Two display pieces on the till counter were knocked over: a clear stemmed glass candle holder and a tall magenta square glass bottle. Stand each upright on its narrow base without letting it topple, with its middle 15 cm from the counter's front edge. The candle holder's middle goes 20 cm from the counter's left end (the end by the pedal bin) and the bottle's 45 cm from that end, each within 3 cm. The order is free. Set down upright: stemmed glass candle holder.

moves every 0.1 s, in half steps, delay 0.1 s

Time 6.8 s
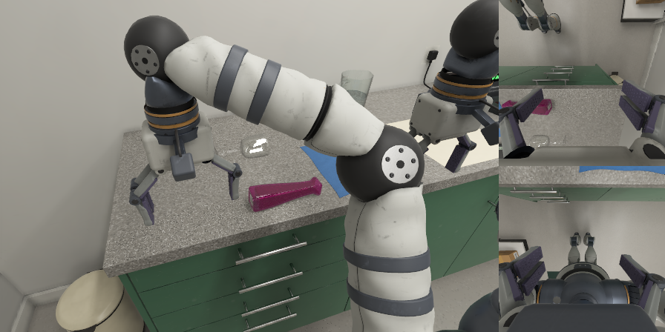C536 R570576341500600500596500529120e632545342 L475576328500600500404500471120e534547313

hold
L500502507503496499500
L503508518506490497493
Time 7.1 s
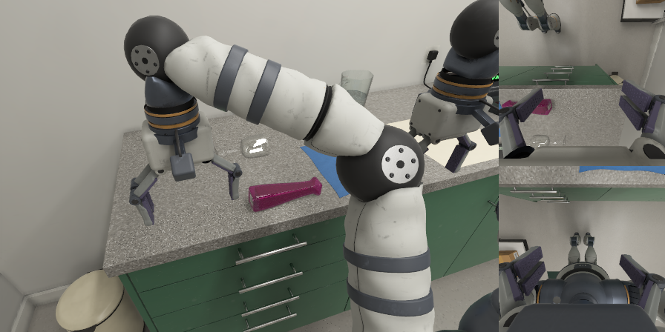C536 R570576341500600500596500529120e632545342 L475576328500600500404500471120e534547313

L507514536511484493500
L509518549517478491487
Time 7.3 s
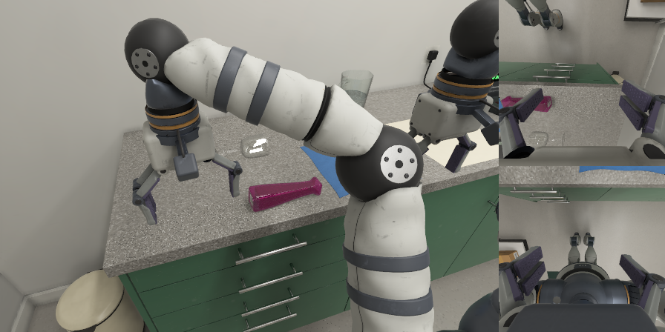C536 R570576341500600500596500529120e632545342 L475577332502600504406503465120e534547314

L510520559519472490500
L512524564522470490482
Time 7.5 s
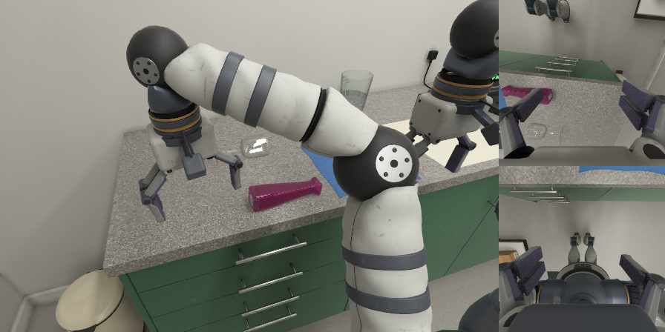C536 R570576341500600500596500529120e632545342 L476579337505599511410509457116e534548315

L511524569523468488500
L511524569523468488495e508516518
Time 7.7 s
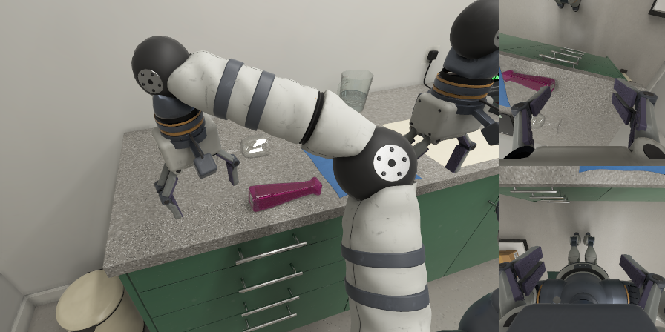C536 R570576341500600500596500529120e632545342 L477582344507598519416516448102e534549316

L510524568523468488500
L511524566523468488494
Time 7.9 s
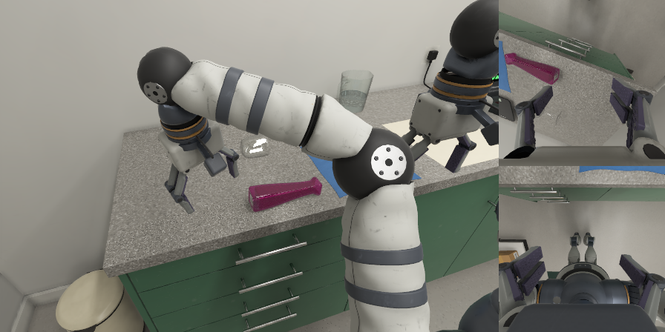C536 R570576341500600500596500529120e632546342 L478584351509596527423524441096e535551318

L511522569525468489500
L511524569525468489495
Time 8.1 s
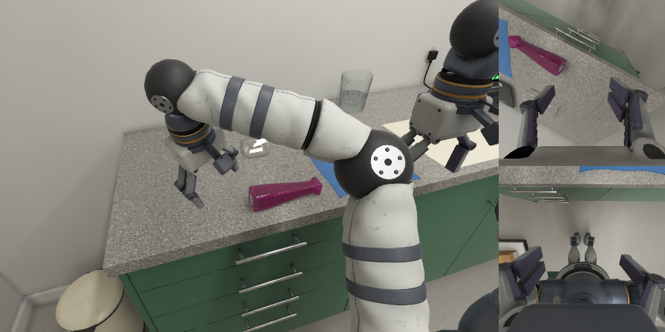C536 R570576341500600500596500529120e632546342 L480587358509593536431532435090e537552319

L511524566522468490500
L511524566523468488495
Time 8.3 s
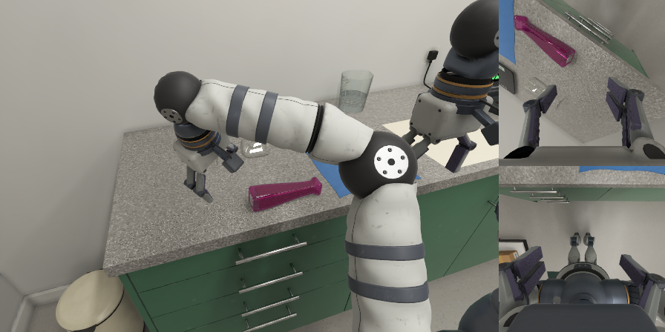C536 R570576341500600500596500529120e632546342 L480589363509590542438538431085e538553320

L511522566523468488500e527508506
L510524568523466488495e526502499
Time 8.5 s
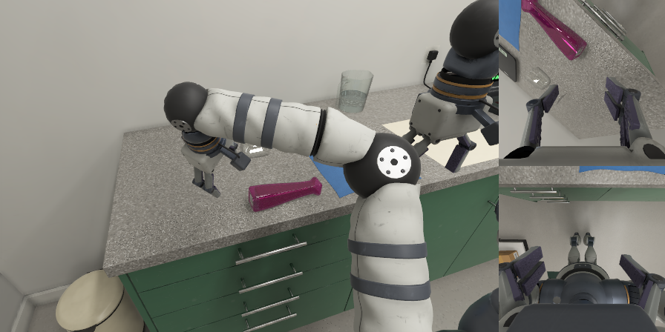C536 R570576341500600500596500529120e632545342 L482592372507585552450548427079e541555322

L510524568522468490500e525492489
L511524566522468490495e522486482
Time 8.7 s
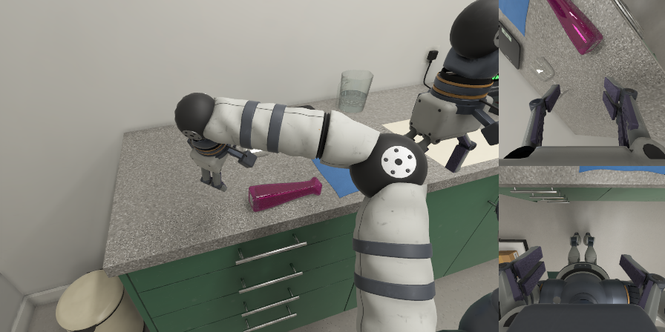C536 R570576341500600500596500529120e632545342 L483594379504581558461555426074e543554321

L511520566524466491500e518484480
L511522566524466491494e514488483
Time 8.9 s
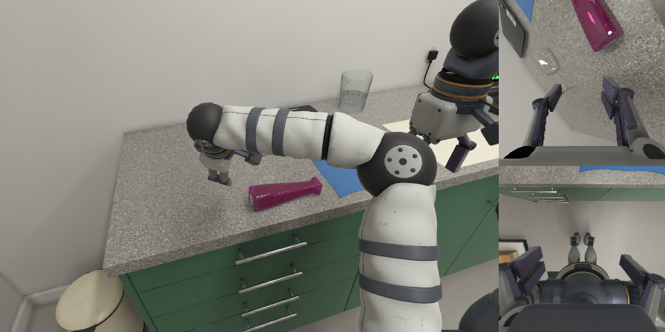C536 R570576341500600500596500529120e632545342 L484597386500576565472562427069e545553319

L511522566522468490500e511492488
L509522565522468490495e509498496
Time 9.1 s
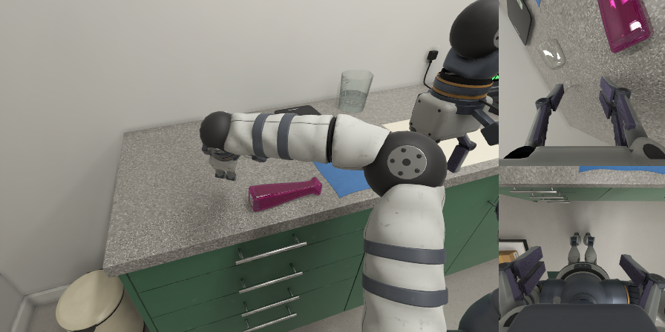C536 R570576341500600500596500529120e632546342 L485599392495571570483569429062e545552318

L509520565524468491500e509502501
L512524564525468489496e508504502
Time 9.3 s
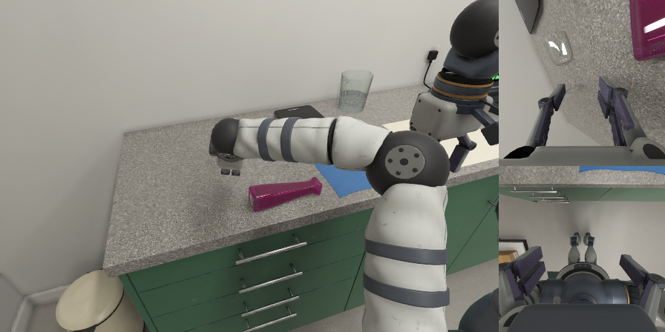C536 R570576341500600500596500529120e632545342 L485601399490566575493574434057e546552318

L510522563522468490500e506506506
L509520561520468489497e503510511
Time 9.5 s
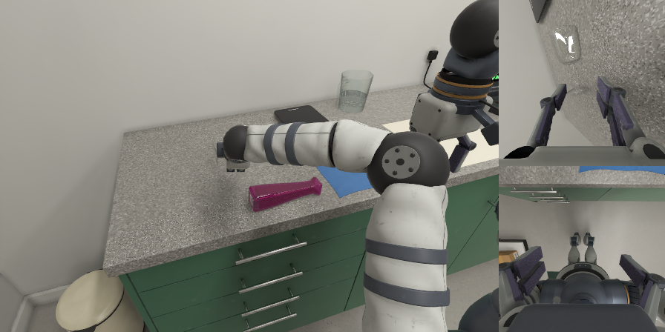C536 R570576341500600500596500529120e632545342 L486604406484560578503579439053e546553319

L508516551518474492500e499510509
L508514539515480495500e494504506
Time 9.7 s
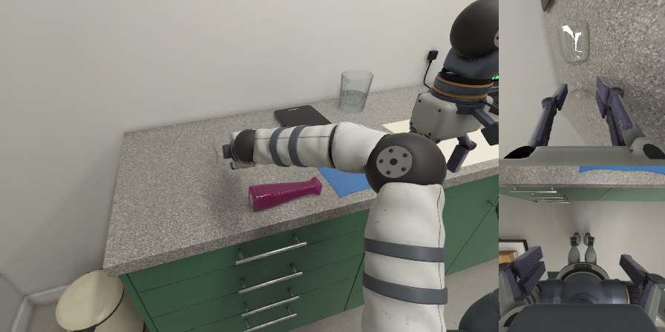C536 R570576341500600500596500529120e632545342 L487605410480557580511582444050e546554320

L505508524509488496500e492500502
L501502510505494499500e496498500
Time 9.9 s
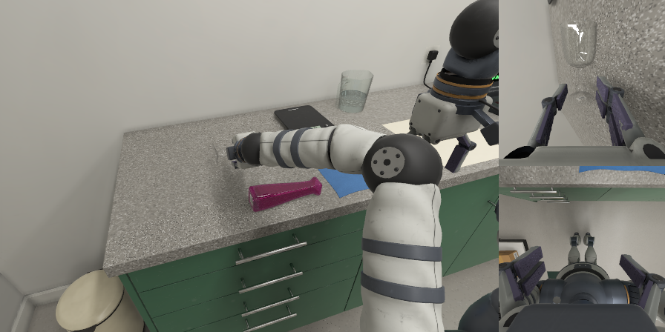C536 R570576341500600500596500529120e632546342 L488607414476554581515584448050e546554321

hold
hold
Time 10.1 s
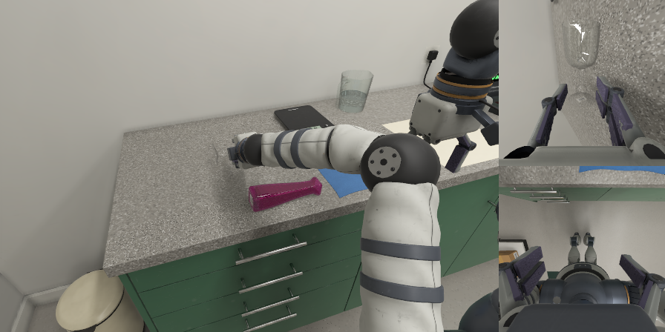C536 R570576341500600500596500529120e632546342 L488607414475553581516585450050e545554321

hold
L497504510500500500477
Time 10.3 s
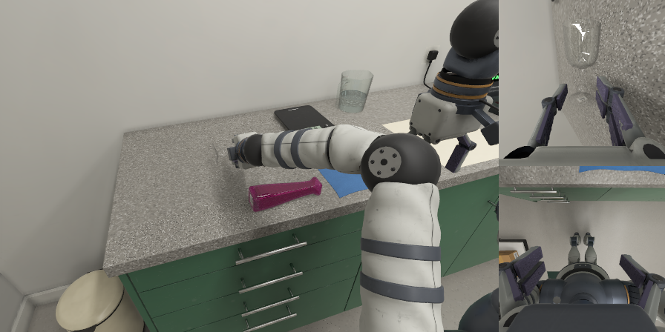C536 R570576341500600500596500529120e632545342 L488607414475553581516585450050e545554321

L493510521e476506509
L488516532e461508512
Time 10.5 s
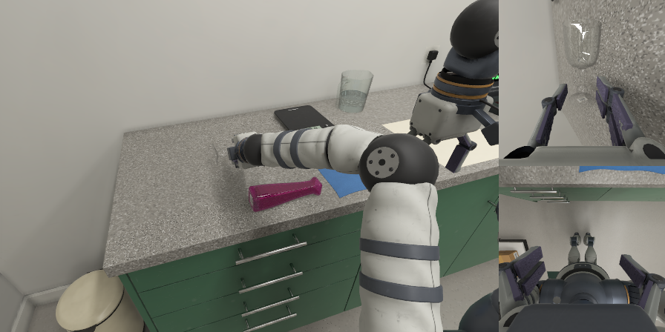C536 R570576341500600500596500529120e632546342 L487608416475553581516585450050e543555322

L486520536e455510514
L488520537e458514517
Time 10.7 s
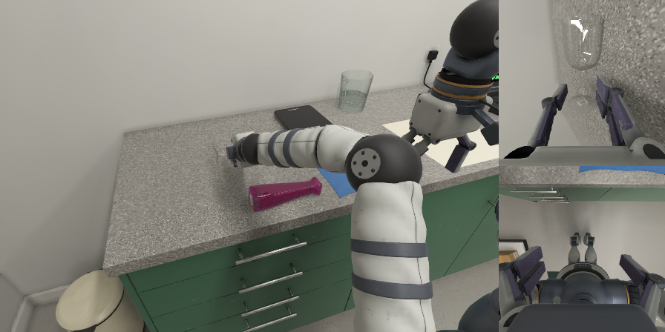C536 R570576341500600500596500529120e632546342 L486610420475553581517585449046e539556323

L489520535e467520521
L490520533
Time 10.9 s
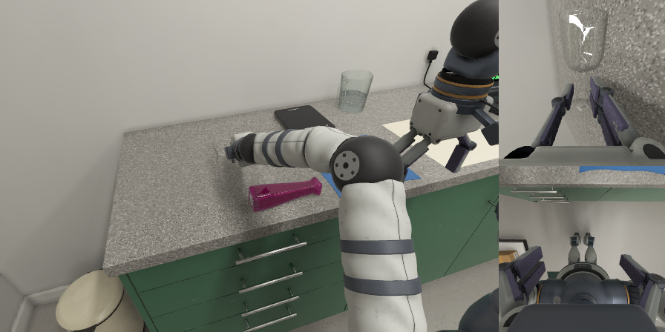C536 R570576341500600500596500529120e632545342 L485611423475553581516585450026e537557324

L491520532
L490518529500500500500
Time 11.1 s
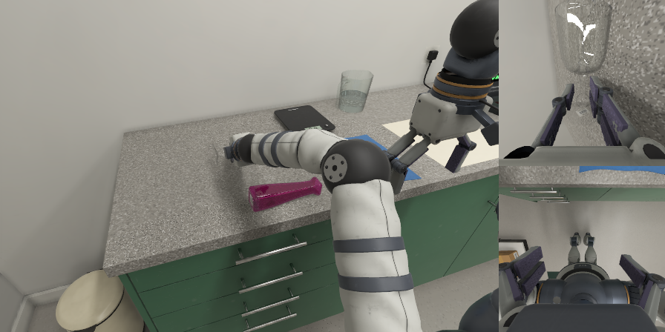C536 R570576341500600500596500529120e632545342 L484614426475553581517585450027e534559326

L492516526
L495514520
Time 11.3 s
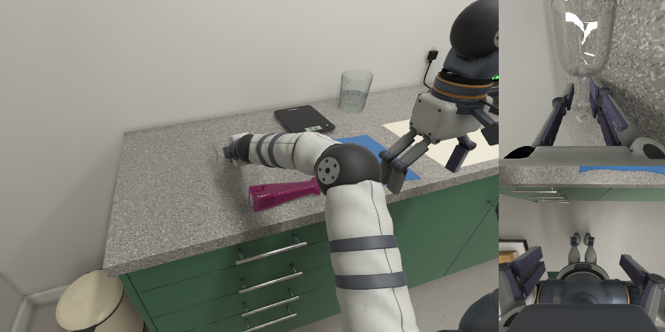C536 R570576341500600500596500529120e632545342 L483616429475553581517584449027e533562329

L495510516
hold
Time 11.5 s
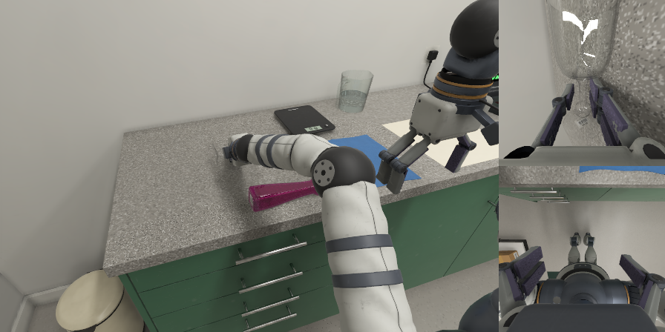C536 R570576341500600500596500529120e632545342 L482617431475553581517585449027e532565330

hold
hold
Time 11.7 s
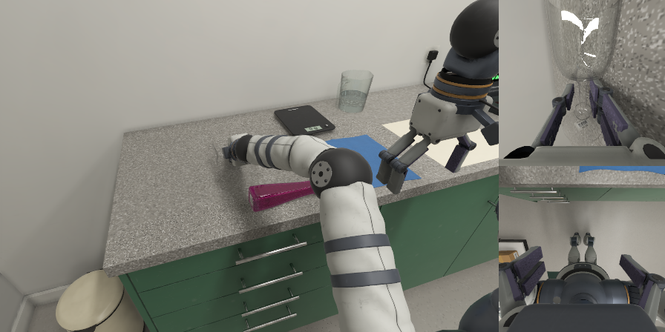C536 R570576341500600500596500529120e632545342 L482618431475553581517585449027e531566331

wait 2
L500500500500500500473
hold
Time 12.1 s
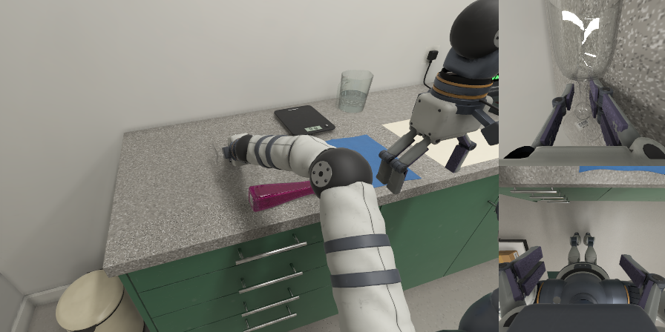C536 R570576341500600500596500529120e632545342 L482617431475553581517585449027e531566331

hold
hold
hold
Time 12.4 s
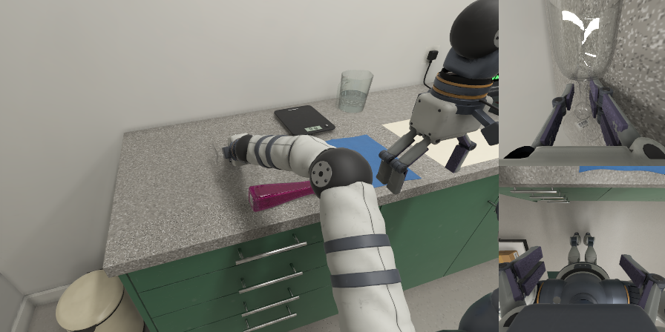C536 R570576341500600500596500529120e632545342 L482618431475553581517585449016e531566331

hold
hold
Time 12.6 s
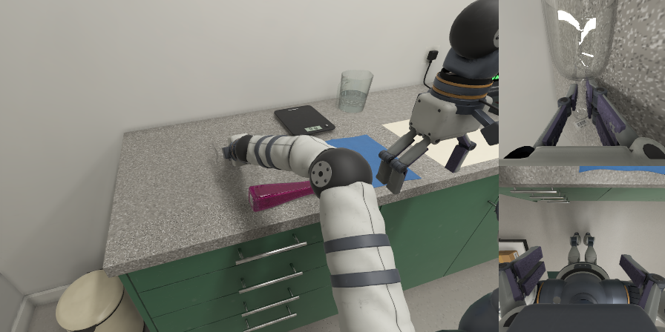C536 R570576341500600500596500529120e632545342 L482618431475553581517585449013e531566331

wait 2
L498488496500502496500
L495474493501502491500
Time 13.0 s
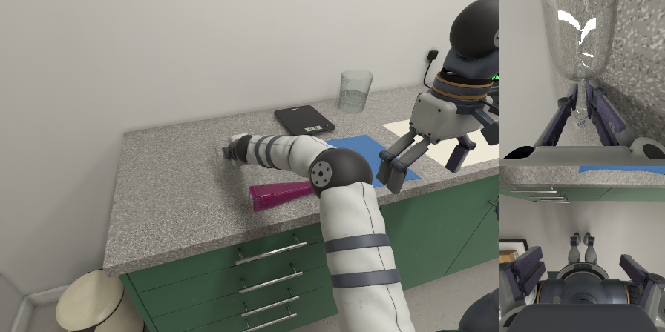C536 R570576341500600500596500529120e632545342 L482618431475553581516585449013e531566331

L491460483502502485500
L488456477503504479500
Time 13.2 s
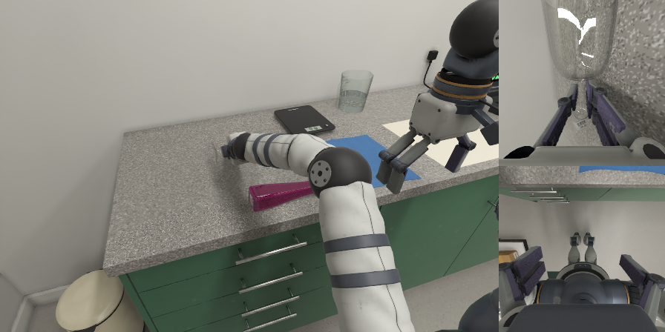C536 R570576341500600500596500529120e632545342 L481614430478554581519584449013e530564329

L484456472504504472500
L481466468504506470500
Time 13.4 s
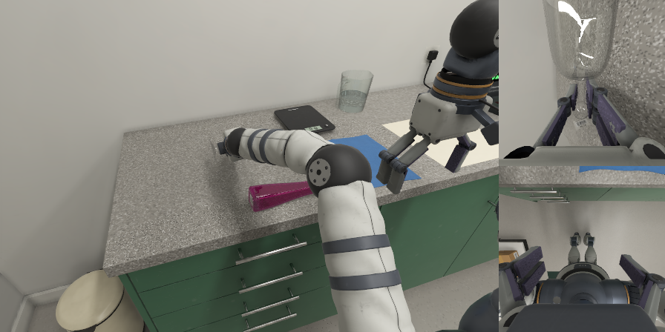C536 R570576341500600500596500529120e632545342 L480611428481554582524583450015e529562328

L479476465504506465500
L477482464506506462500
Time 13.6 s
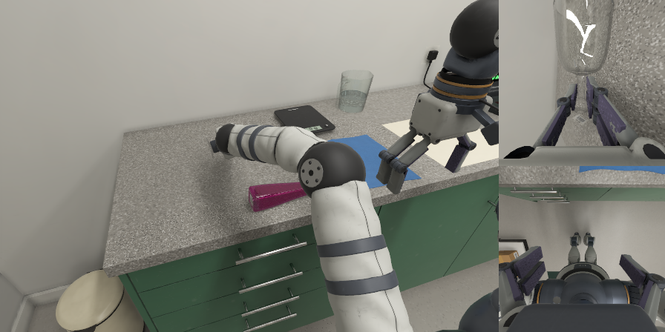C536 R570576341500600500596500529120e632545342 L478606424491555583533580451015e522558324

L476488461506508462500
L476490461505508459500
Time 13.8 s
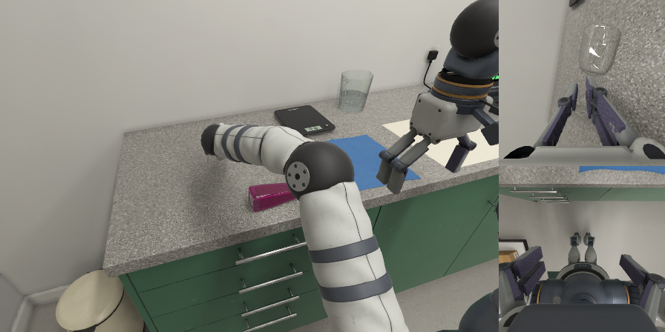C536 R570576341500600500596500529120e632545342 L476605421499554584543576452000e516557321

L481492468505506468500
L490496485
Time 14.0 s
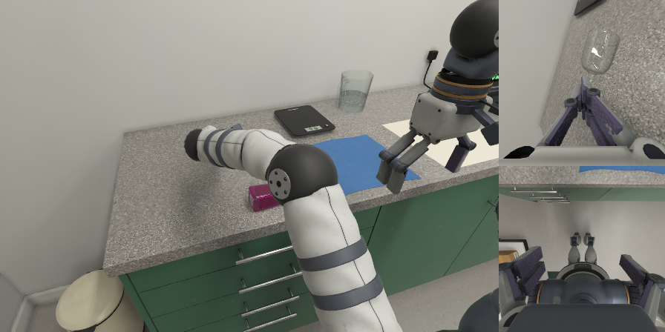C536 R570576341500600500596500529120e632545342 L473603417509551585552571452000e511557318

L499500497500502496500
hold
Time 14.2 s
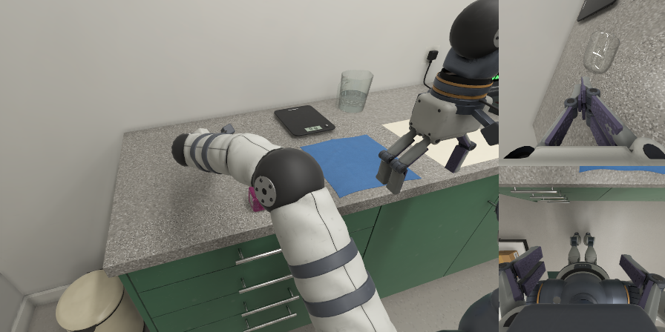C536 R570576341500600500596500529120e632545342 L472603415511550586554569452000e510557318

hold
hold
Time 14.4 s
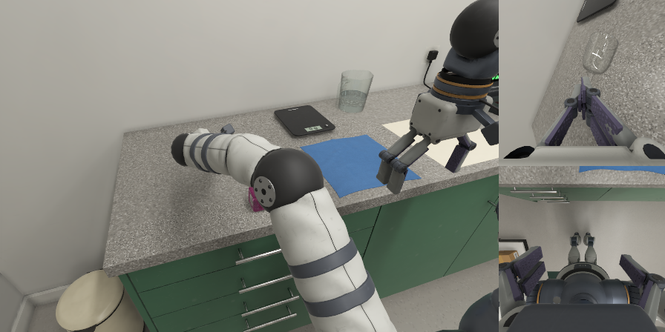C536 R570576341500600500596500529120e632545342 L473603416512550585554569452000e510557318

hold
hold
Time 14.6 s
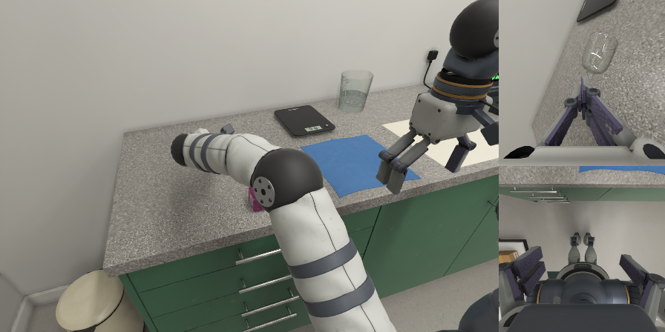C536 R570576341500600500596500529120e632545342 L473603416512550585554569452000e510557318

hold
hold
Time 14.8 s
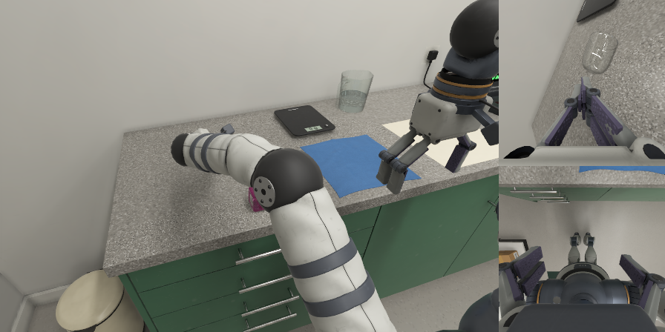C536 R570576341500600500596500529120e632545342 L473603416512551585554569452000e510557318

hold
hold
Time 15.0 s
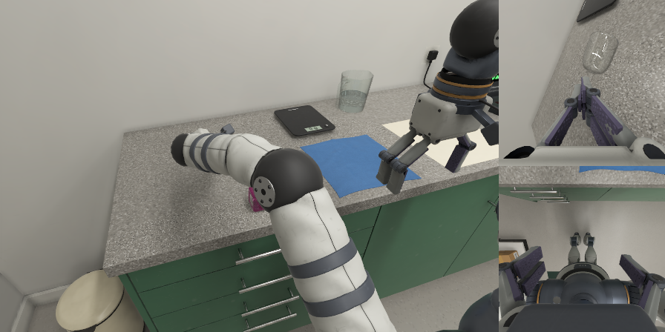C536 R570576341500600500596500529120e632545342 L473603416512551585554569452000e510557318

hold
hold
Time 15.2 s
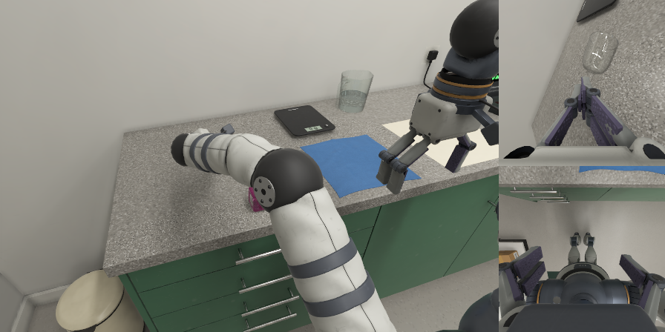C536 R570576341500600500596500529120e632545342 L473603416512551585554569452000e510557318

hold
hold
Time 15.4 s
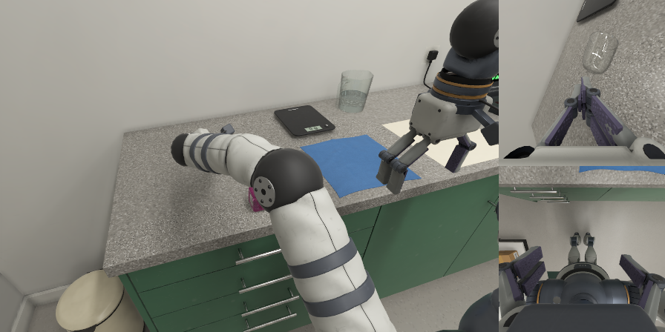C536 R570576341500600500596500529120e632545342 L473603416512551585554569452000e510557318

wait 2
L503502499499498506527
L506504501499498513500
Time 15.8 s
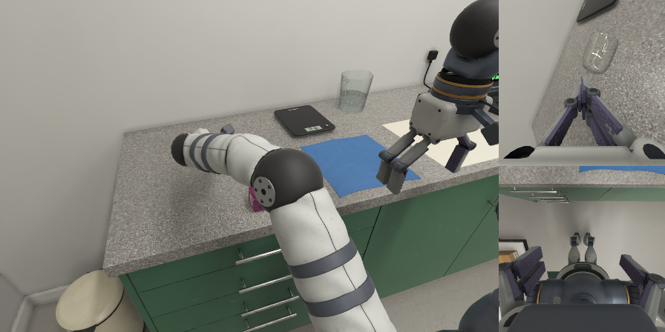C536 R570576341500600500596500529120e632545342 L473604416511551585553569452000e510557318

L509504501497496521500
L512508500496494528500
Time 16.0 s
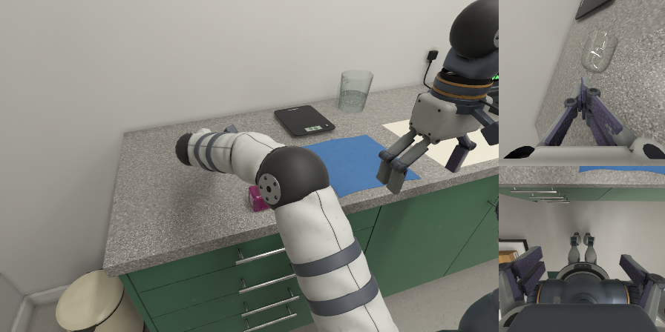C536 R570576341500600500596500529120e632545342 L473604416508551585550572452002e511556318

L513510501495494532500
L515510502494494534500
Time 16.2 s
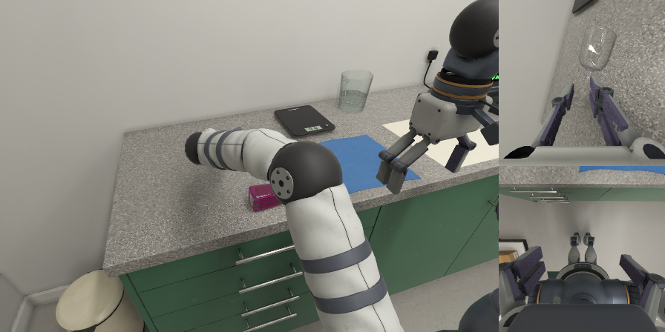C536 R570576341500600500596500529120e632545342 L475605416499553585542577452027e517554318

L513510501493494535500
L513510501495494536500
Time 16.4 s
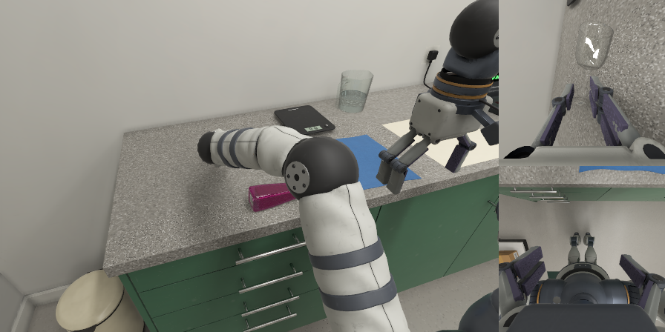C536 R570576341500600500596500529120e632545342 L476606416490555583533581451027e522553318

L511512504495494532500e545500510
L507516511496494528500
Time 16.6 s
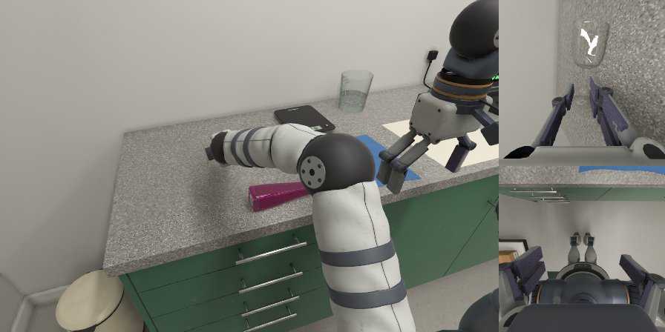C536 R570576341500600500596500529120e632545342 L477607416484554583526583451027e524552318

L501518522496496519500
L497520529497498512500
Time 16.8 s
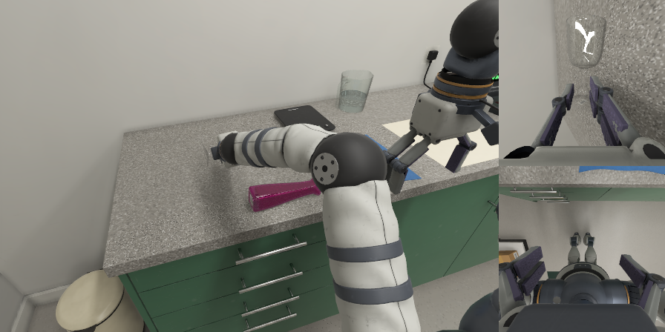C536 R570576341500600500596500529120e632545342 L478608418477554581519584450027e529553320

L493522533
L490522533
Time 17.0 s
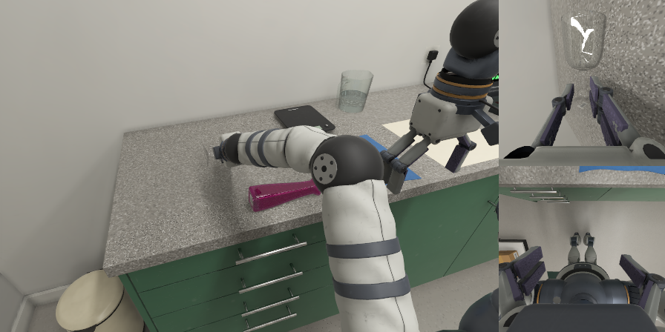C536 R570576341500600500596500529120e632545342 L477611422475554581516584449027e529557324

L488522532
L489520531
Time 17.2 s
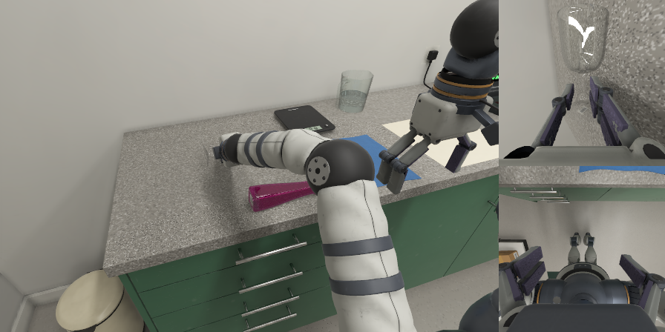C536 R570576341500600500596500529120e632545342 L477613424475554581516584449027e528559325

L491518527
L492516526
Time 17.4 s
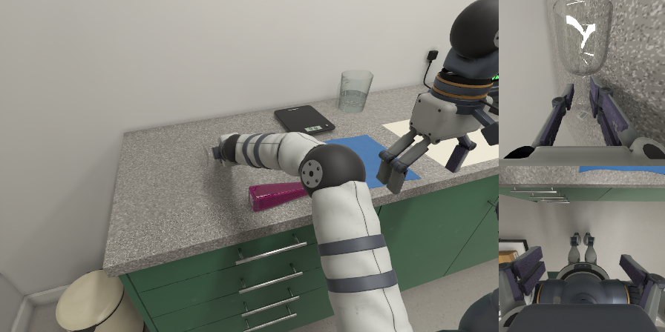C536 R570576341500600500596500529120e632545342 L475615428475554581516584449027e526564329

L494514519
L495510516
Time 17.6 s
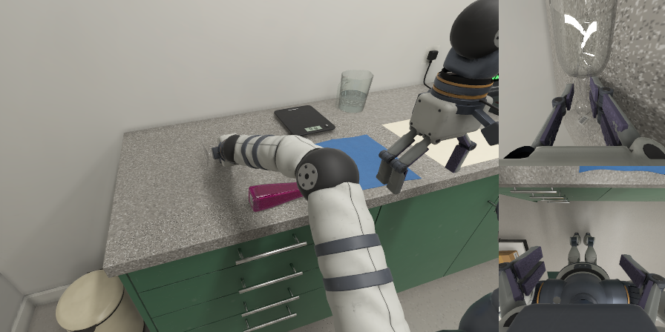C536 R570576341500600500596500529120e632545342 L475617430475554581516584449027e526565330

L498504508
hold
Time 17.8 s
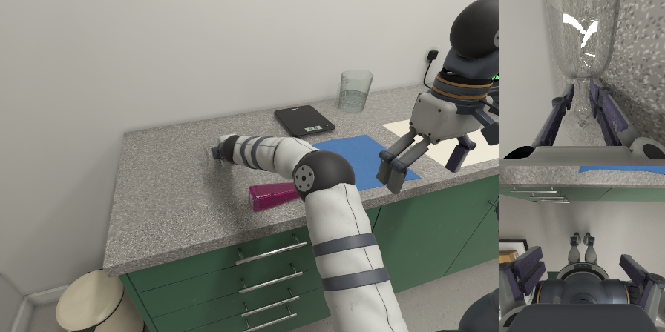C536 R570576341500600500596500529120e632545342 L474618431475554581516584449027e525567331

hold
hold
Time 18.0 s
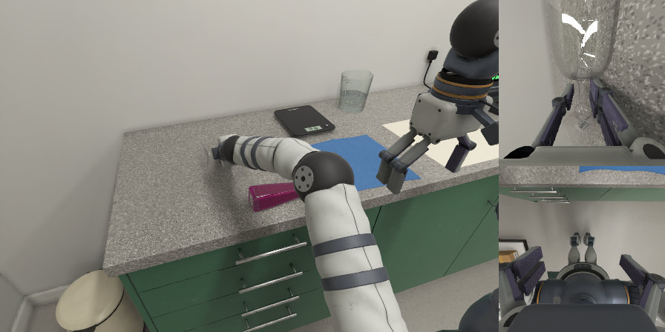C536 R570576341500600500596500529120e632545342 L474618431475553581516585449027e525567331

hold
L500500500500498500473
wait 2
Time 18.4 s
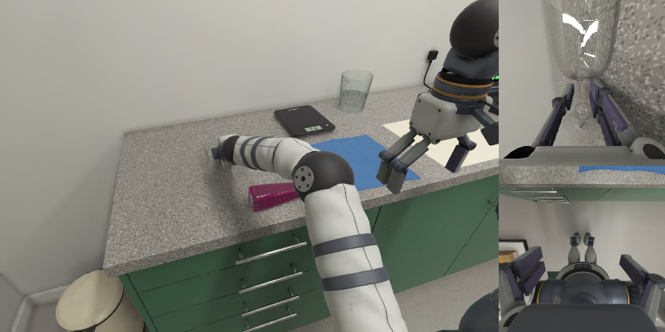C536 R570576341500600500596500529120e632545342 L474618431475553581517585449027e525567331

hold
hold
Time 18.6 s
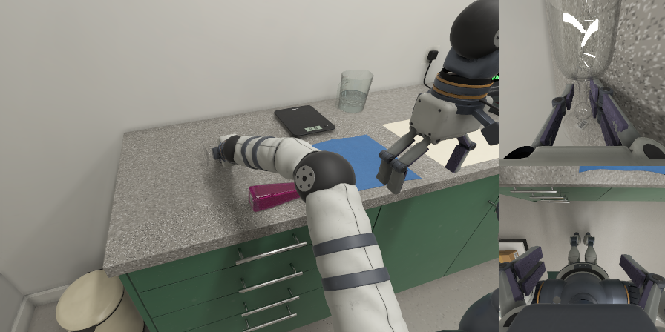C536 R570576341500600500596500529120e632545342 L474618431474553581517585449025e526567331

hold
hold
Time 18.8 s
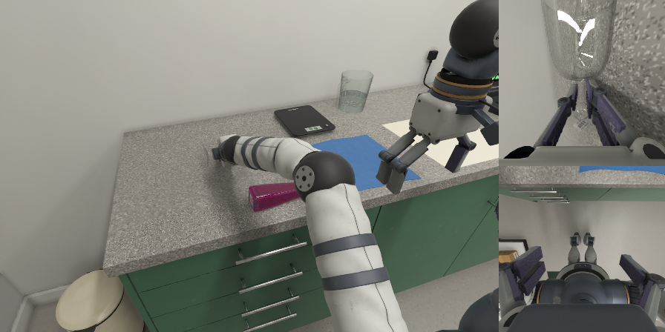C536 R570576341500600500596500529120e632545342 L474618431474553581517584449013e526567331

hold
hold
L498486496502502497500
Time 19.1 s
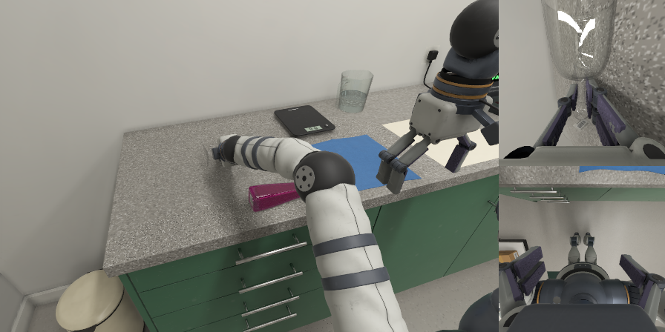C536 R570576341500600500596500529120e632545342 L474618431474553581517585449013e526567331

L496474491502502492500
L493460484502502485500
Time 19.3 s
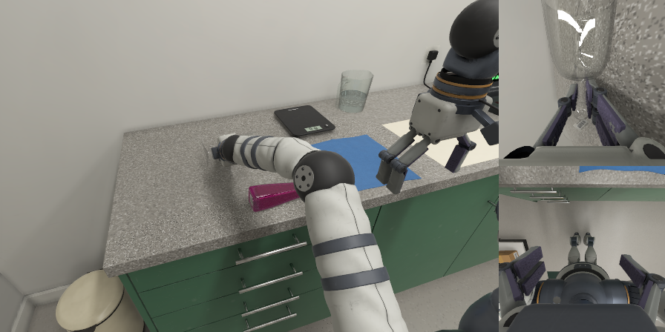C536 R570576341500600500596500529120e632545342 L474615430476553581518585450013e525566330

L491456479503504479500
L488456472504506472500
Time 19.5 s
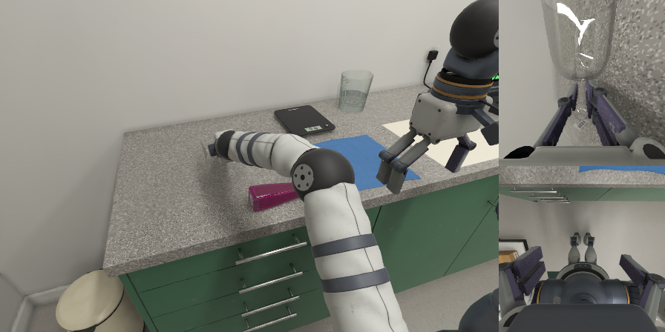C536 R570576341500600500596500529120e632545342 L473611428481554582524584450013e523564328

L486466469505506468500
L483474465504506465500
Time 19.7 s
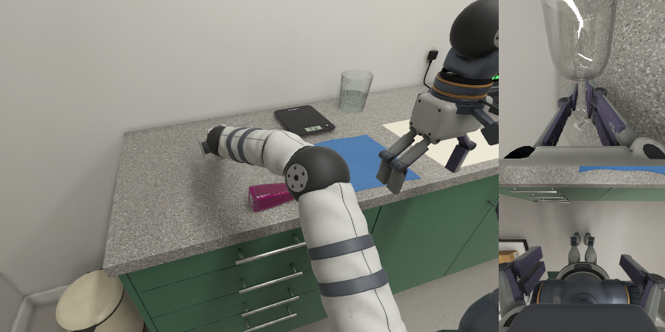C536 R570576341500600500596500529120e632545342 L472607425489554583532581451013e519561325

L484482463505506464500e456490477
L483486461504506461500
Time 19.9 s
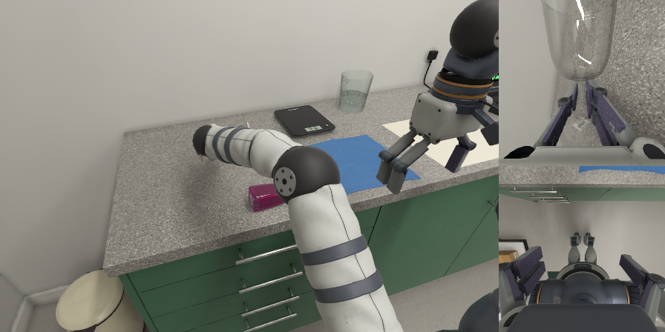C536 R570576341500600500596500529120e632545342 L470605421497554584541577452013e515560323

L483486461504508461500
L483486461507508460500
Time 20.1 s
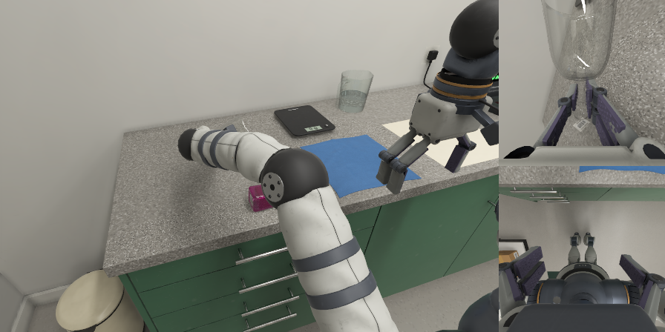C536 R570576341500600500596500529120e632546342 L468604417506552585550572452013e510559320

L483490461507506460500
L482492462505506459500
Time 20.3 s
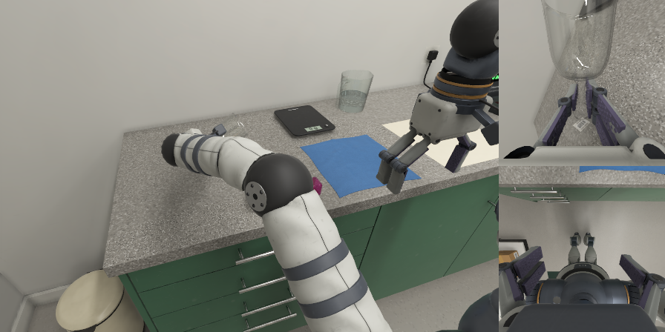C536 R570576341500600500596500529120e632546342 L467603414513550586556568452013e507559318

L483492461504508461500
L482496460506508462500
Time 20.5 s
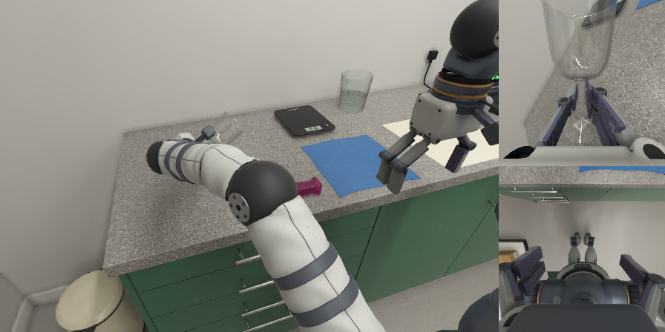C536 R570576341500600500596500529120e632546342 L465602410522546586564560452013e502560316

L482498460506508462500
L482500462505508459500
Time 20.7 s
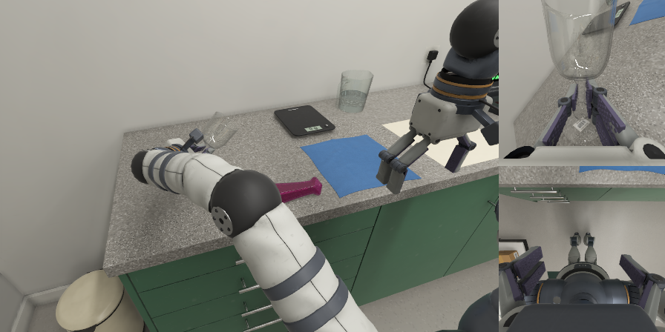C536 R570576341500600500596500529120e632546342 L463601405532539586572549451013e494563312

L482500462505506459500
L481502461506506462500
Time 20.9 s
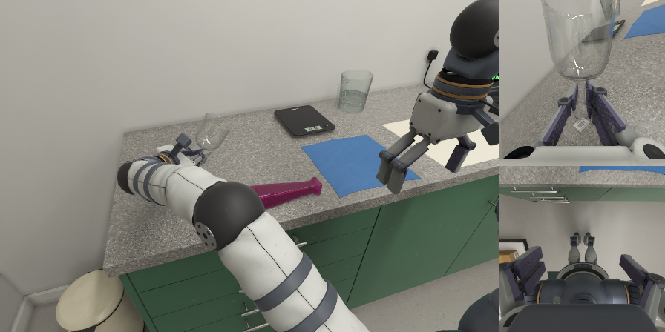C536 R570576341500600500596500529120e632546342 L462602402538534586576542450013e491564311

L483500461506506462500e462530485
L482500460506508462500
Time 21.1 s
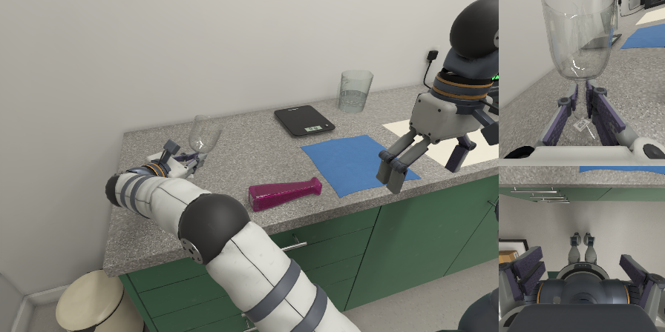C536 R570576341500600500596500529120e632545342 L460602397545525586581530449013e485569308

L482500462506508462500
L481506464505506464500
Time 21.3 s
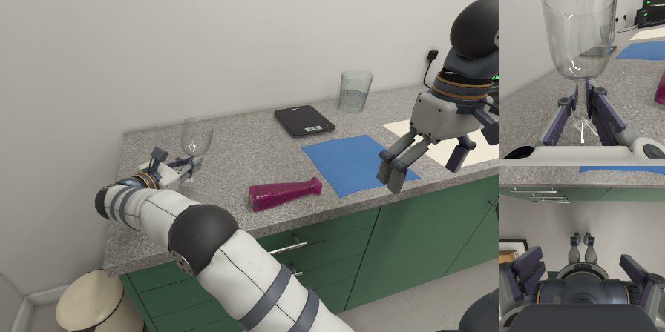C536 R570576341500600500596500529120e632545342 L458602393550517585583520447013e481572306

L485512466506506466500
L486520471504506472500
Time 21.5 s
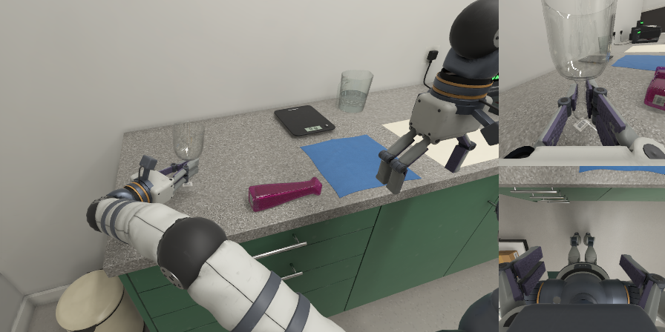C536 R570576341500600500596500529120e632545342 L456603389553509584584510446013e478576304

L490524478503504479500
L493522484502502485500
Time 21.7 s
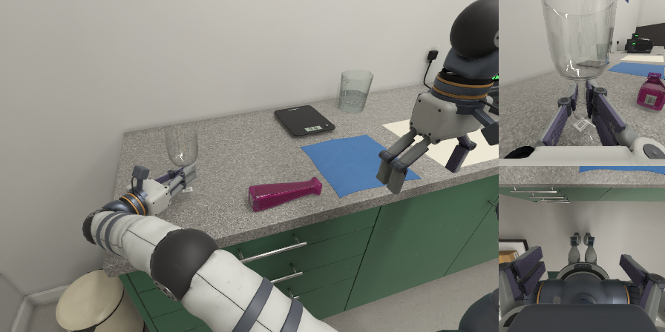C536 R570576341500600500596500529120e632545342 L455605388555505583583505445013e476578304

L495518488502502489500
L499510495501502494500
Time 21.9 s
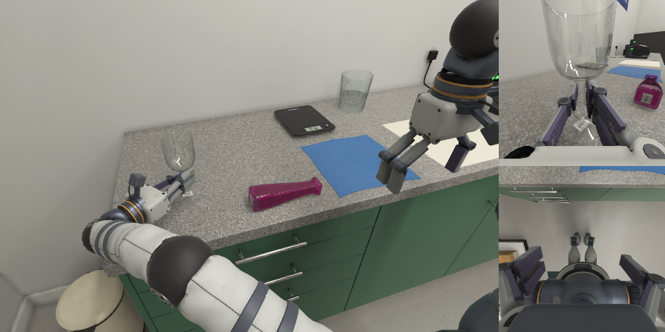C536 R570576341500600500596500529120e632545342 L454607386556501583583501444013e474582303

L499504497
hold
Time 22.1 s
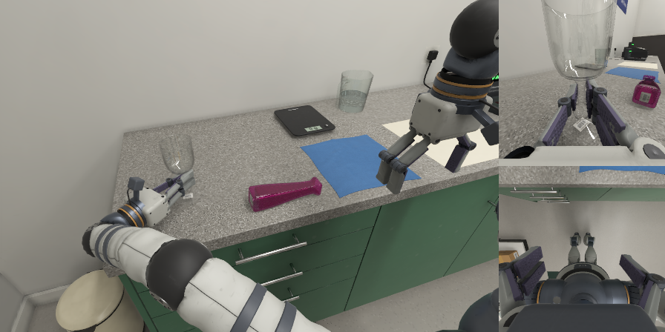C536 R570576341500600500596500529120e632545342 L454608386556500583583500444013e474583303

hold
hold
L500502500
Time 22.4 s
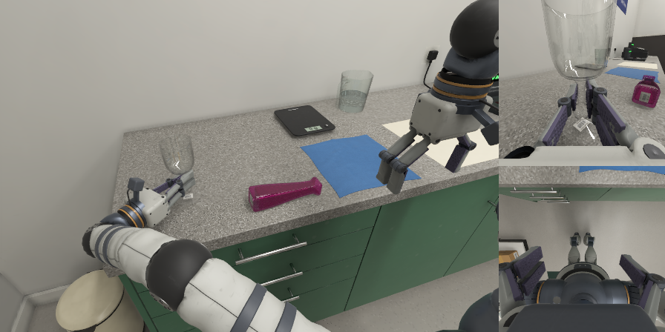C536 R570576341500600500596500529120e632545342 L454608385556500583583500444013e474583303

L502506501
L500510500
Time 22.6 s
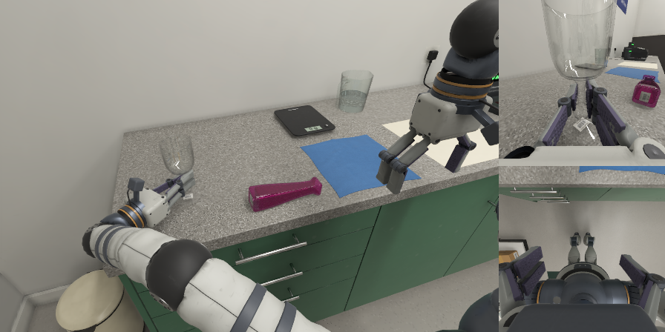C536 R570576341500600500596500529120e632545342 L454608385556500583583500444013e474583303

L500512500
L500512500
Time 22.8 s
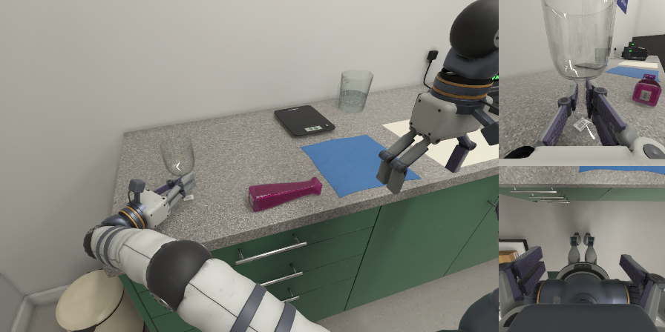C536 R570576341500600500596500529120e632545342 L454610385556500583583500444013e474584303

L500510500
L500510500498500499500
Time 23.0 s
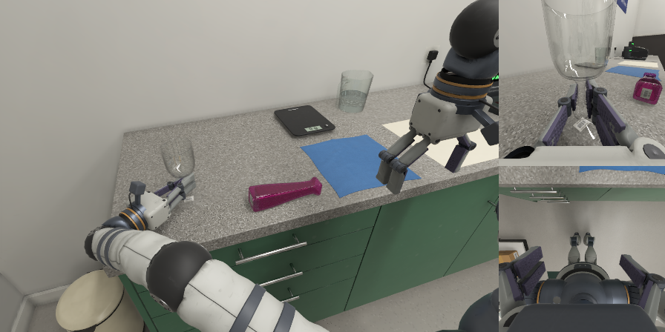C536 R570576341500600500596500529120e632545342 L454611386556500583583500444013e474584303

L500512500
L500500500500500500500
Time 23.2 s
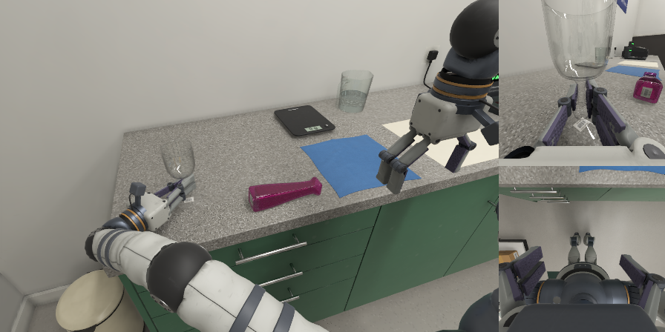C536 R570576341500600500596500529120e632545342 L454611385556500583583501444013e474585303

L500498500498500499500
hold
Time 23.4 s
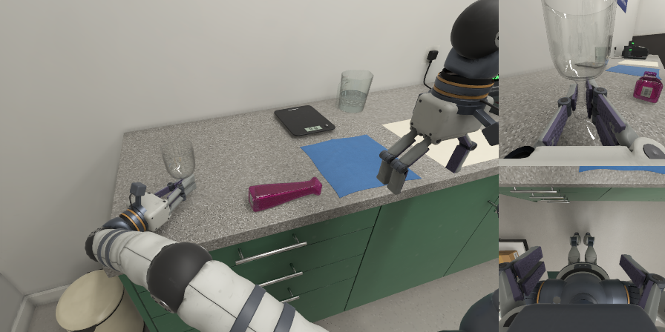C536 R570576342500600500596500529120e632545342 L454611385556500583583500444013e474585303

hold
hold
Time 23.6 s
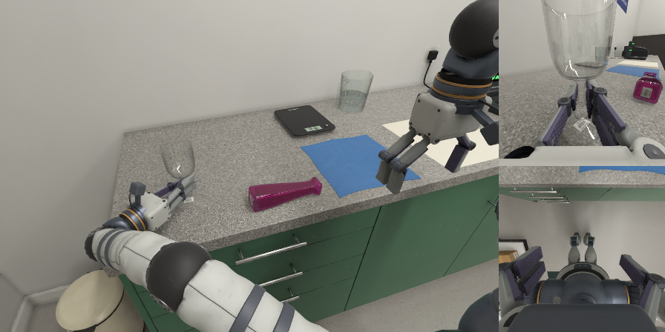C536 R570576341500600500596500529120e632545342 L454611385556500583583500444013e474585303

hold
L502502501500500500532
hold
L500502500
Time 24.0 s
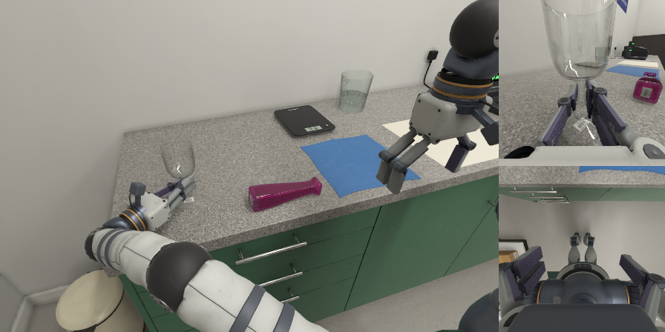C536 R570576341500600500596500529120e632545342 L454611385556500583583500444013e474585303

hold
hold
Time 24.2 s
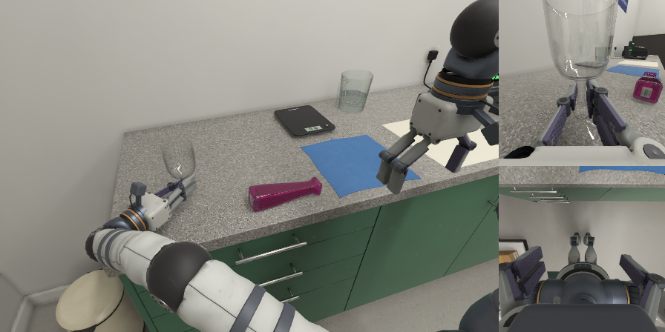C536 R570576341500600500596500529120e632545342 L454611386556500583583500444033e474585303

hold
hold
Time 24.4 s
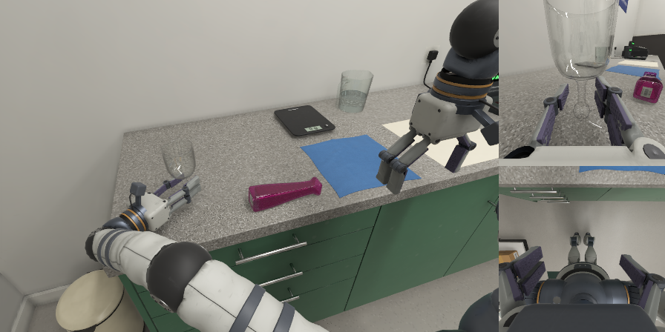C536 R570576341500600500596500529120e632545342 L454611385556500583583500444045e474585303

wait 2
R493504508501494503500 L491500488
R487508515503486506495 L481500473
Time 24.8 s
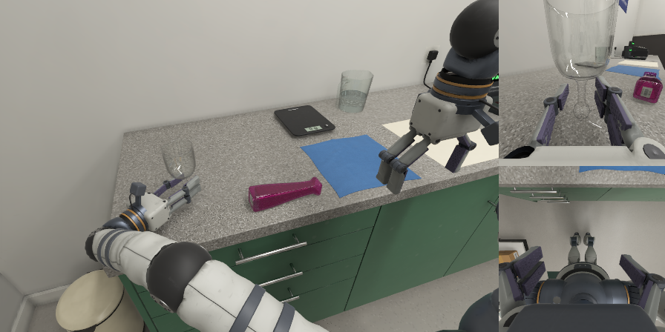C536 R570576341500600500596500529120e632545342 L454611385556500583583500444045e474585303

R477514524505478507500 L470500455
R471516530507470511492 L461500443
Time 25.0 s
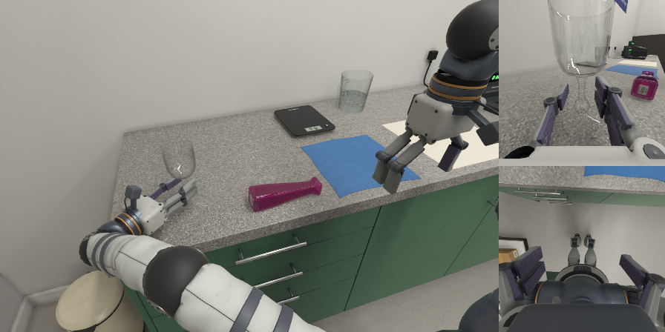C536 R567577344497600501593503537119e631547343 L451611380556500583583500444045e472585300

R467520534508466514500 L455500435
R465520537508464514496 L452500431
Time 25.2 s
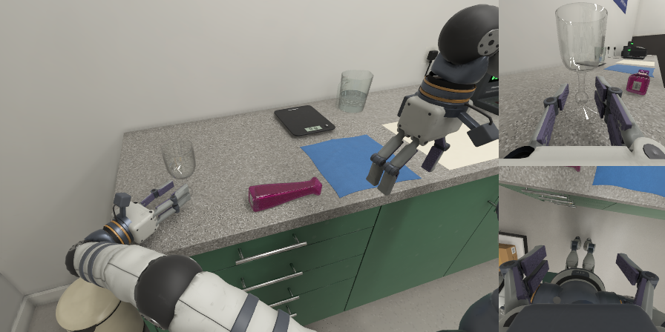C536 R565579347493600503589505545112e631547344 L448611376556500583583500444045e471586299

R464522539508464514500 L456500433
R464522539507464516497e496526530 L458500437
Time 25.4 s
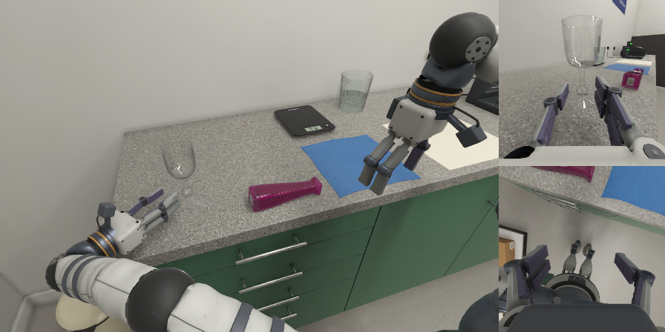C536 R560582352487599504580508559107e630550348 L442611367556501583583500444045e468589293

R464520539509464517500e498530531 L465500448
R464520539510464515497 L475500463
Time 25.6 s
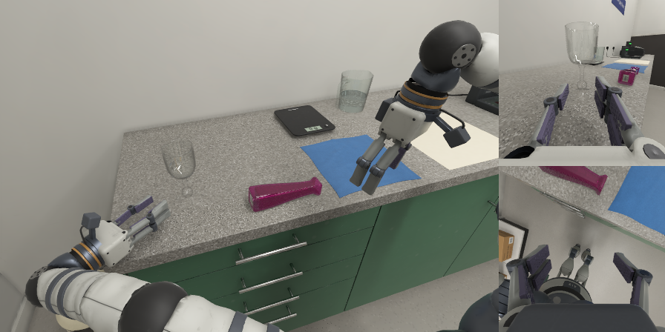C536 R556584355481598504572511569104e630553351 L438611361556501583583500444045e466592291

R464522539510464515500 L486500480
R465522537508464514496
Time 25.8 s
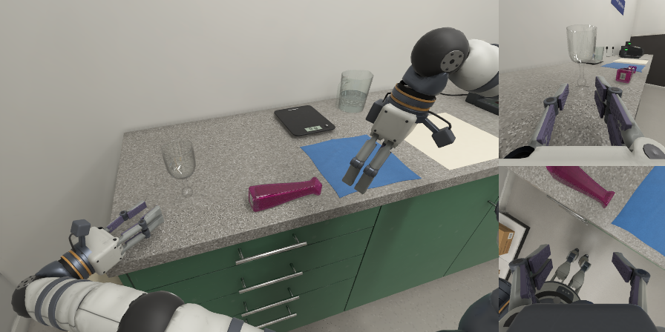C536 R553586359476597505561511578101e629556354 L436611359556501583583500444045e466594290

R465520537507464516500
R465520537507464516497
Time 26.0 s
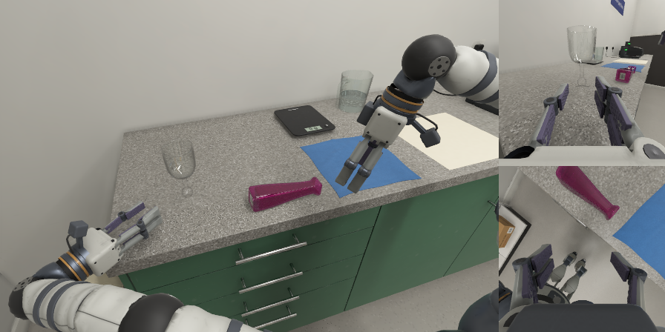C536 R549588363471596503550512586097e628559356 L436611359556500583583500444045e466595290

R463520536509464517500
R462522538510464515496
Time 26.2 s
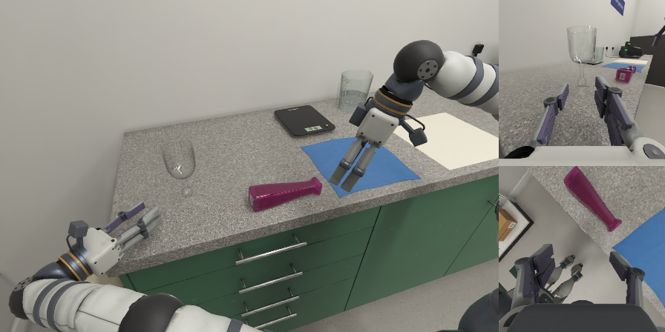C536 R546590366467594502541513590093e628561357 L436611359556500583583500444045e466595290

R465522537508464514500
R465522537508464514497e484540523
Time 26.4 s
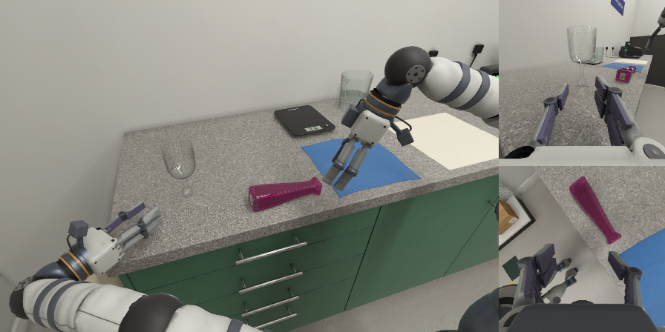C536 R542593371461592499525511596089e626565361 L436611359556500583583500444045e466595290

R465520537509464517500
R462520538509464517497
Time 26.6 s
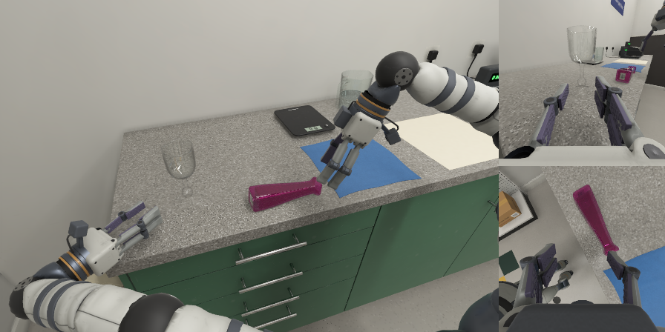C536 R538594375456590496511510599086e624569363 L436611359556500583583500444045e466594290

R465522537507464516500
R463522536508464514497
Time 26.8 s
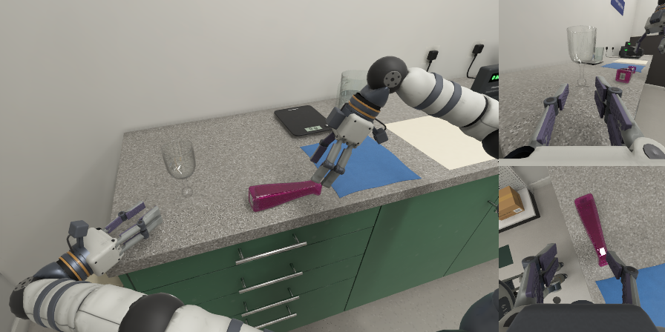C536 R534597378452588492498508600083e621573364 L436611359556500583583500444045e466595290

R466520536508466514500
R468518532508470514500
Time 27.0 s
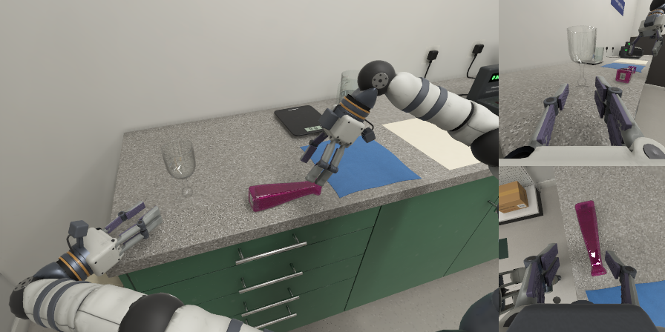C536 R532599381450586489488506599080e619575364 L436611359556500583583500444045e466595290

R475514527507476511500
R481510521505482507500
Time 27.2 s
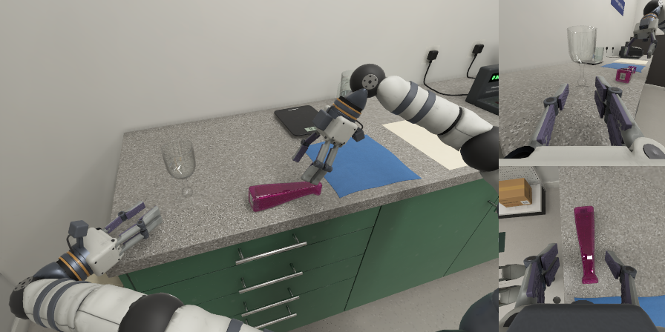C536 R528601385447584485475502597080e613578363 L436611359556500583583500444045e466595290

R489506512 L501500498
R494502503501498503497
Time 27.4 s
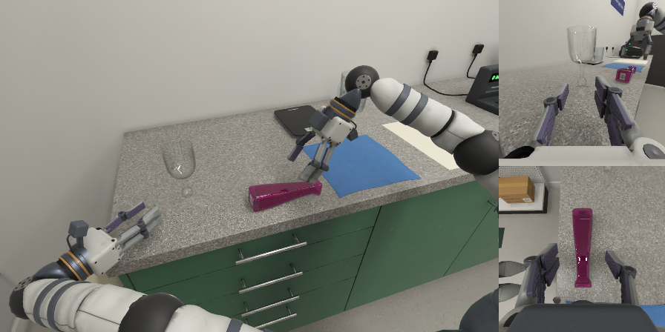C536 R527602386447583483471501596080e610579362 L436611359556500583583500444045e466594290

hold
hold
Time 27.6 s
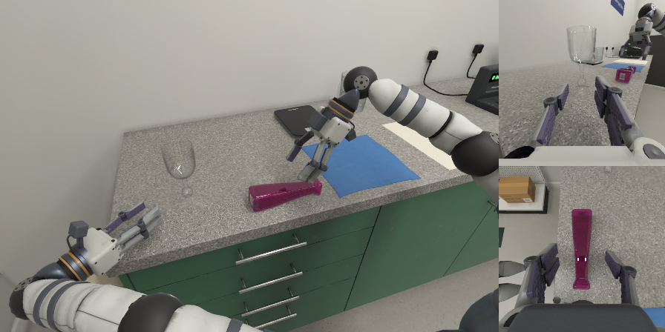C536 R527601386446583483471501596080e611579363 L436611359556500583583500444045e466594290

hold
hold
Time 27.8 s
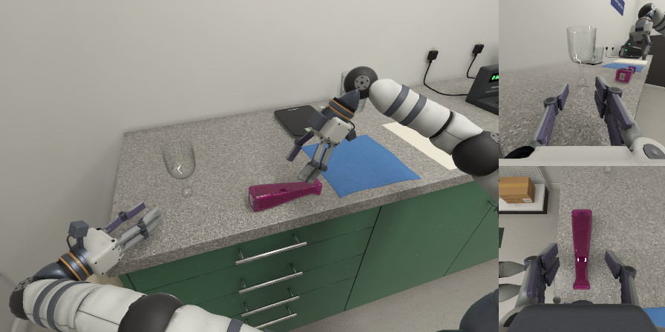C536 R527601386446583484471500596077e611579363 L436611359556500583583500444045e466594290

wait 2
R493512496
R485524494
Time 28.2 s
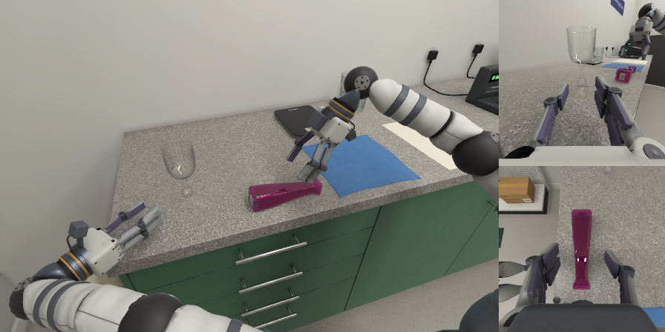C536 R527601386446583484471500596077e611579363 L436611358556500583583500444045e466594290

R475538491
R471546490502500501500
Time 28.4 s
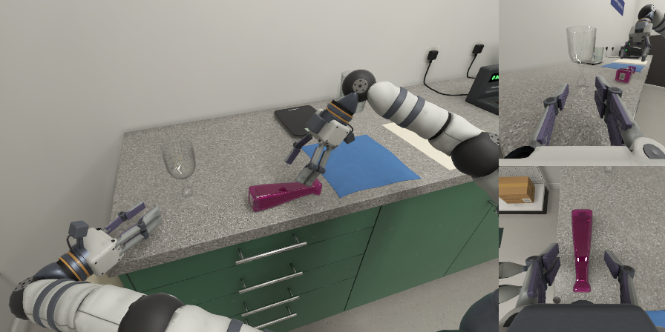C536 R525604386446583484471500596077e610580363 L436611358556500583583500444045e466594290

R468550488e485530505
R468548491
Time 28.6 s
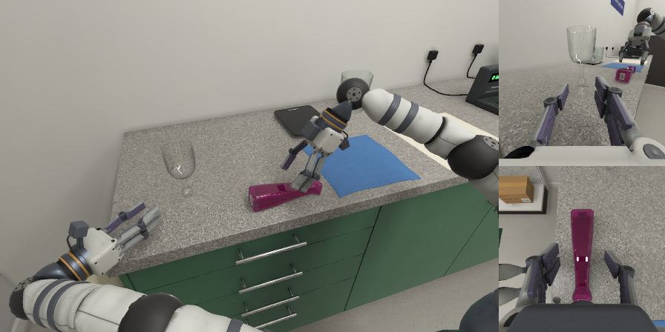C536 R522608385446583484471500596077e609582363 L436611359556500583583500444045e466594290

R473540491500500500500
R478528494 L500498500
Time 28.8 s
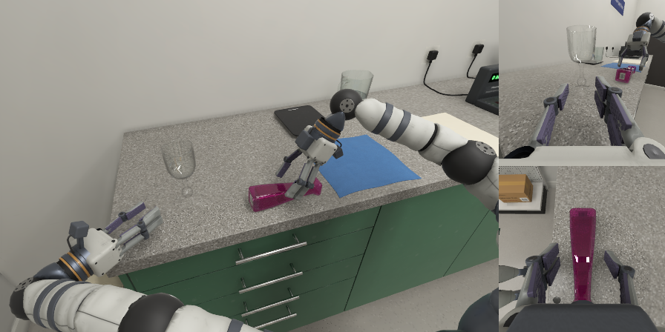C536 R519614384446583484471500596077e608586364 L436612359556500583583500444045e466594290

R486524496
R489518498
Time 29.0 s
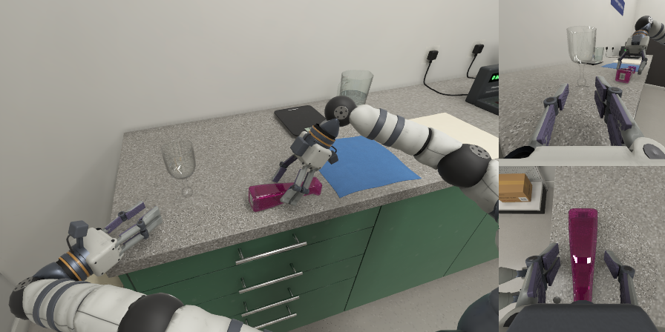C536 R517617383446583484471500596077e606587363 L436611358556500583583500444045e466594290

hold
R498502499
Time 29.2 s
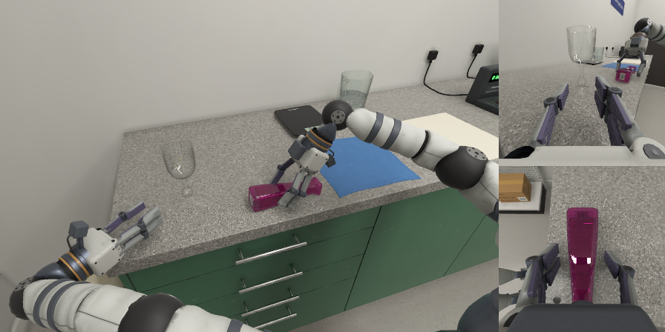C536 R515619383446583484471500596077e605588363 L436611359556500583583500444045e466594290

hold
R500500500500500500460
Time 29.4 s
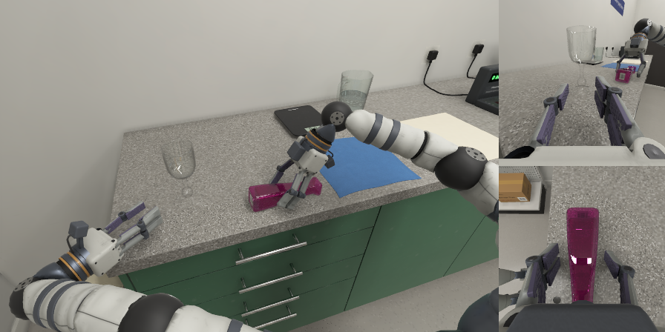C536 R515619383446583484471500596077e605588363 L436611359556500583583500444045e466594290

R500500500500500500460
R500500500500500500460
hold
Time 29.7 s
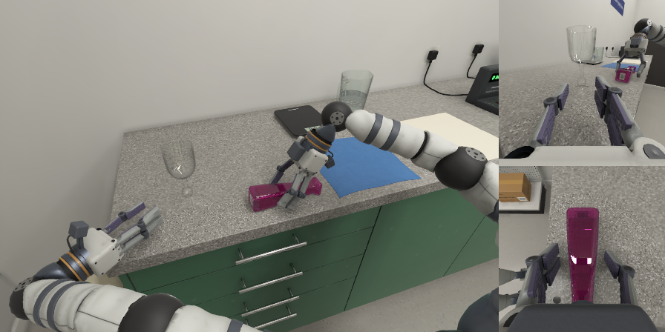C536 R515619383446583484471500596077e605588363 L436611359556500583583500444045e466594290

R500500500500500500460
R500500500500500500460
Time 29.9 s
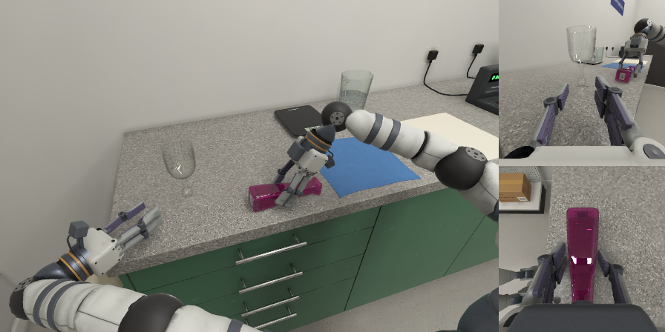C536 R515619383446583484471499596043e605588363 L436611359556500583583500444045e466594290

R500500500500500500490
R500500500500500500490
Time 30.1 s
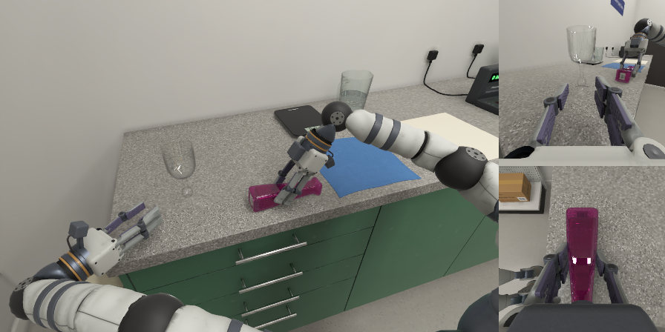C536 R515619383446583484471499596043e605588363 L436611359556500583583500444045e466594290

R500500500500500500490
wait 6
R499488502504496500500
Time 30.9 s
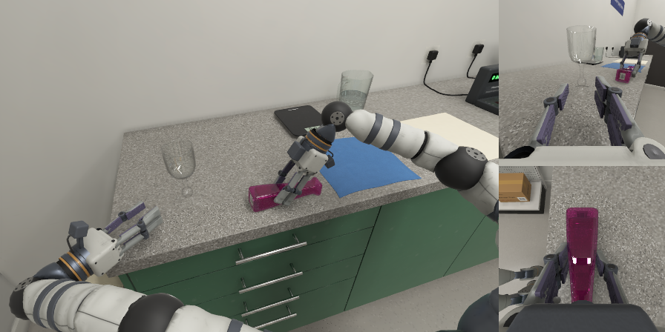C536 R515619383446583484471500596043e605588363 L436611359556500583583500444045e466594290

R501476503510490499500
R500460504517484498500
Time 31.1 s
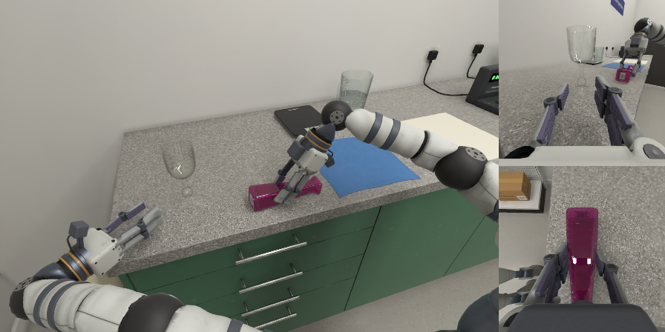C536 R515617383447583485468497595043e604587362 L436611359556500583583500444045e466594290

R500452507524480498500
R499456509527478497500
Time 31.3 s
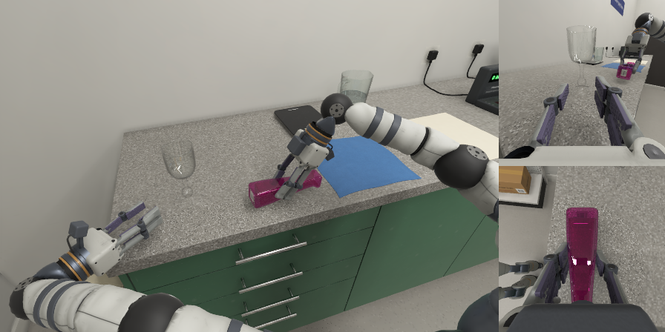C536 R515614383448585487463492593043e602585360 L436611359556500583583500444045e466594290

R501466510529476498500
R501476510529476498500
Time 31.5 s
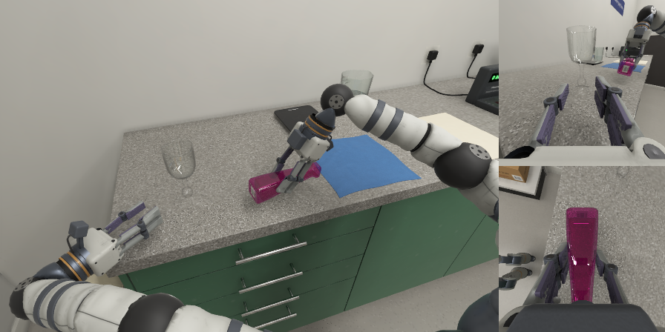C536 R515609385451587492453481587043e599581356 L436611359556500583583500444045e466594290

R500482512529474498500
R498486511530474496500
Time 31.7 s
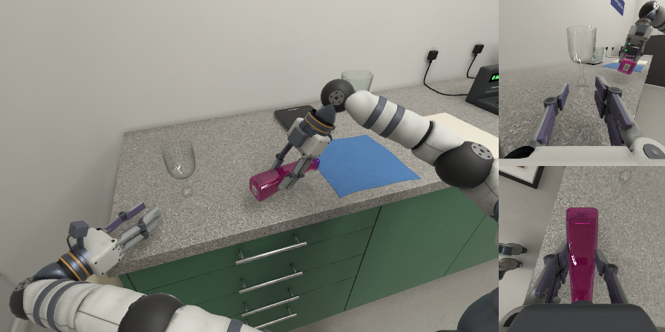C536 R516607386452587496446473579043e597580354 L436611359556500583583500444045e466594290

R498488511530474496500
R500488512529474498500
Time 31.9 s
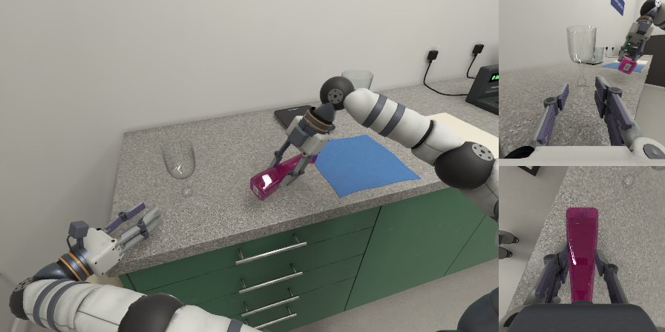C536 R515606387453588501438466571043e596578353 L436611359556500583583500444045e466594290

R500488512529474498500
R500488512529476498500
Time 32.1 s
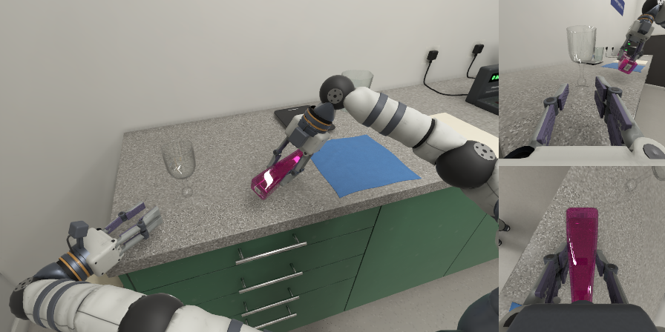C536 R515605388453588505433461563043e597578353 L436611359556500583583500444045e466594290

R499488509529476498500
R501488510529474498500
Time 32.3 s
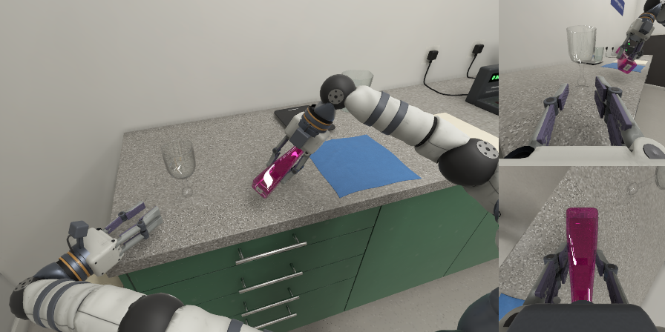C536 R515604389454588510427456553043e597577353 L436611359556500583583500444045e466594290

R501488510529474498500e515496513
R501488510529474498500
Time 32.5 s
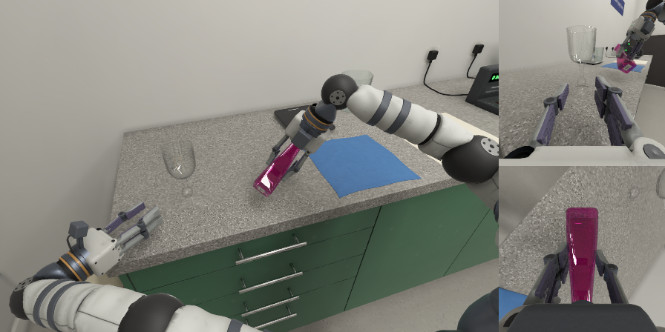C536 R515603390454587515422452541043e599576354 L436611359556500583583500444045e466594290

R500488512529474498500
R500494512529474498500
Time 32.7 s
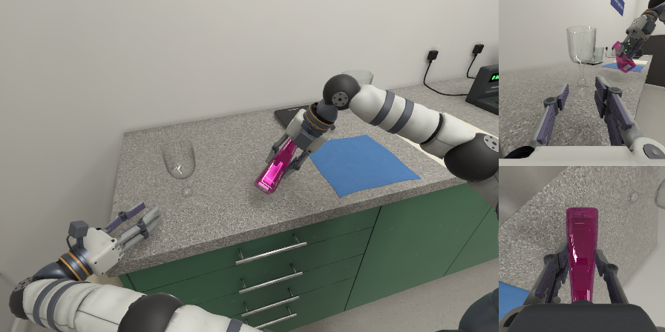C536 R515602391453586521418448525043e602575356 L436611359556500583583500444045e466594290

R499494509529474498500
R499498509529474498500
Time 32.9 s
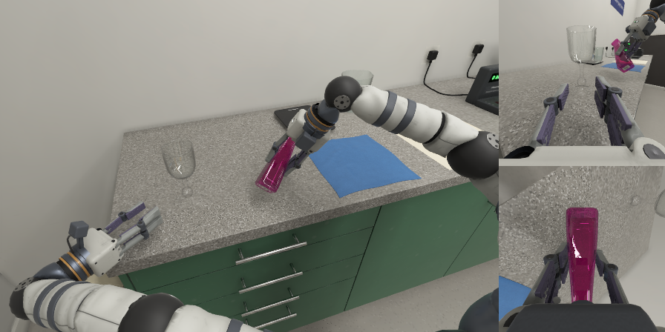C536 R515601392451583525416447512043e604575357 L436611359556500583583500444045e466594290

R501498510527474497500
R501498510527474497500
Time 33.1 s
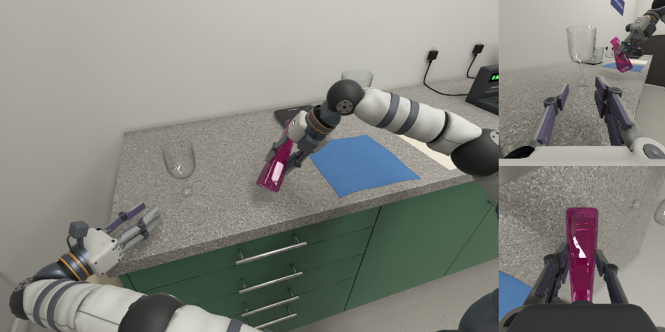C536 R515601393449581529415448498043e606575358 L436611359556500583583500444045e466594290

R501498510529474498500
R499498509529474498500
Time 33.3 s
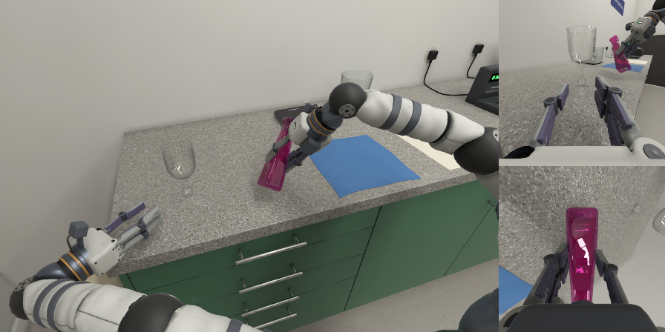C536 R515601394447579532415449485043e608575359 L436611359556500583583500444045e466594290

R499498509529474498500
R499498509527474497500e520508514
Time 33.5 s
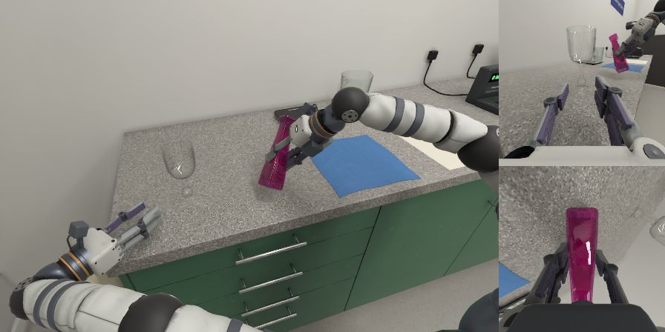C536 R515601395446576535416451475043e610575360 L436611359556500583583500444045e466594290

R501500510529474498500
R501500510529474498500
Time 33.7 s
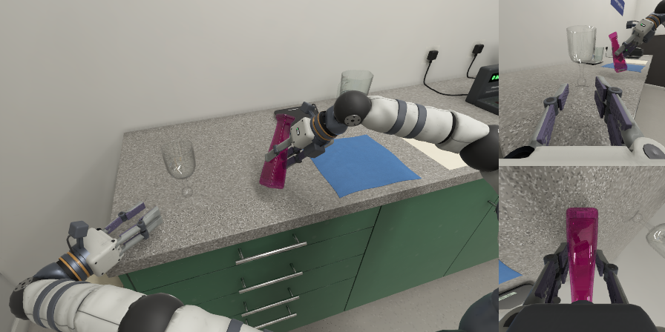C536 R515601396443573537418456463043e612575361 L436611359556500583583500444045e466594290

R499498509529474498500
R499498509528474495500
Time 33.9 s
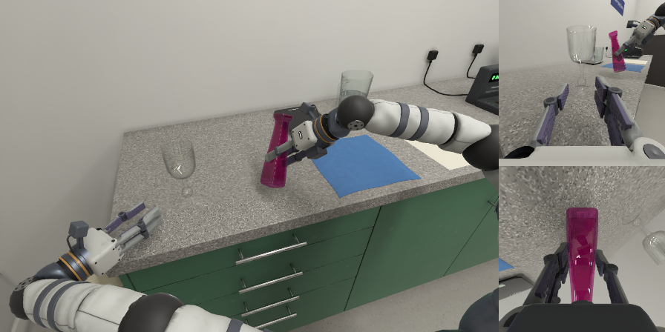C536 R515601398439569540423462448043e615576363 L436611359556500583583500444045e466594290

R499498509528474495500
R501498510529474498500
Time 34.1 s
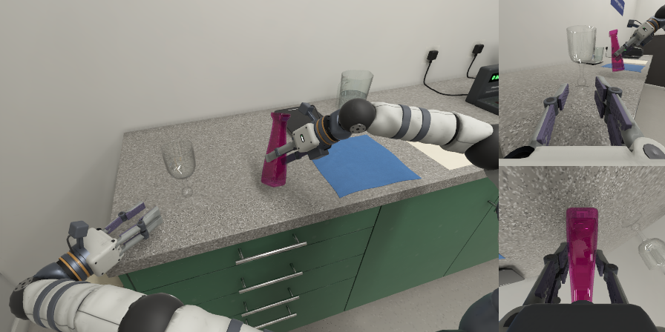C536 R515601398437566541428470438043e617576364 L436611359556500583583500444045e466594290

R501500510529474498500
R501502510529474498500e520514514
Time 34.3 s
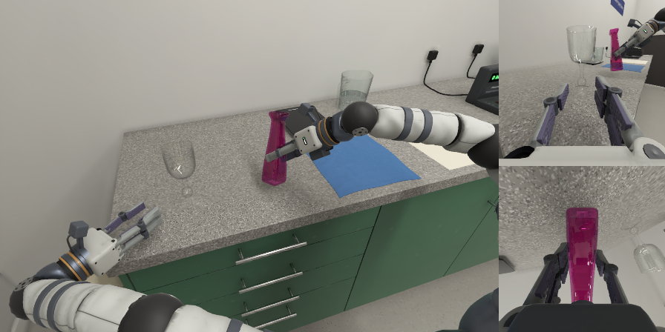C536 R515601399434563541433475431043e618577365 L436611359556500583583500444045e466594290

R499502509529474498500e518514513
R500504507527476497500e516514512
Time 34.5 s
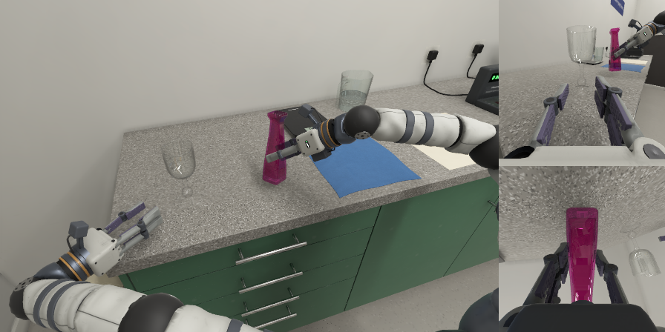C536 R515602400431559541439483422043e620578366 L436611359556500583583500444045e466594290

R500504504524478498500
R500506504519482499500
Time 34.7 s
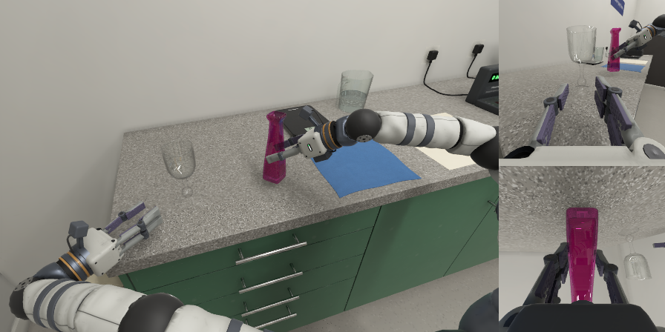C536 R515602401427555541447494415043e623580368 L436611359556500583583500444045e466594290

R500506504514488499500
R501502503507494500500
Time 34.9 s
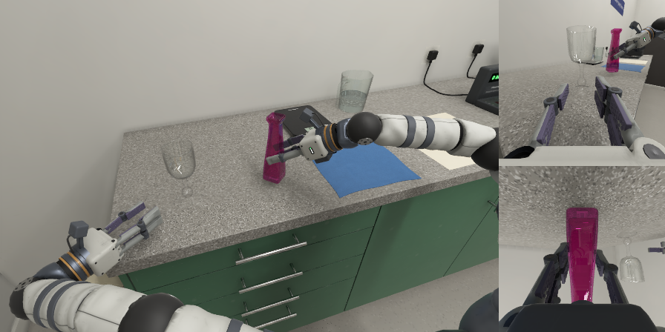C536 R515603402425553540452499412043e624581368 L436611359556500583583500444045e466594290

R502500501503498499500
hold
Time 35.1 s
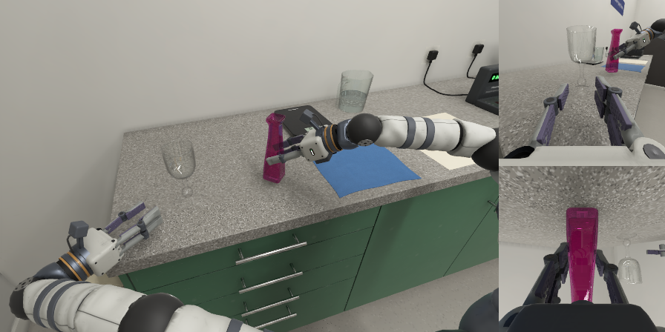C536 R515603402425553540453500412043e624581368 L436611359556500583583500444045e466594290

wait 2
R500502500
R500506500
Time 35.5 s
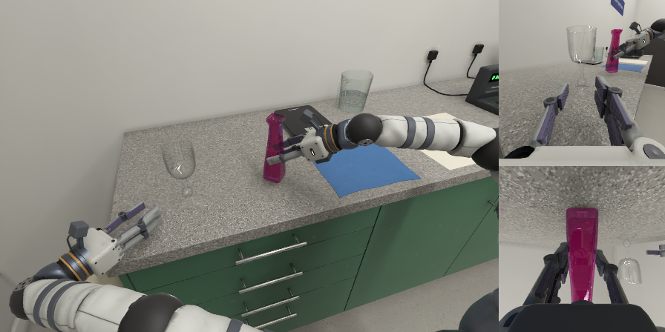C536 R515603402425553540452500412043e624581368 L436611359556500583583500444045e466594290

R501510498
R501510498501498498500
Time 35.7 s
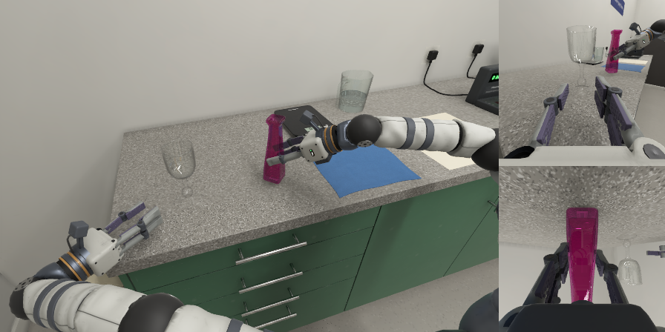C536 R515604402425553540452500412043e624581368 L436611359556500583583500444045e466594290

R500512500
R500512500500500500500
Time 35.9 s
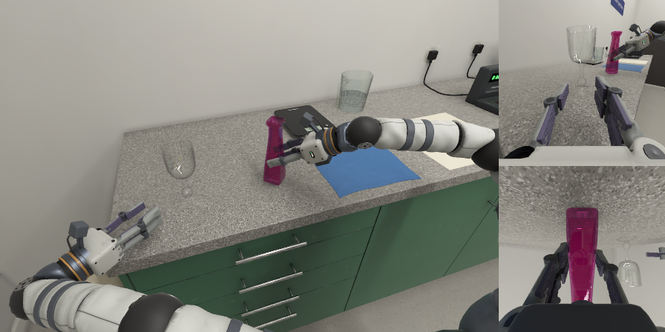C536 R515605402425553540453501412043e624581368 L436611359556500583583500444045e466594290

R500510500
R500510500
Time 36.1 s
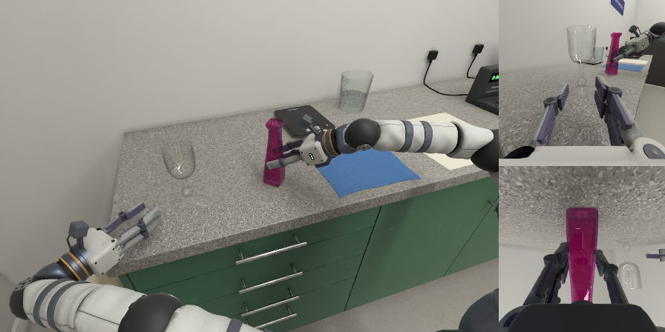C536 R515607402425553540453500412043e624582369 L436611359556500583583500444045e466594290

R500512500
R500498500
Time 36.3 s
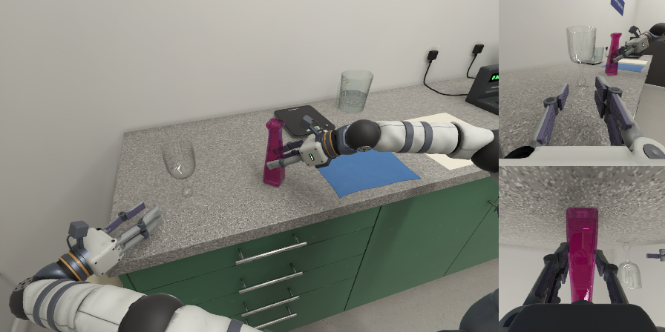C536 R515607402425552540453500412043e624582369 L436611358556500583583500444045e466594290

hold
hold
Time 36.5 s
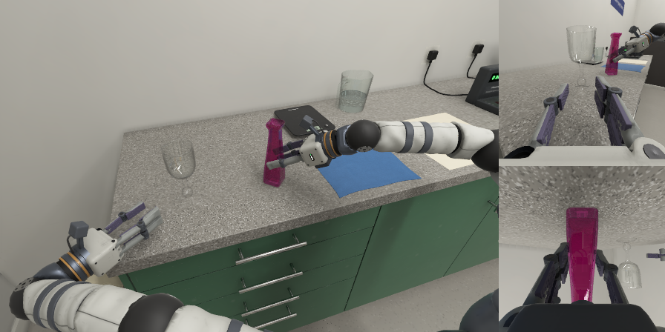C536 R515607402425553540453500412043e624582369 L436612359556500583583500444045e466594290

hold
hold
hold
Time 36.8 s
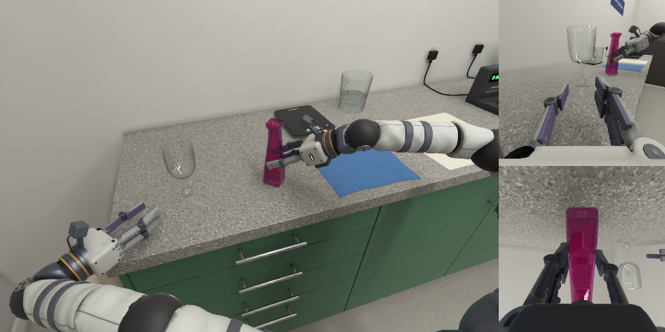C536 R515607402425553540453500412043e624582369 L436611358556500583583500444045e466594290

R500502500500500500535
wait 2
R503502499
R513496494
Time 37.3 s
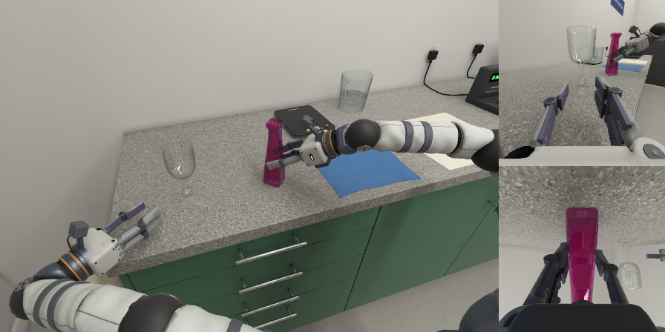C536 R515607402425553540453500412043e624582369 L436611359556500583583500444045e466594290

R526486487
R541474477
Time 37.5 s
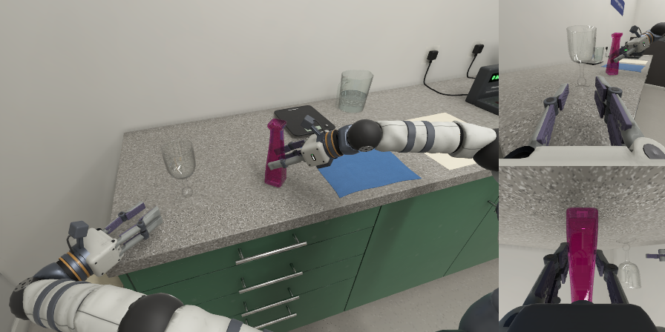C536 R516606401425553540453500412047e625581369 L436611359556500583583500444045e466594290

R554468471
R561464466e564478497
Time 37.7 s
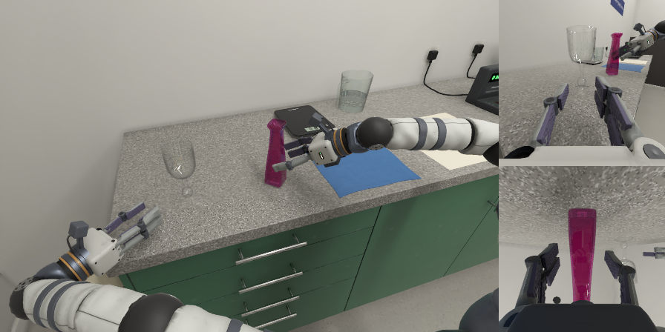C536 R522603398425553540453500412078e632578369 L436611358556500583583500444045e466594290

R567460464e567480495
R564460465e565480491
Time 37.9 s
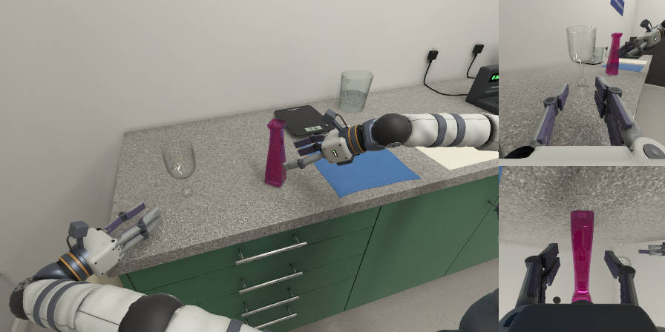C536 R529599394425553540453500412078e639576368 L436611358556500583583500444045e466595290

R560464468e557480489
R545470473e543486490
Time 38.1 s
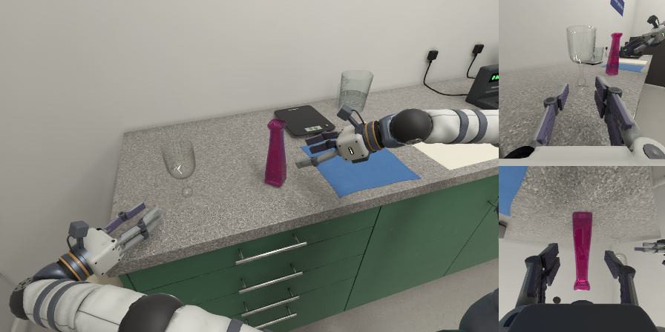C536 R534596392425553540453500412078e643575368 L436611358556500583583500444045e466595290

R534480480
R518490489
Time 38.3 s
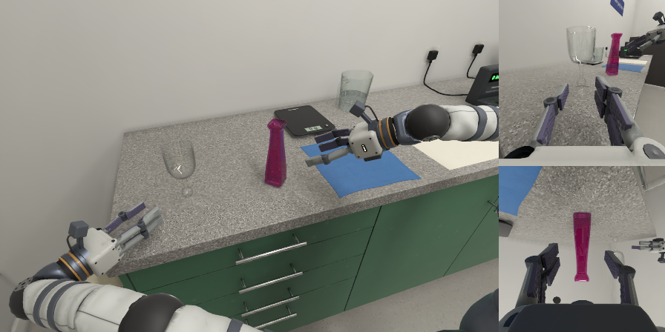C536 R539593389425553540453500412078e649573366 L436612358556500583583500444045e466595290

hold
R501498498
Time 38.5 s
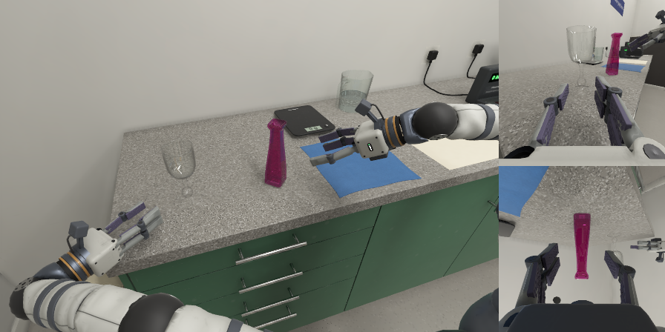C536 R540592388425553540453500412078e650573366 L436611358556500583583500444045e466594290

R500500500
hold
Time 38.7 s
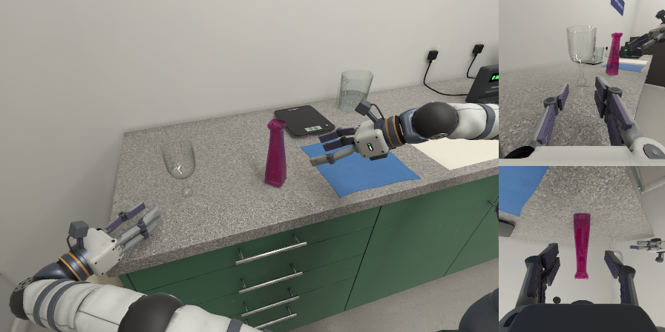C536 R540592388425553540453500412078e650573366 L436611359556500583583500444045e466594290

hold
hold
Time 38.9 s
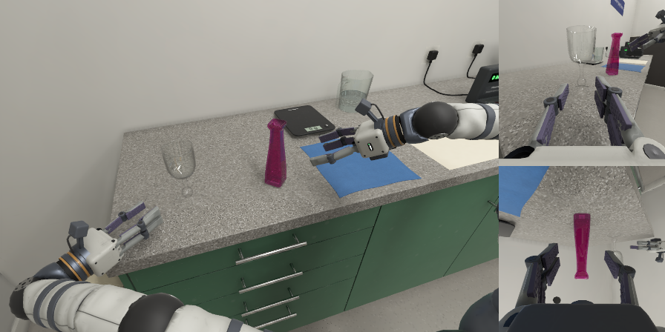C536 R540592388425553540453500412078e650573366 L436611359556500583583500444045e466594290

hold
hold
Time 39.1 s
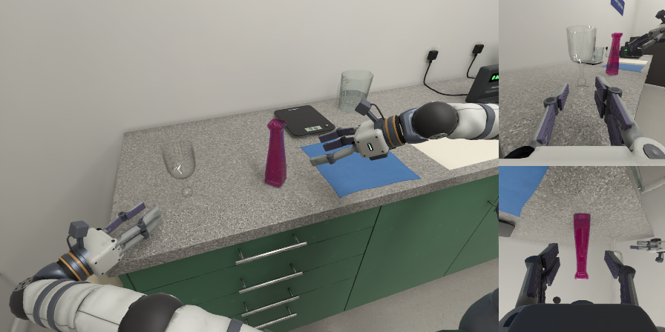C536 R540592388425553540453500412078e650573366 L436611359556500583583500444045e466594290

hold
hold
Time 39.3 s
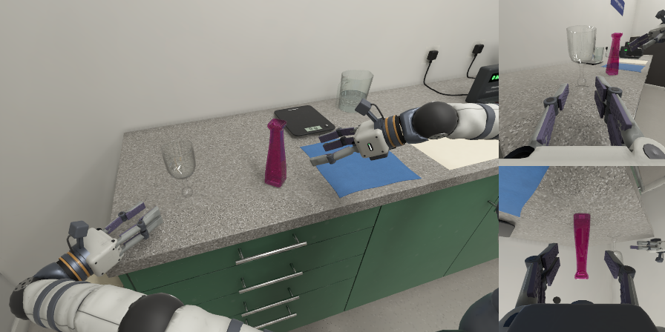C536 R540592388425553540453500412078e650573366 L436611359556500583583500444045e466594290

done
